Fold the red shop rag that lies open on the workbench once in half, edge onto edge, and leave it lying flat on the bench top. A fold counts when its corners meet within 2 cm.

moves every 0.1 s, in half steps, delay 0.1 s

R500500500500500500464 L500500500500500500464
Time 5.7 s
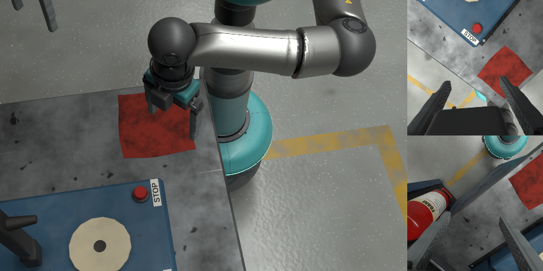C562 R425716429500600500582500443080e420666495 L494720372500600499418501558080e560669380

R512510489500504497500 L505510514500504500500
R530526474505512494500 L510524535500512500500
R552544456508520490500 L516540555500520500500
R567560443508526484500 L520554569500526500500
R572570442512530482500 L518564578500530500500
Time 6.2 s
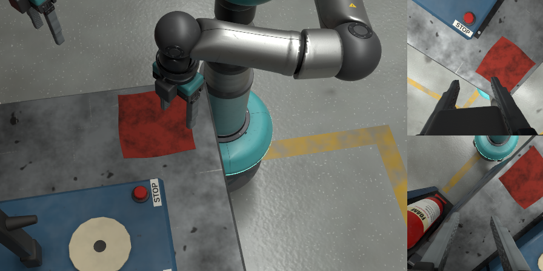C562 R432723422506600504575498434046e421667489 L497726381500600499425501566047e563671379

R575576443512532479500e516528425 L515572577502532499500
R572578447511534480500e517532434 L512574570503534500500
R573584451511536480500e516544440 L509580565503536500500
R569588459512536479500e515556448 L505584555500538500500
R565594464513538476500e515560455 L497588548500538500500
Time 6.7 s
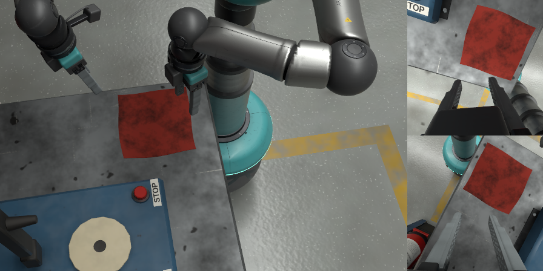C562 R452744408526596510551495414044e425675469 L500746400500600500449500586044e564680378

R556594472513538476500 L491590536500538500500
R551592481512536479500 L486588525501538502500
R539578490510530483500 L485574513501532502500
R528560495507524485500 L486558505500524500500e475524503
R513538498503516490500 L491536501500514500500
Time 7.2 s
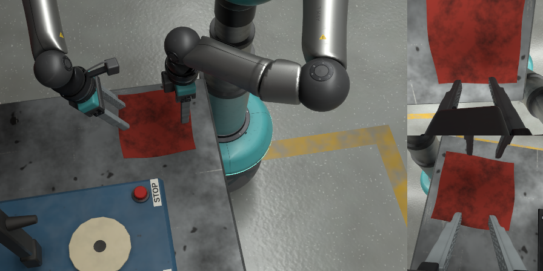C562 R466767403547588509520500402044e429692460 L497768407500600500480500598044e556692377

R503516500 L496514501
hold
L502500499500500500500
R500500500 L499500498
hold
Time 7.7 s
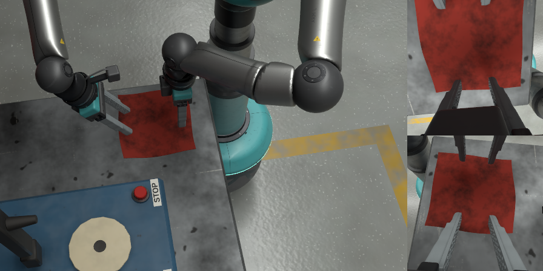C562 R467771403550587508516500401044e429696461 L496772407500600500484500599044e554693378

hold
R502508503 L498510501
R503522508 L497526502
R502528510503500500500 L497532502
R504524509 L497528502
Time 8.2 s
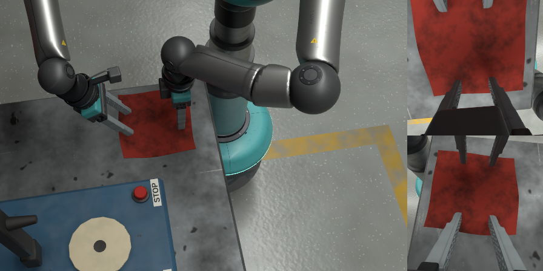C562 R467774404550587508516500401044e429698461 L496775408500600500484500599044e553695378

R505518507 L497520502
R505514504 L498514501
R503510500 L500512500
R503510500 L502508499
hold
L500506500
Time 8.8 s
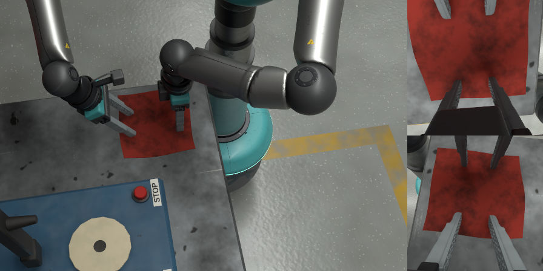C562 R468777405549587508516500401044e429700461 L495777408500600499484501599044e552697378

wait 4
R500508500
L502506499500500500500
hold
hold
R500508500500500500490 L502506499500500500490
R500508500500500500490 L502506499500500500490
R500508500501500502490 L502506496500500500490
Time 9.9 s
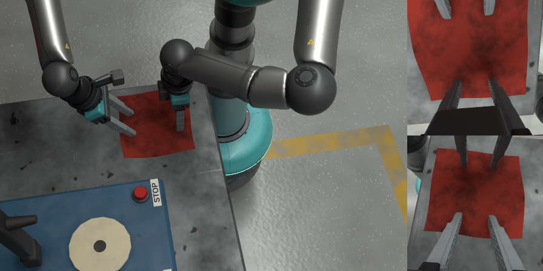C562 R468777405550586508516500401038e429700461 L495777408500600499484501599044e552697378

R500508497501500502490 L502506496500500500490
R500508497500500500490 L502506496500500500490
R500508497500500500490 L502506496502500499490
R499508498501500502491 L502506496502500499490
R498508497501500502493 L504506495500498500492
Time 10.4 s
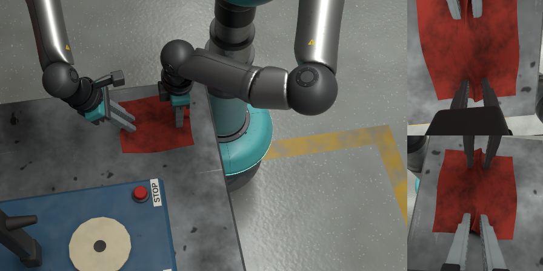C562 R469777404550586508516500401014e429700461 L495777407500600499484501599017e552697378

R496508498501500502495 L504506495500500500493
R496508498
L503506498500500497495
R498508497 L505506497
hold
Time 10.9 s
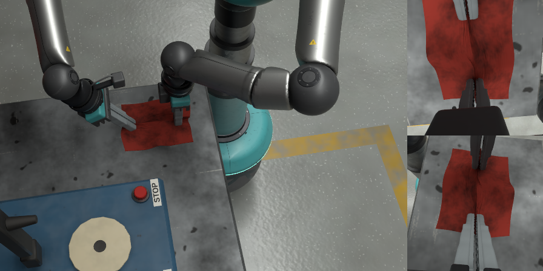C562 R469777403550586509516501401003e430700460 L495777406499600499484501599003e553697378

hold
hold
R499486491494500502500 L506484491498500497500
R500464483488500501500 L506462481492500496500
R502442474477502499500 L507444475482500495500
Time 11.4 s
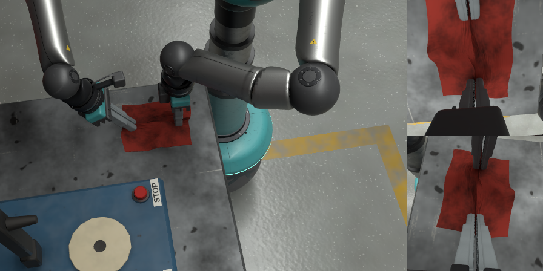C562 R469775402550586507516498401003e430700460 L495775405500600498484502599003e553696378

R502436474470502496500 L507438475472500495500
R499442478465500495500 L503444480465500493500
R498454487462500495500e470480555 L502454486463500492500
R496464498460500496500e471490562 L502468499463500492500
R494478512462500495500 L499482513463500492500
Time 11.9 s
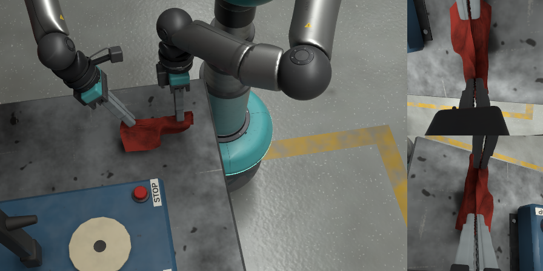C562 R470761397553583482515470406003e424694469 L496760400505595470485530594003e547685379

R490506531467500494500 L496506532467500494500
R486528546469500495500 L495526548469500495500
R486538554470502496500 L494540558474500494500e391524560
R486542556473502497500 L494544558477500495500e396520568
R486542554479500498500 L495544555482500495500e407512576
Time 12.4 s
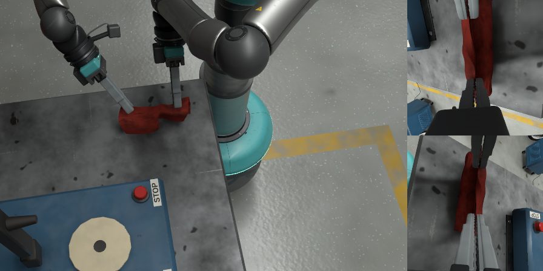C562 R469765408557572459513444419003e418699491 L494765410509582444487557581003e523686389

R486540546484500499500 L496542549488500496500e425520570
R488534535490500500500 L498536538493498497500
R491528526 L501530529498498497500
R492514513 L502518516
L503508508
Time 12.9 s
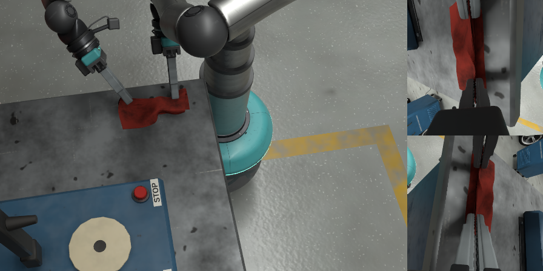C562 R467774418558566453513436424003e418705505 L493774420510576436488565575003e506692404

hold
hold
hold
R495498506 L501500509
R493498515 L500498517
R492498520 L498500526
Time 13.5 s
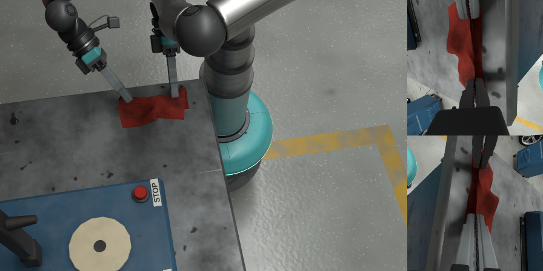C562 R467774419558567453513436424003e418705506 L493773422510576436488564576003e505692405

R493500522 L498502528
R491502519 L498504526
R493502515 L499506520
R494502509 L501504512
hold
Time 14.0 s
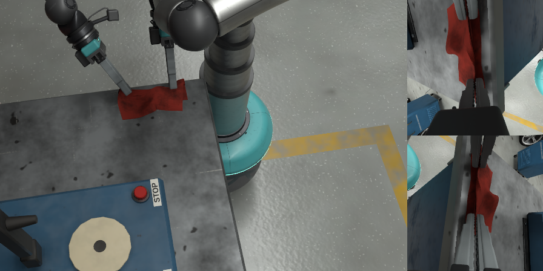C562 R466774424558567453513436425003e418704511 L492774427510576436488565575003e502694409

L502502503
hold
R496498498 L503500500
R497482492 L504484495
R497464485 L504466488
R499450471 L506452474
R503444459e493478473 L508446460
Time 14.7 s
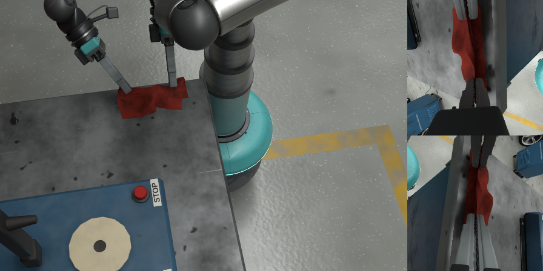C562 R466770423558566453513436424003e418703511 L492770426510577436488564576003e503692408

R507448444e493480456 L511452446e535436463
R507458437e495486445 L512464438e537434469
R507472434 L513476435
R508484435 L512486438500500500500
R505492445 L510494449
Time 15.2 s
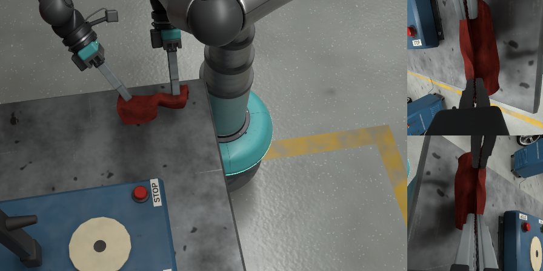C562 R468759410558567453513436424003e417700499 L494759412510577437488564576003e512677398

R503494459 L508498463
R499496478 L503500480
L503500493
hold
hold
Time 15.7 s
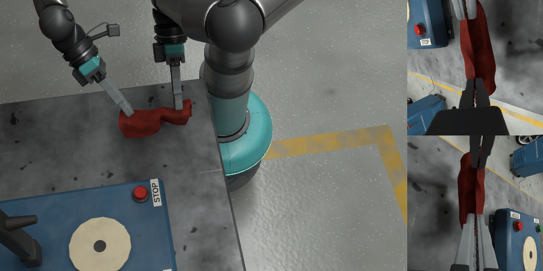C562 R470758401558567453513436424003e418700491 L495758404510577436488564576003e518675394

hold
hold
hold
hold
hold
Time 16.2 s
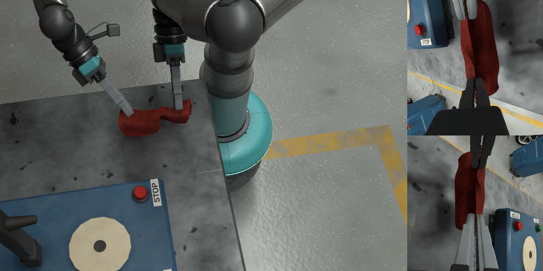C562 R470758401558567453513436424003e418700491 L495758404510577436488564576003e519674394

hold
hold
hold
hold
hold
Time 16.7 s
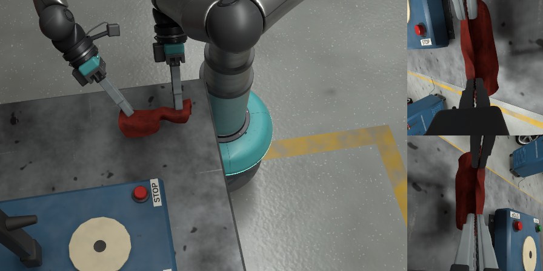C562 R470758401558567453513436424003e418700491 L495758404510577436488564576003e519674394

hold
hold
hold
hold
R496508508492502499500 L500508510493500497500
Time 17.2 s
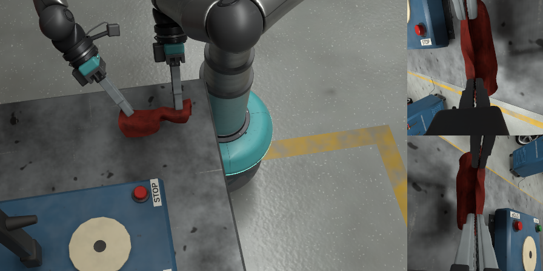C562 R470758401558567453513436424003e418700491 L495758404510577436488564576003e519674394

R494514519484502499500 L497516520485500496500
R492518530479500498500 L495520531479498495500
R494518536475500496500 L495520538477498495500
R492522540475500496500 L494522541477500495500
R490522541478502496500 L494524543480500497500
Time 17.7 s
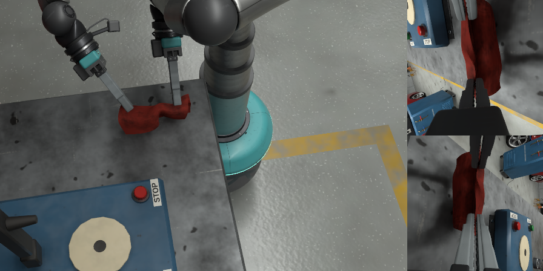C562 R469761406560558444511426434003e418705501 L494761409512566426490575566003e507681403

R492526537482502498500 L496528539483500497500
R493530532484500499500 L497532534486500498500
R494534526489500498500 L498536528490500497500e486562529
R493534522493502500500 L497536524e501570509
R496530515496502501500 L500532514497500500500e505556504
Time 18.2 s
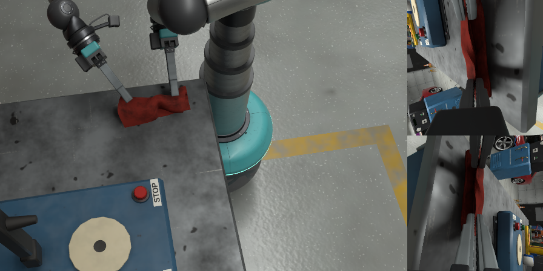C562 R468769416561547436509416446003e421713514 L493769418513554417492584554003e498694417

R497522510 L501524512e505544507
R496510505
R498504501500500500500 L501506502
R497502500
hold
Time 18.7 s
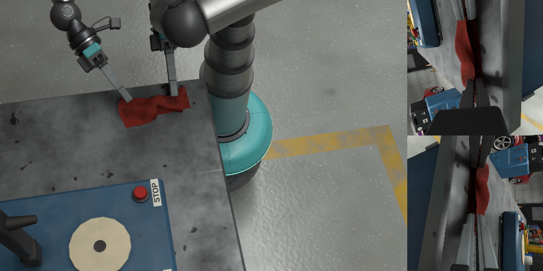C562 R467774418561546435509415448003e422715516 L492774421513553416492585552003e498703418

hold
L503502500502498499509
R497500500 L503500500
L502500499502498499509
R497498500 L502500499
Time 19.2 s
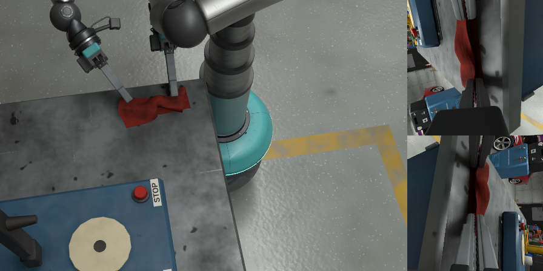C562 R467774418561546435509415448003e422715516 L492774421513553416492585552003e499703418

L500498500
hold
hold
hold
R502478496506500501500 L501480494506500501500
R506456488514500502500 L499458488514500502500
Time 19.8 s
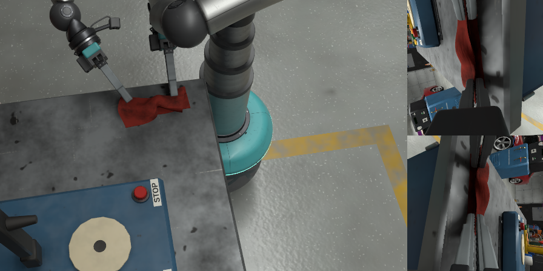C562 R467773418561546435509415448003e422715516 L492773421514553416492585552003e499703418

R510440473522500504500 L499442471522500504500e528424439
R513436459528500505500e484470474 L502440457527500503500e540390435
R514450446531500505500e484458421 L505452445527500503500e554390435
R511468439528500505500 L506466439525500504500e571418430
R506480439522500504500 L507484444521500502500e569458439
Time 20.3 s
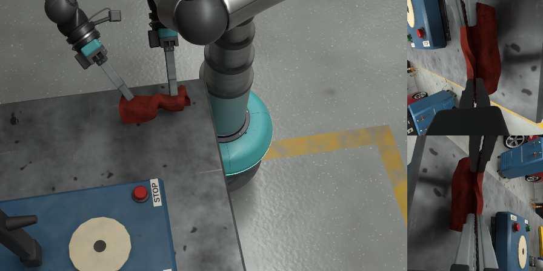C562 R470760410559559445511426433003e418706506 L493760412511569428490573568003e507682403

R508488455516502501500 L506492457514498502500e553474458
R506498481508502501500 L503498480506500501500e528490478
R501498494
L499500498
hold
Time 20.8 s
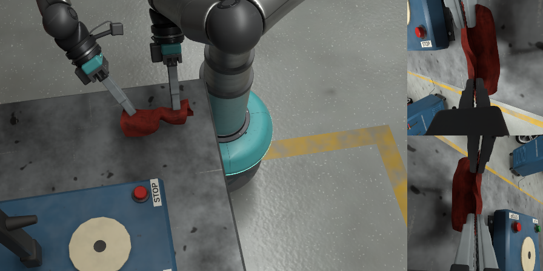C562 R471757401557567453513436424003e418701491 L494758403510577437488564576003e518675394

hold
hold
hold
hold
hold
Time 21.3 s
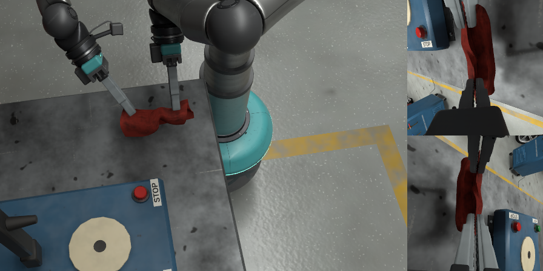C562 R471757401557567452513436425003e418701491 L494758403510576436488564576003e518675394

hold
hold
hold
hold
hold
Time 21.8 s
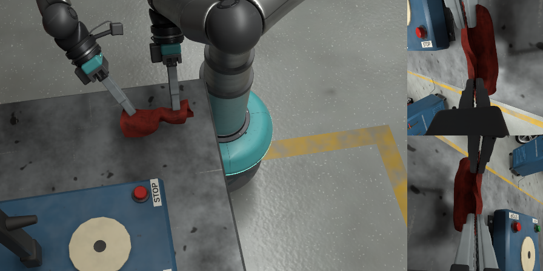C562 R471757401557567452513435425003e418701491 L494758403510576436488565576003e518675394

hold
hold
hold
hold
hold
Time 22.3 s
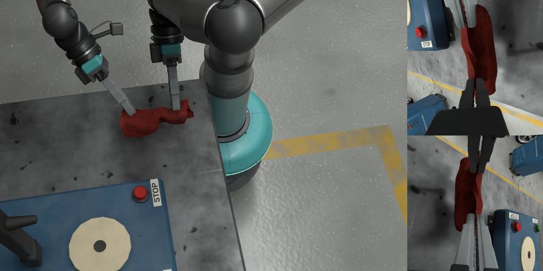C562 R471757401557567452513436425003e418701491 L494758403510576436489565576003e518675394

R499508508497500500500 L499508508497500500500
R497518520494500499500 L497518520494500499500
R495524531492500499500 L495522531492500499500
R493526535490500497500 L497524537492500499500
R493526539492500499500 L494526541492500499500
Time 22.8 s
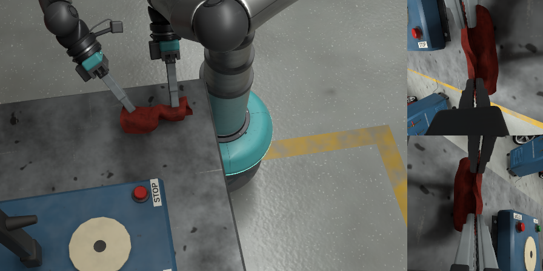C562 R470761405558564449512432428003e418703496 L493761408511573433489568573003e513679397

R493526542492500499500 L494526541492500499500
R492528540492500499500 L494528541492500499500
R492530537494500499500 L495528538494500499500
R496530532494500499500 L495530535496500498500
R496530530 L496530530497500500500
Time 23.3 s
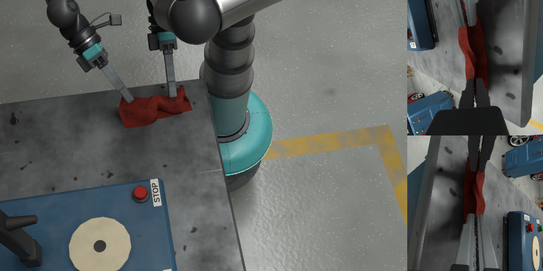C562 R468769416559560445511427432003e419707508 L492769418512568428490573568003e503688408

R496526522497500500500 L496526522497500500500
R498520514 L496520515
R500512507 L500512507
R500506503500500500500
L500500500
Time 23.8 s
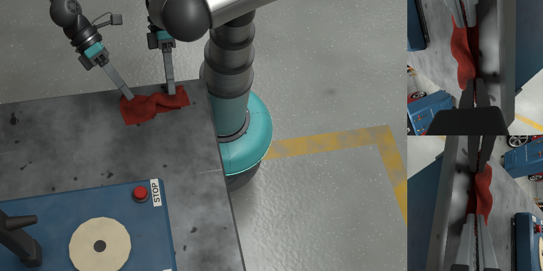C562 R468774420559558444511426434003e420709513 L491774423512567427490574566003e499694414

hold
R497500500 L500500500500500500490
R496498498 L503498500
R493496497 L506498501
R492496499 L508498501
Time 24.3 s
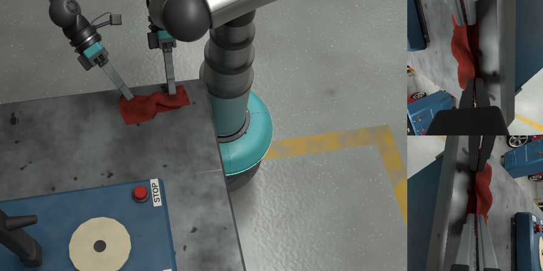C562 R467774420559558444511426434003e420709513 L491774423512567427490574566003e499694414

R490498500 L510498500
R489500498 L510500500
R488500496 L511500502
R487498495 L512502504
R485498496498502501500 L514502502
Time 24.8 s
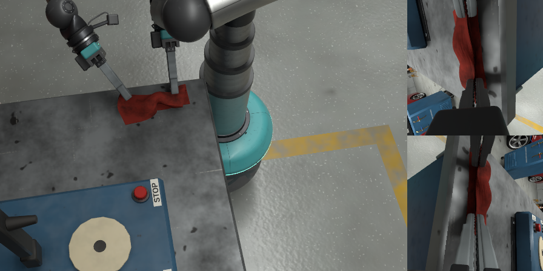C562 R467773420560558445511426434003e420709513 L493773423511567427490574566003e499694414

hold
R500500500500500500500 L500500500500500500500
R499500498500502503500 L500500500500498497500
hold
hold
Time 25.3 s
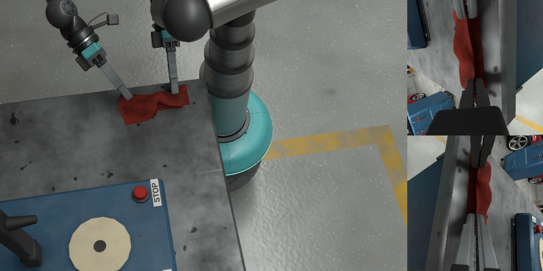C562 R467773420560558445512426434003e420710512 L493773423511567427490574566003e499694414

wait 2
R496498498498502501500
R499498498498504501500 L500502500500498497500
R502500499 L497502500
R503500500
L497500500500500500511
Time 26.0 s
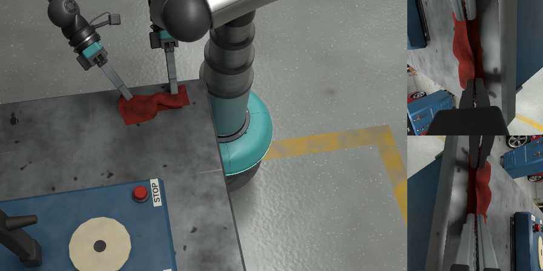C562 R467773420559558444511426434003e420709513 L492773423512567427490574566003e499694414

hold
L498500497
L499500496
R503500500 L501500494
hold
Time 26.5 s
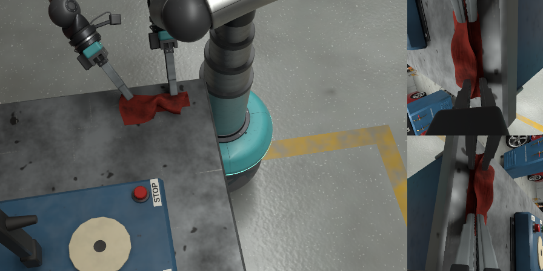C562 R468773420559558444511425434003e420709513 L492773422512567427490574566014e499694414

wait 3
R500502500 L500502500
Re500496497 Le500500503
Re502492496 Le498496504
Re504490495 Le499494506
Re505488494 Le497492507
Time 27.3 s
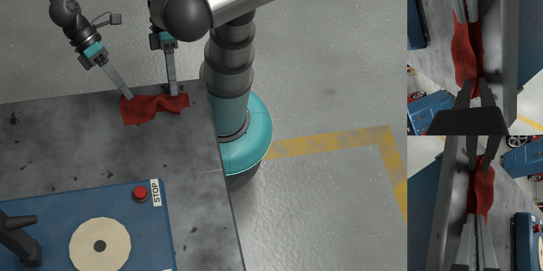C562 R468773420559558444511426434003e420708513 L492774422512567427490574566014e499693414

Re506486491 L500502500e497490510
R500502500e506486491 Le498490511
Re507484493 Le500490510
Re509484491 Le500488510
Re510484490 Le501488512
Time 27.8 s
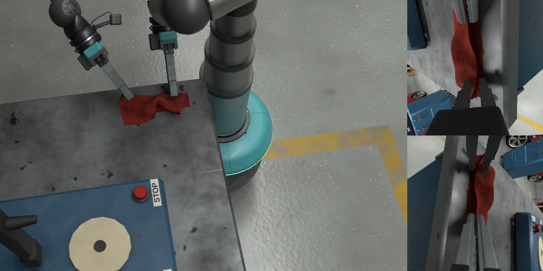C562 R468773420559558444511425434003e422705511 L492774422512567427490574566014e499690416

Re510484490 Le502492510
R500500500e511486492 Le506494508
Re511486492 Le507494507
Re510488493 Le507494507
R500500500e508490494 Le506496505
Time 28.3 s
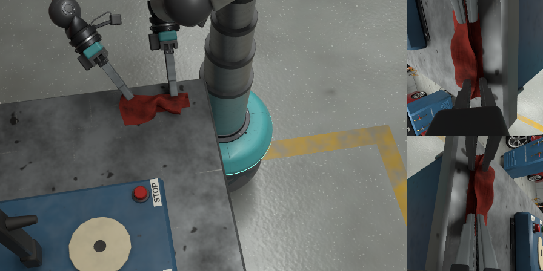C562 R468773420559558444511426434003e424701508 L492774422512567427490574566014e500688419

Re507492495 L500498500e503496505
Re505494497 Le502496503
R500498500 L500498500
hold
hold
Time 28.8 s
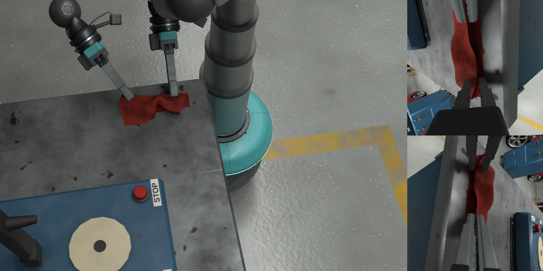C562 R468773420559558444511426434003e426699507 L492774422512567427490574566014e501687420

hold
R500500500 L499482508506498501500e507494485
L499466516510498503503e514492471
L499464513516494508500e524490454
L502472506522488514506e536494440
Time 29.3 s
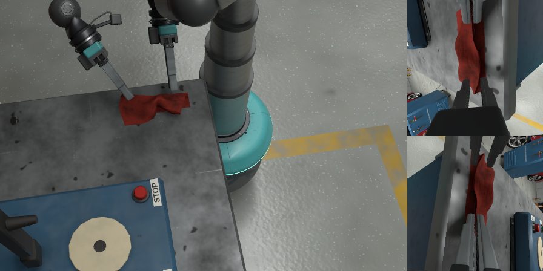C562 R468773420559558444511426434003e426698507 L492769424511571430488571570017e502686416

L502476499524482520500e539488438
L503482498522480521506
L503486498522478521500
L505488494521476519500
L508490490521478522500
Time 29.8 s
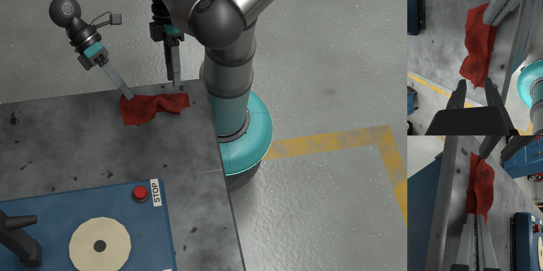C562 R468773420559558444511426434003e426698507 L493764424508586449464550579029e512682401

L508492490519480523500
L508494490520482525500
L508494490520482528500
L508496487518484529500
L509498489518484529500
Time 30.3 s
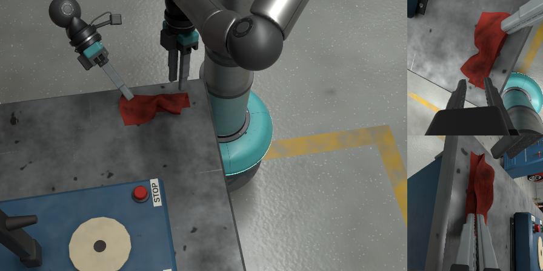C562 R468773420559558444511426434003e426698507 L495762421494594466441524577029e527679389

L509500489518484529500
L509500489516486530500
L508500490516486530500
L508500490518486529500
L509502489518486529500
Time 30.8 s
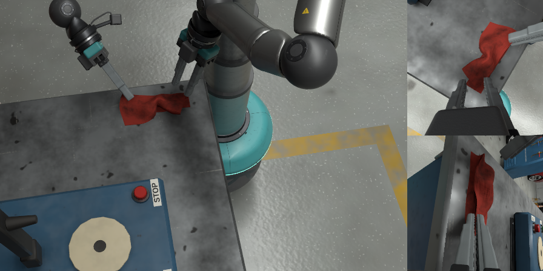C562 R468773420559558444511426434003e426698507 L497762419472594479428493569029e548680381

L509502489518486529500
L507500493514488524500e582516506
L503500498512492516500e572528515
L500502500510494515500e581548528
L502502496509494513500e594564546
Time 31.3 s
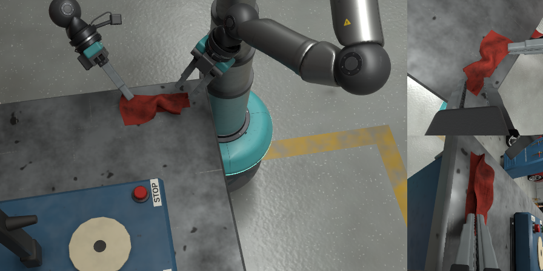C562 R468773420559558444511426434003e426698507 L499762417454588488425469559029e571684381

L500500500508494514500e591572560
L497498500505494514500e577568568
L504502492502494510500e572560574
L509504489502494510500e563548573
L508502494502494510500e550538568
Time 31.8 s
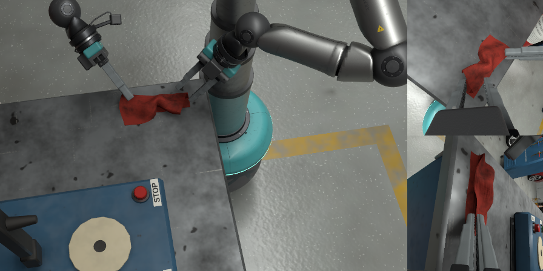C562 R468773420559558444511426434003e426698507 L499762416445583491427457553029e593701397

L505500494504492512500e542530563
L505502494506490515500e547530577
L509506491506488523500e551526589
L510506490507484527500e548514586
L512506489508484529500e545502574
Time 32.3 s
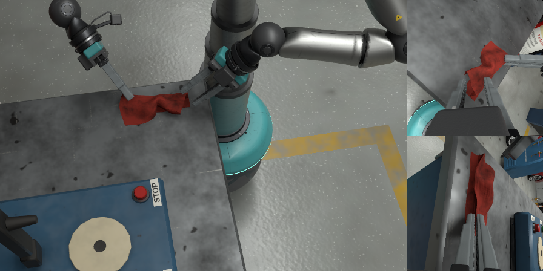C562 R468773420559558444511426434003e426698507 L501763415434574490430444544029e606710416

L510504490512484531500e538496564
L511506492513484532500e530498560
L510506493515484531500e521498551
L508508494516486530500e513498535
L508508494517486532500e509494516
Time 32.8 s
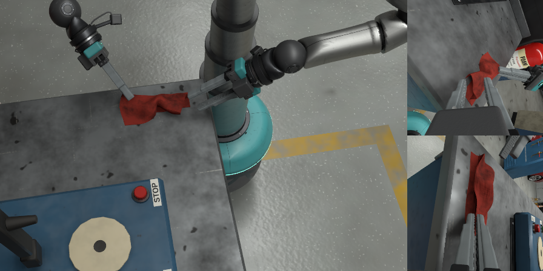C562 R468773420559558444511426434003e426698507 L504765413417554487444421527029e616709433

L507508493519486531500
L507508495521486527500
L504508495524488520500
L503510498524490517500
L503508498520492511500
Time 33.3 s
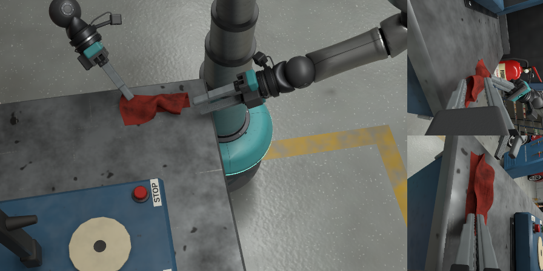C562 R468773420559558444511426434003e426698507 L506767411408537485462407504029e616707431

L503506500513494505500
hold
hold
L499500498500500500500
hold
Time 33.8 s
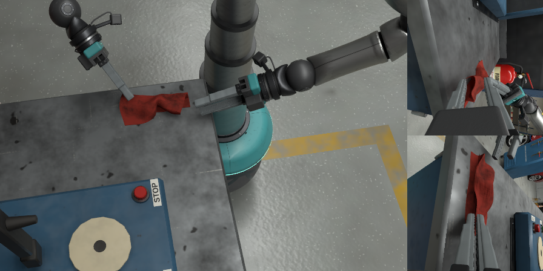C562 R468773420559558444511426434003e426698507 L506768411407534485466406495029e615707428

L493500505501506502500
L481502511502520506500
L472506512500530507500
L473508510499534508500
L477508509501534509500e445488419
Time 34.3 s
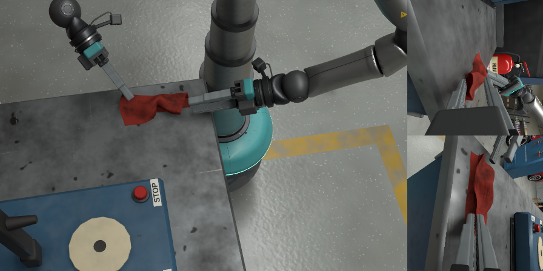C562 R468773420559558444511426434003e426698507 L502769413405530499470405500029e611706417

L481506508502530506500e448488434
L483504504501522504500e458492454
L482502505500512503500e471500476
L479500505e479504488
L479500505
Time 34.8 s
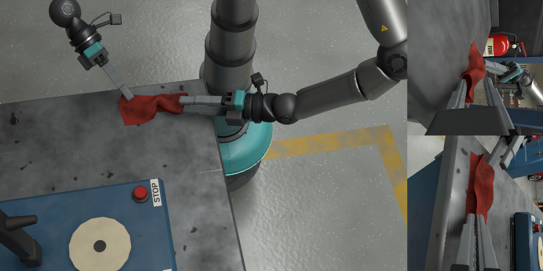C562 R468773420559558444511426434003e426698507 L497770414405525518475403505029e599704403

L479500505
L482500503
L487498502e490500492
hold
L498500501
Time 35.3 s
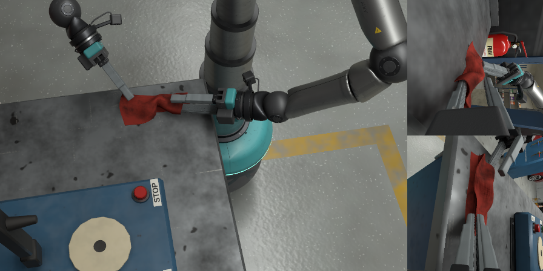C562 R468773420559558444511426434003e426698507 L493770415405526518475403505029e596706402

hold
hold
L502502496515496497500
L503504493530494494500e488490484
L503504490535492495500
L500504490535490495500
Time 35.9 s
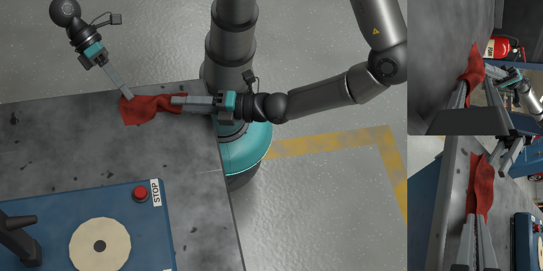C562 R468773420559558444511426434003e426698507 L493771415405526519472404491029e595705400

L501504492535490495500
L501502492535492495500
L501504492535492495500
L503504493534490493500
L501506494534490493500
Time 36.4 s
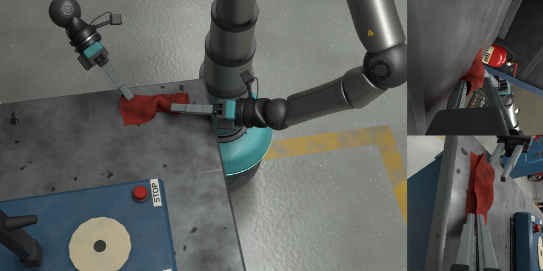C562 R468773420559558444511426434003e426698507 L493771412405524519470414458028e592704398

L501506494536492492500
L500506497536492492500
L500506497534490493500
L499506498534490493500
L499508498534492493500
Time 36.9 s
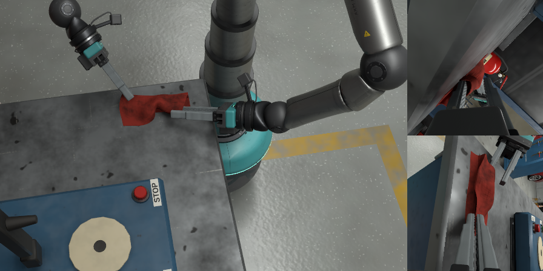C562 R468773420559558444511426434003e426698507 L493772410405524518471435430028e590703396

L497508500536492492500
L497508500536492492500
L496508501536492492500
L494506502533492494500
L494504502519496496500
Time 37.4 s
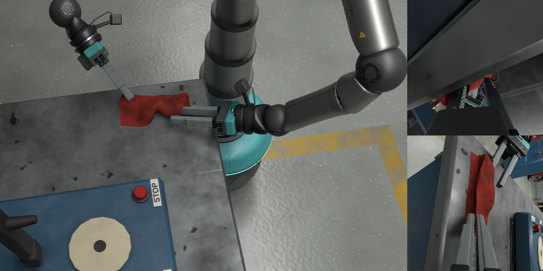C562 R468773420559558444511426434003e426698507 L493774409405524518473463411028e587703395

hold
hold
L500502500500500500500
hold
hold
L501502502500500500492
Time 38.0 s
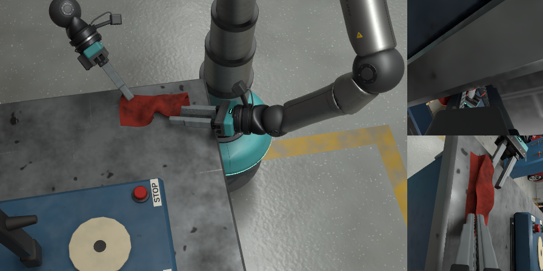C562 R468773420559558444511426434003e426698507 L492774410405524519474469409028e586703394

L501502504499500498482
L500500507
L499500508500500500484
L500502507
L500502507
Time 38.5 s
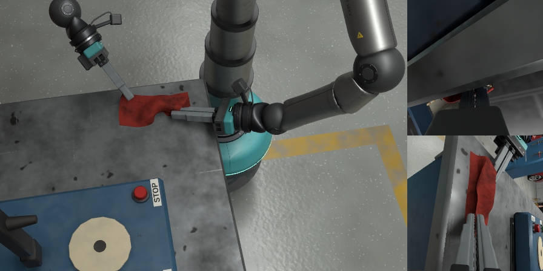C562 R468773420559558444511426434003e426698507 L492774411405524519474469409002e586703395

hold
hold
L501500502
L500498500
L502492496
L503484493
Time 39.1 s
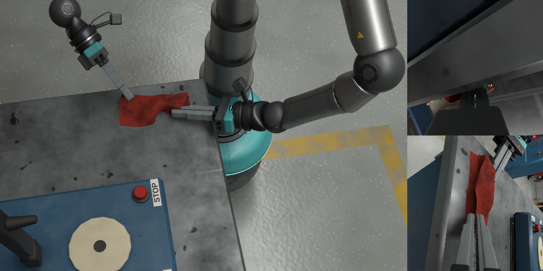C562 R468773420559558444511426434003e426698507 L492774412405524519474469409002e587704395

L503478493
L501478492
L501486494
hold
hold
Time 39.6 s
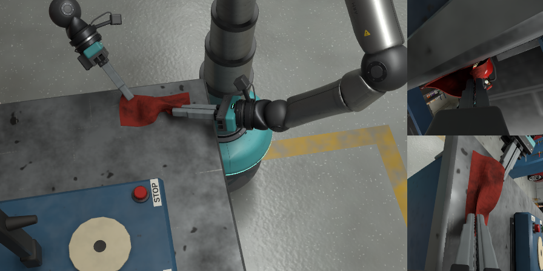C562 R468773420559558444511426434003e426698507 L493770410405524519474469409002e589700394

hold
R500500500500500500511
R498500501
R498498504
R496496505
R492490510
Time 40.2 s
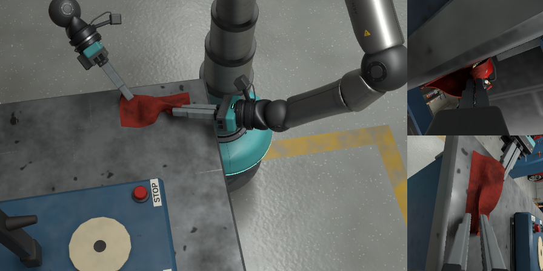C562 R468773420559558444511426434014e426698508 L493770410405524519474469409002e589700394

R487482516
R482476523
R477472523499500498503 L500498500498500501500
R481478518501504494500 L499496498491502501500
R486488512508506490511 L499492498481504501500
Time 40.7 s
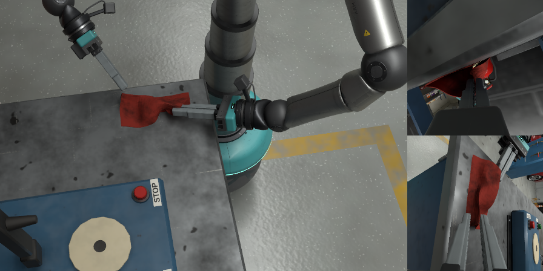C562 R464768425559558444511425434017e425694513 L493770410405524519474469409002e589700394

R487490506510510486500 L500488500474508501500
R485488506512512482512 L500482500468510503500
R486490508512512479500 L499478498466512504500
R486488508512512479503 L499476498466512504500
R486488505513512481500 L496472498466512504500
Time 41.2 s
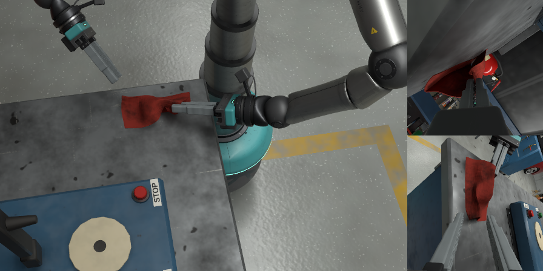C562 R460765428562555443494431427037e424692516 L493766410406527520469447421002e592698393

R486488505515512480500 L495470496465512505500
R486488505514512478500 L495466496465512505500
R488486504513510481500 L495466496466512504500
R490486502513510481500 L494464495466512504500
R488486501515510480500 L493464493466512504500
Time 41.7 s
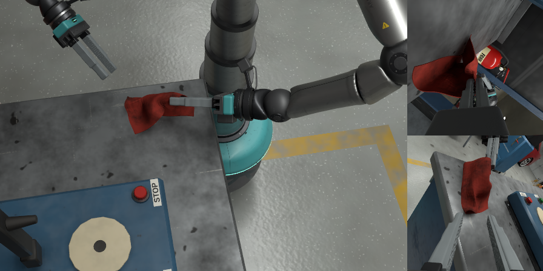C562 R456762429565550443474444421039e424691516 L492758409407529521464424446002e596693393

R488488501515510480500 L490464492466512504500
R490488500515510480500 L490462492466512504500
R492488499515510480500 L488460494467514506500e499474488
R492486499515510480500 L488460494467514506500e494470485
R490486497515510480500 L489462491466514504500e494468485
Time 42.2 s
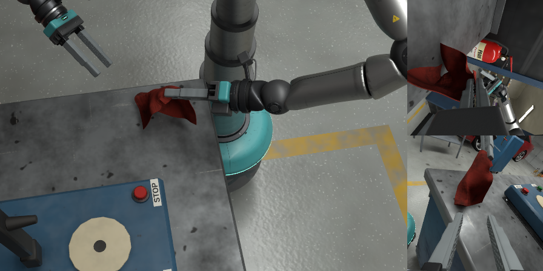C562 R453758429569545443457462418039e423690515 L489747407408532522463410476002e598687391

R492486496515508480500 L489462491466514504500e495470486
R494486495515508480500 L488462494467514506500e494472487
R493486493516508481500 L489462491467514506500e494468487
R494486492516508481500 L490464492467514506500e494466487
R495486493516508481500 L490466492467514506500e491466487
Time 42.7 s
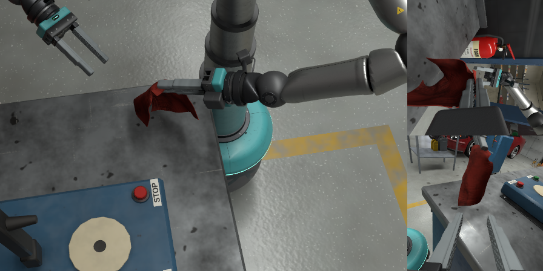C562 R451754428572540444445483418039e423690514 L486737405409535524467406510002e596679387

R497490495513506484500 L491468494467514506500e492466489
R497490495511504488500 L492468496467514506500
L492470496467514506500
L492474496467516506500
L494476499467516506500
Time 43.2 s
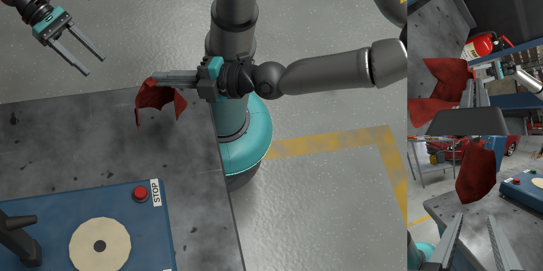C562 R450752426574537444440500420039e422690512 L484728403410537524475413542002e595670385

L496476498467516506500e490466492
L498478497467514506500e493464493
L499480498467516506500e492470496
L498486501469516505500e493478497
L498488501473514504500e496480498
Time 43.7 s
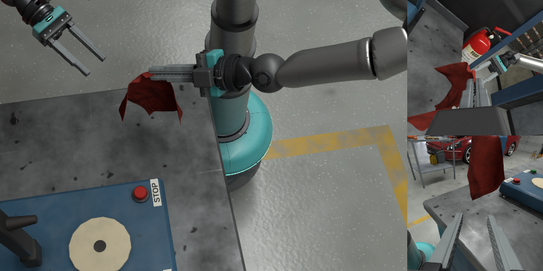C562 R450752426574537444440500420039e422690512 L483722402412540525487429569002e593662383

Re498500501 L500492500478510503500e496486498
L500496500483508504500
hold
L499498498
hold
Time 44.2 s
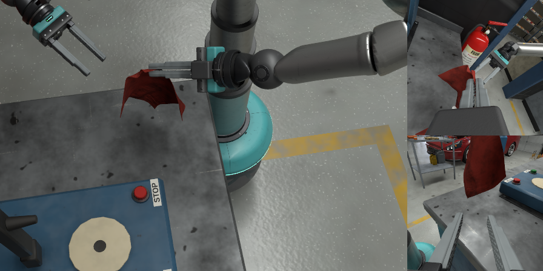C562 R450752426574537444440500420039e422690512 L483720403413542526496442581002e592659383

hold
hold
hold
hold
hold
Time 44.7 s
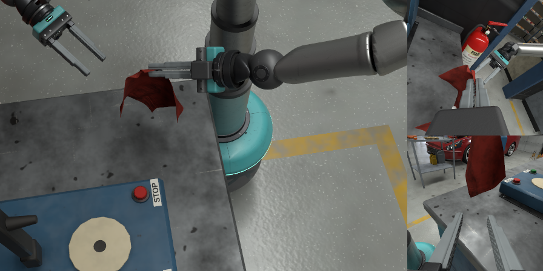C562 R450752426574537444440500420039e422690512 L482720402413542526496442581002e592659383

hold
hold
hold
hold
hold
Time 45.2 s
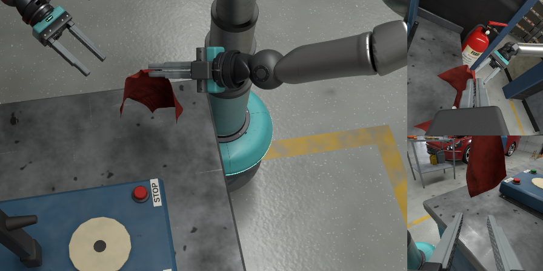C562 R450752426574537444440500420039e422690512 L482720402413542526496442581002e592659383

hold
hold
hold
hold
hold
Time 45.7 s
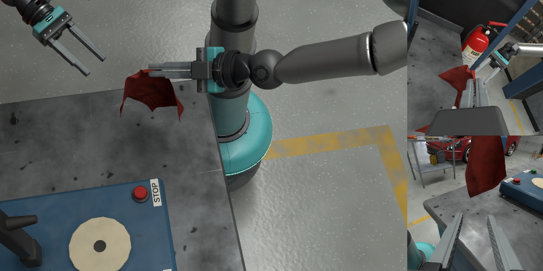C562 R450752426574537444440500420039e422690512 L482720402413542526496442581002e592659383

hold
hold
hold
hold
hold
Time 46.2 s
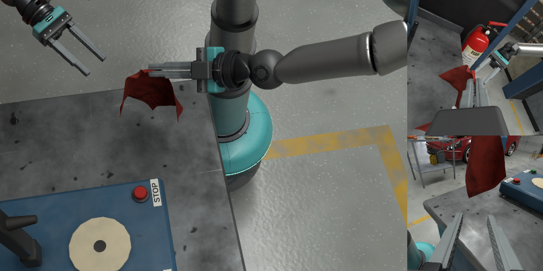C562 R450752426574537444440500420039e422690512 L482720402413542526496442581002e592659383

hold
hold
hold
hold
hold
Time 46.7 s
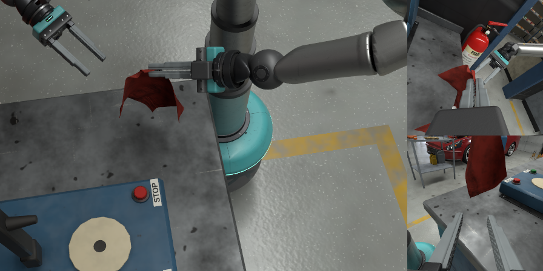C562 R450752426574537444440500420039e422690512 L482720402413542526496442581002e592659383

hold
R499498498499498498500 L502500503500510503500
R498498497498494497500 L505498507499518506500
R498496494497490495500 L507498507500526507500
R497494492497486495500 L510498510501532509500
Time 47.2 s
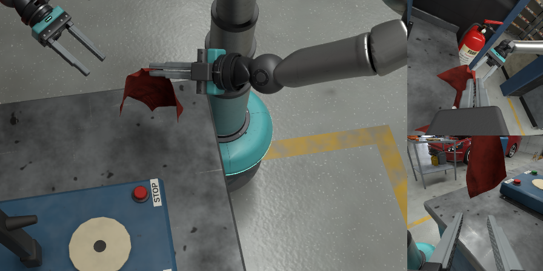C562 R450751426576536445442500419039e422690510 L483720403414540532503442581002e590657382

R497494492497486495500 L511498512501534509500
R497496492497486495500 L511498512502534510500
R498496494497486495500 L511496512502534510500
R498494494497486495500 L512498514504536509500
R498494494498486494500 L509498513504536509500
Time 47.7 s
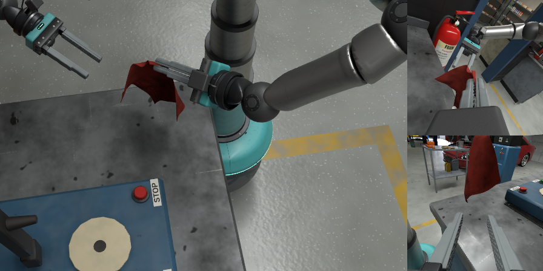C562 R449750424584531455452500412039e423694501 L486719406424532557531442575002e580654379

R497494492498486494500 L509496513505534511500
R497496492498486494500 L511496512507534510500
R498496494498486494500 L511498512506534508500e445508495
R497496495497486495500 L509496513506534508500e439506497
R495496493497486495500 L509496513509534509500e438510499
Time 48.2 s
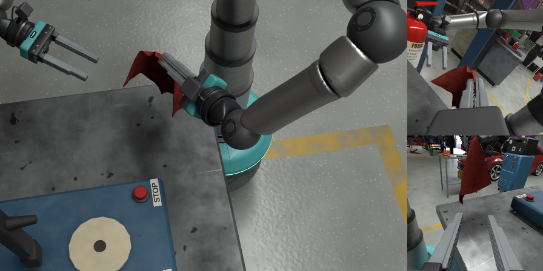C562 R448749422590525465464500407039e426697490 L489719409444524580558442558002e567657377

R497496492498486494500 L511498512509534509500e437518501
R500494493498486494500 L511498512507534507500e439518504
R499496496499488496500e539508431 L511498512507532507500e443518506
R500496500500492497500 L511498512508528504500e446516506
R502494499499496498500e523500464 L506498508508524504500
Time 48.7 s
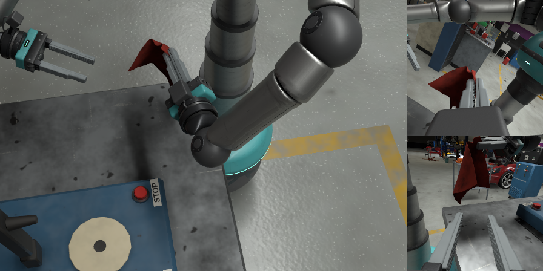C562 R447748421595520477476500403039e433700473 L492718412470515594576444533002e551661378

R501498502 L503500508505518504500
hold
R501500502 L501500502
hold
hold
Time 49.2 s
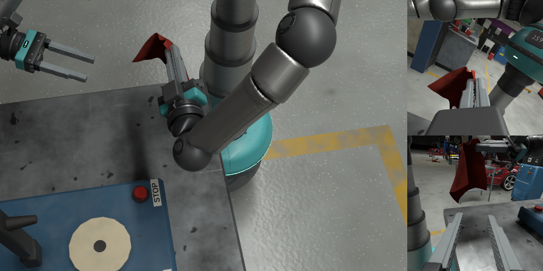C562 R448747421596519478478500402039e435699470 L493718413483511598581445520002e544664379

hold
hold
hold
hold
hold
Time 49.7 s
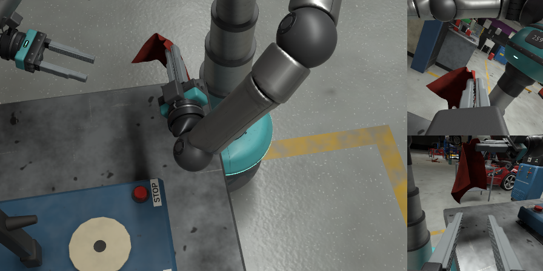C562 R448747421596519478478500403039e435699470 L493718413482511598581445521002e544664379

hold
hold
hold
hold
hold
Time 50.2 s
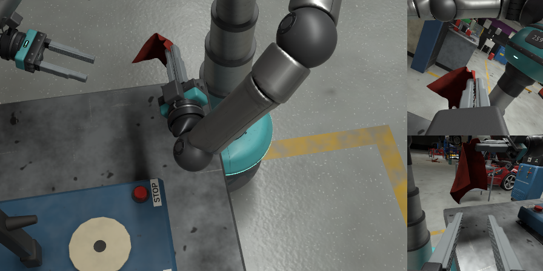C562 R448747421596519478478500403039e435699470 L493718413482511598581445521002e544664379

hold
hold
hold
hold
hold
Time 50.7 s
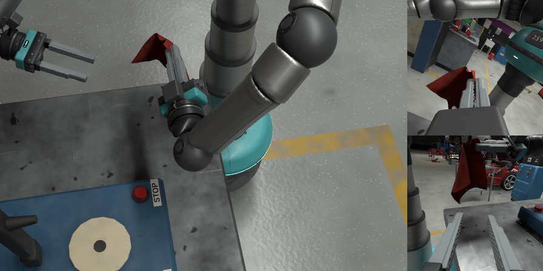C562 R448747421596519478478500403039e435699470 L493718413482511598581445521002e544664379

hold
R516490501503492498500
R534478503509484496500
R550470501512476496500
R557468501514474495500
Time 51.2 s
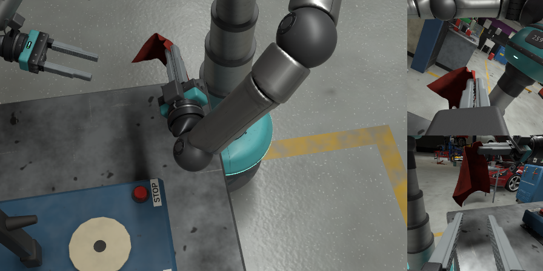C562 R451745421597518484483503401039e433698472 L493718413482511598581445521002e544664379

R560472499515472494500
R555478498514474495500
R545486498510480498500
R533492499509486499500
R516496498504492499500
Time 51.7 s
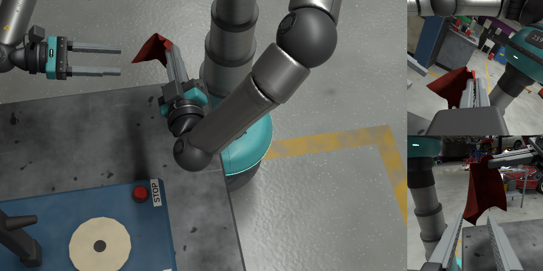C562 R466738421599515509507516401039e434696467 L493718413482511598581445521002e544664379

hold
hold
hold
hold
hold
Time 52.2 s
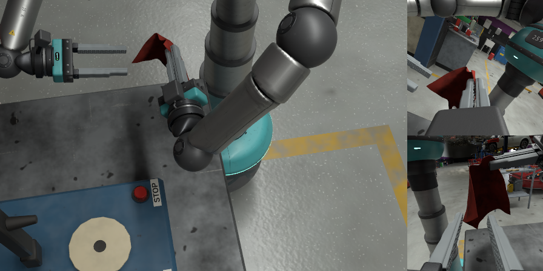C562 R468738421598514513510518402039e435696465 L493718413482511598581445521002e544664379

hold
hold
hold
R515502504
R529504506500500500494
R533504506
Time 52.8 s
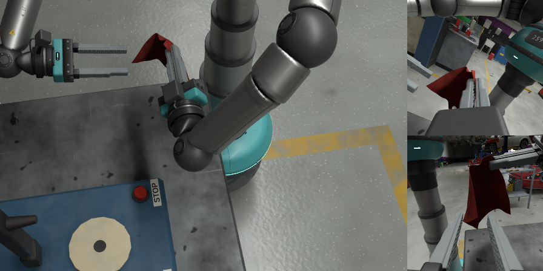C562 R469738421598514513510518402039e435696467 L493718413482511598581445521002e544664379

R528504505
R517502503
hold
hold
R500500500500500500486
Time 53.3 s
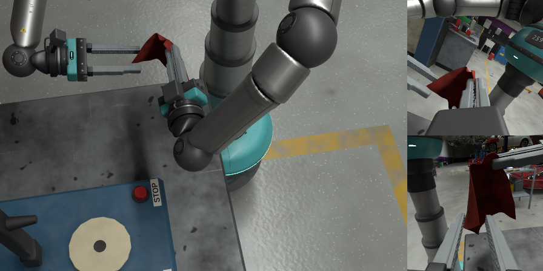C562 R475739422598514513510517402033e433696470 L493718413482511598581445521002e544664379

hold
hold
hold
R500500500500500500489
hold
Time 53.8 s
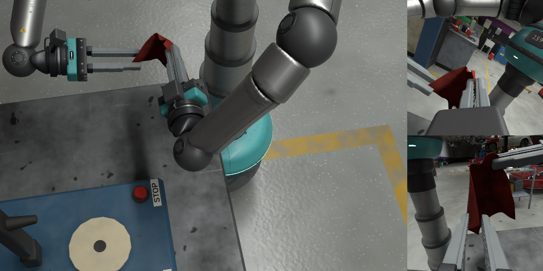C562 R475739422598514513510517402019e433696470 L493718413482511598581445521002e544664379

hold
hold
R500500500500500500495
hold
hold
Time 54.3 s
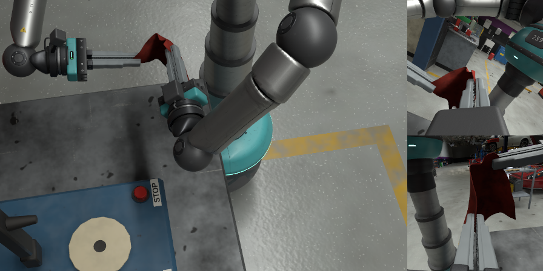C562 R475739422598514513510518402002e433696470 L493718413482511598581445521002e544664379

hold
hold
hold
hold
hold
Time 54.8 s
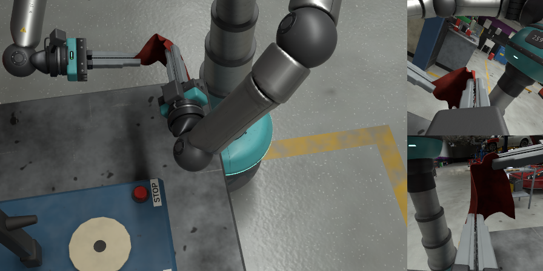C562 R475739422598514512510518402002e433696470 L493718413482511598581445521002e544664379

hold
hold
hold
hold
hold
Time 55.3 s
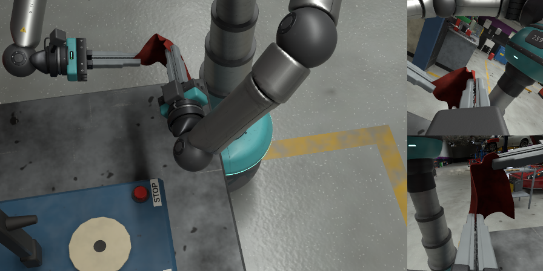C562 R475739422598514512510518402002e433696471 L493718413482511598581445521002e544664379

hold
hold
hold
hold
R498492494505506507500 L498506490503494498500
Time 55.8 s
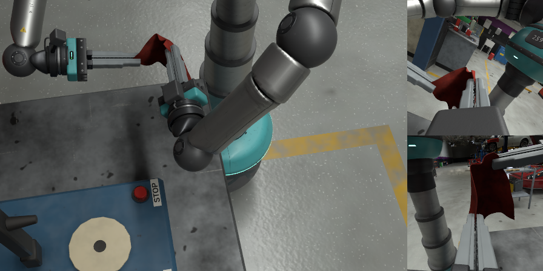C562 R475739422598514512510518402002e433696471 L493718413482511598581445521002e544664379

R495482489511512512500 L495512479505486497500
R490476483514516517500 L491518470505480497500
R489474481518520522500 L489522464507476495500e525536497
R488476479519522523500 L487524460507474495500e526536499
R488478479519524523500 L487526460507472493500
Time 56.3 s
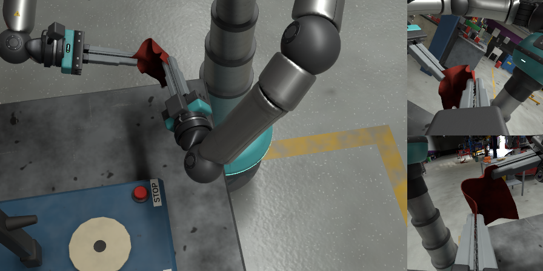C562 R473734419597525504496527404002e427690476 L491721408470508595576441529002e547669379

R488484479519522523500 L485524462507472493500
R485488479519522523500 L486524459507472495500
R488492479519522523500 L487524458507472495500
R488494479519524523500 L486524459508472494500
R488498479520524525500 L487524460507472493500
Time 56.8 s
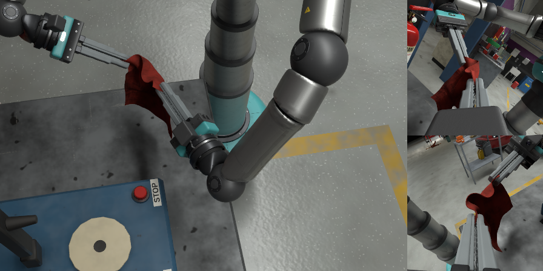C562 R470730413588546490470540413002e421680482 L487728397447504585563436543002e552677379

R486502480520522525500e492456496 L487526460505472494500
R486506480519522523500e495460493 L488526459507472495500
R486508480519522523500 L488524459507472495500
R487512482518522522500 L487522460505474494500e521522505
R488514484517520520500 L489522464505476494500
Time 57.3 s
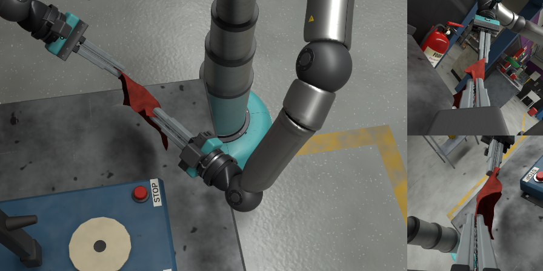C562 R466731408573567483444544430002e419670482 L484734386428502569548430553002e556683381

R489512488514516517500 L494518470505480497500
R490508490509512513500 L495512479503486498500
R497506495505506507500 L498508490500492497500
R499502498
hold
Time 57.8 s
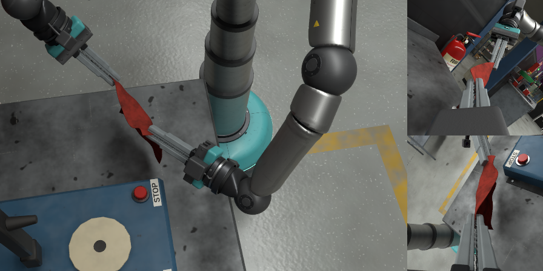C562 R464733405561577482430542443002e420665479 L482739379418503557537426557002e559687382

hold
hold
hold
hold
hold
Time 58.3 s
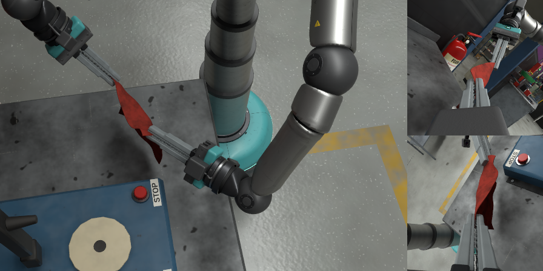C562 R464733405561577482430542443002e420665479 L482739379418503557537426557002e559687381

hold
hold
hold
hold
hold
R498516504501500502500 L498514497504498495500
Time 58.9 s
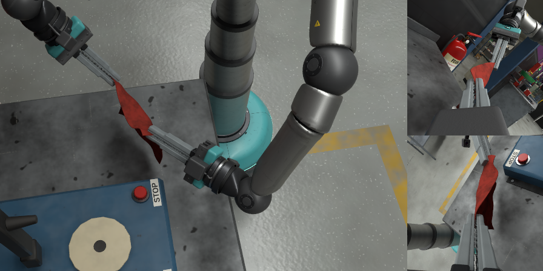C562 R464733405561577482430542443002e420665479 L482739379418503557537427557002e559687381

R499532508500500503500 L499530496505496489500
R512538516496500505500 L513540505506494484500
R524536524494500509500 L527540518505492479500
R534536530494500509500 L537540525503492480500
R536536531496500508500 L537540528502494482500
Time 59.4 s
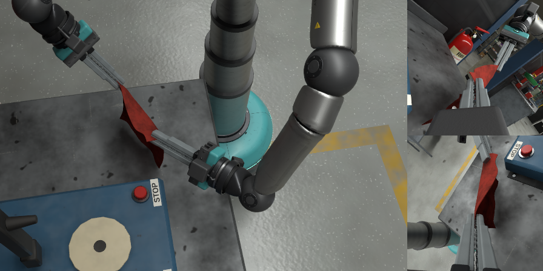C562 R466741408558579481428538442002e419668480 L484746381416509554526421555002e561688382

R534540530495500506500 L536542526502496482500
R532542529495500506500e500502503 L534544525502494482500
R532542529495500506500 L536546523501494484500
R532540529496500508500 L536546523501494484500e531508505
R532540529497500507500 L533542523502494486500e529510506
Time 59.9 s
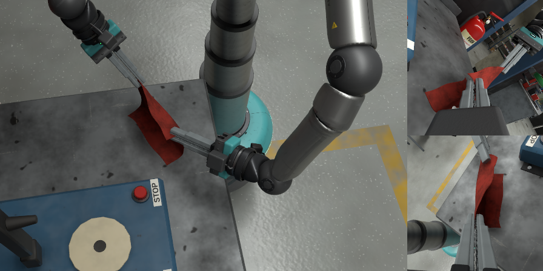C562 R476751416553581476426531440002e419669482 L494757388416521550511417554002e569686381

R528536526499500506500 L531536520501494487500e522508504
R522528521500500503500 L526530516500496490500e515506504
R517520517500500503500e502512499 L520522511500498493500
Re499510506 L512512504
R501504504
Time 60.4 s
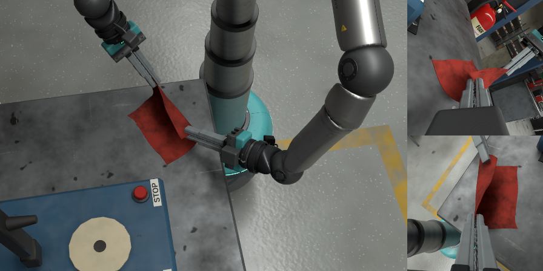C562 R483759421550583475425527439002e420670480 L501765394417528548502415553002e574688383

hold
hold
R497500502
R492502499503500498500 L497504492500496497500
R483504493507500493500 L494506487501494494500
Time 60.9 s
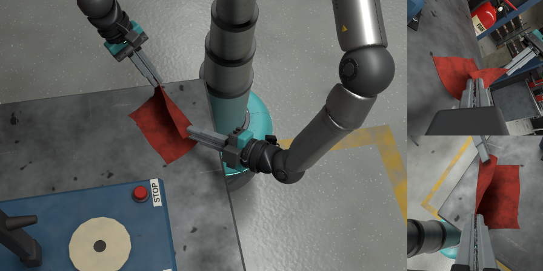C562 R484759422550583474425527439002e420671480 L501766395417529548501415553002e575688383

R475508486512500486500 L489508481503494493500
R471510479518500480500 L485510479505492489500
R469514477522500475500 L482512478506492488500
R471518476520500473500 L483514480506492488500
R473522480519498475500 L485516479505492487500
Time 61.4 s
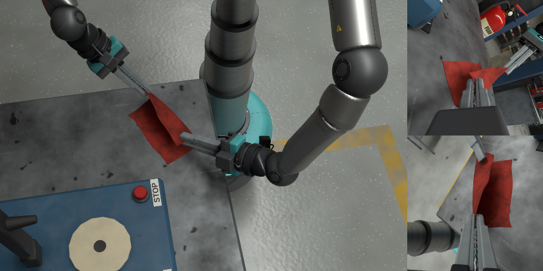C562 R477763417563576485431546445002e422679480 L498768391417533545492413549002e572688382

R475526481520498473500 L486518480506490484500
R478528483520500473500 L488518484506490484500
R484530487519500475500 L491516484507492485500
R489528491515500480500 L494512487506494491500
R493522493511500485500 L496510491504494495500
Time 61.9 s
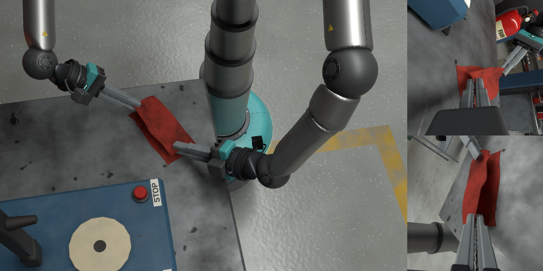C562 R472771412579562498444569455002e432693469 L494773388418541541478412542002e568688382

R495512496507500493500 L499506496502496496500
hold
R498500501502500499500
hold
hold
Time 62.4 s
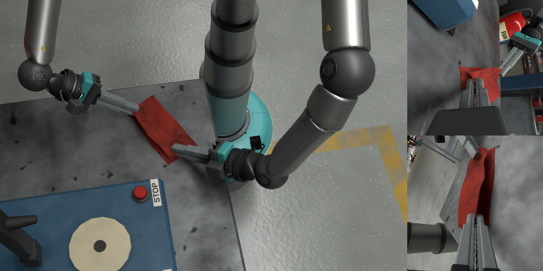C562 R471773412582558500448574458002e439698463 L494774387419542540475412541002e567689382

hold
R500500500 L499498498
L498496501500500500511
L498494501
R500500500 L498494501
hold
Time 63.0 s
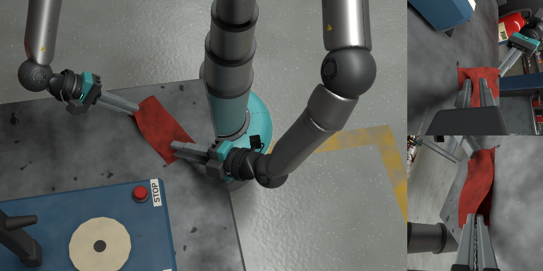C562 R471773412582558500448574458002e439699463 L494773387418542540475412541013e567688382

L497498500
L491498494499500498500
L485498489496500498500
L481500484496500498500
L479502481496500498500
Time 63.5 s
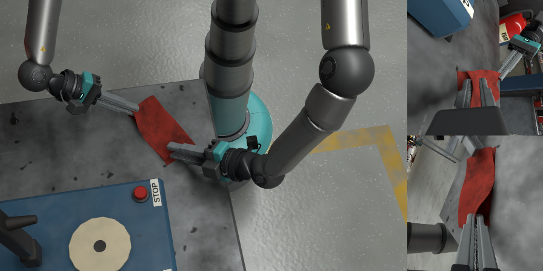C562 R471773412582558500448574458002e439699463 L491772386419543540474413542013e566687382

L479500478498500497500
L484500474497500495500
L489498471495500496500
L497494468496500498507
L509482464496500498500
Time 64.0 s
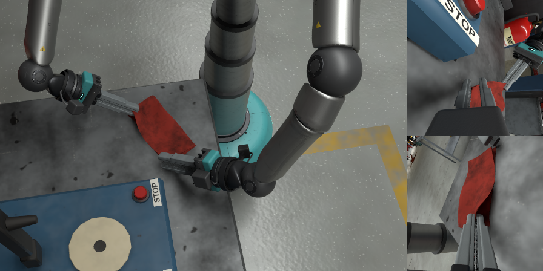C562 R471773412582558500448574458002e439699463 L487772379420547538472415545014e561687381

L521474461496500498512
L535466463496500498500
L541464471498500497500
L527474483
hold
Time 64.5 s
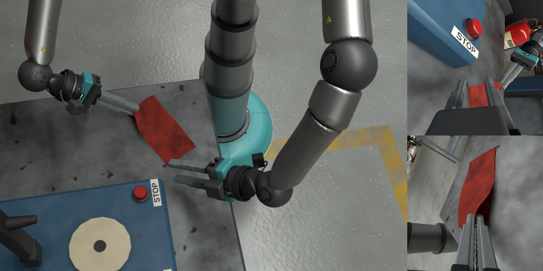C562 R471773412582558500448574458002e439699463 L495764370422550537470417548030e564680379

L500500500
hold
R500500500500500500511
R501498502 L500500500
R502496503
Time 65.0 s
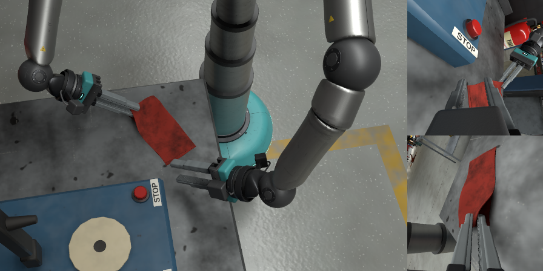C562 R471773412582558500448574458012e439699463 L495764370422550537470417547030e565679379

R501496502
R498498501
R490498500
R481498501
R474498501
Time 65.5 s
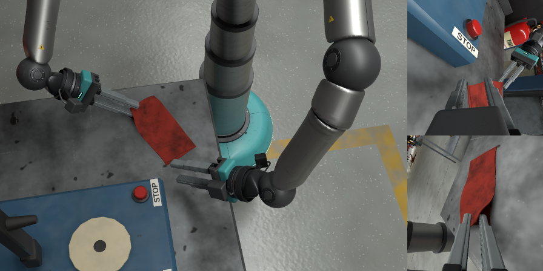C562 R470772412582558500448574458013e438698463 L495764370422550537470417547030e565679379

R470498502
R471490501
R476480500500500500507
R483460500
R496442501500500500517
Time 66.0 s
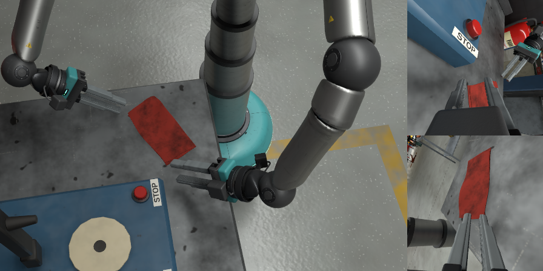C562 R463769412582558500448574458017e439698462 L495764370422550537470417547030e565679379

R508438501
R517448500
R514468500e481474511
hold
hold
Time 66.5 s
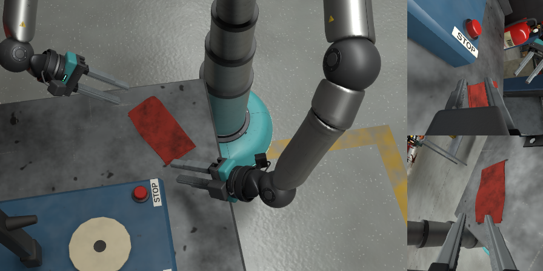C562 R465757412582558500448574458030e429688468 L495764370422550537470417547030e565679379

hold
R493486507500498500520 L510484500500500500520
R484470516 L523466501
R476456522 L534452503
R473450524 L541446506
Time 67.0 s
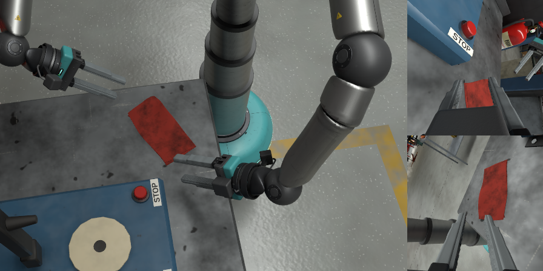C562 R463753414582558501448574458030e428686470 L498759370422550537470417547047e568676378

R478456521 L534452503
R484470516 L526466502
R491486509 L511484502
R497496502 L503496500
hold
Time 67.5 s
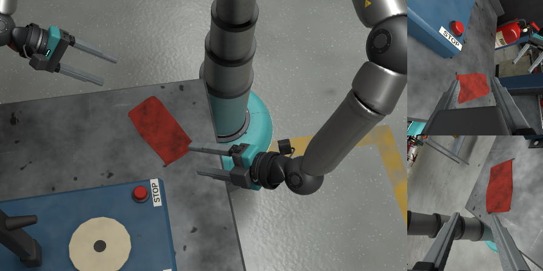C562 R458745418582558500448574458050e423680477 L505750370422550537469417547050e579667379

L500500500
hold
hold
R500500500
hold
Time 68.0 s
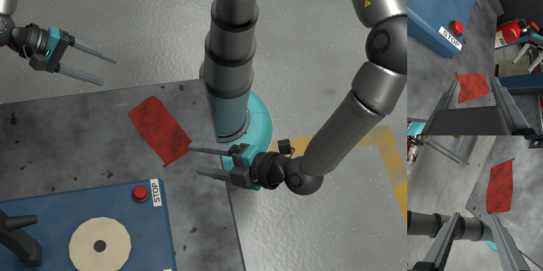C562 R458745418582558501448574458050e423680477 L505750370422550537470417547050e579667379

hold
hold
hold
hold
hold
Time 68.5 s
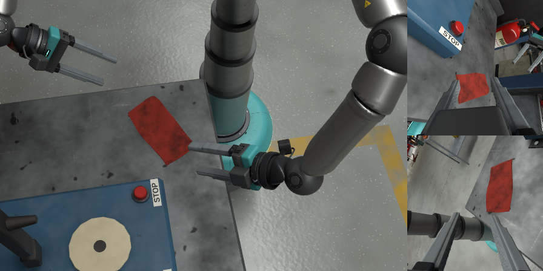C562 R458744418582558501448574458050e423680477 L505750370422550537470417547050e579667379

done
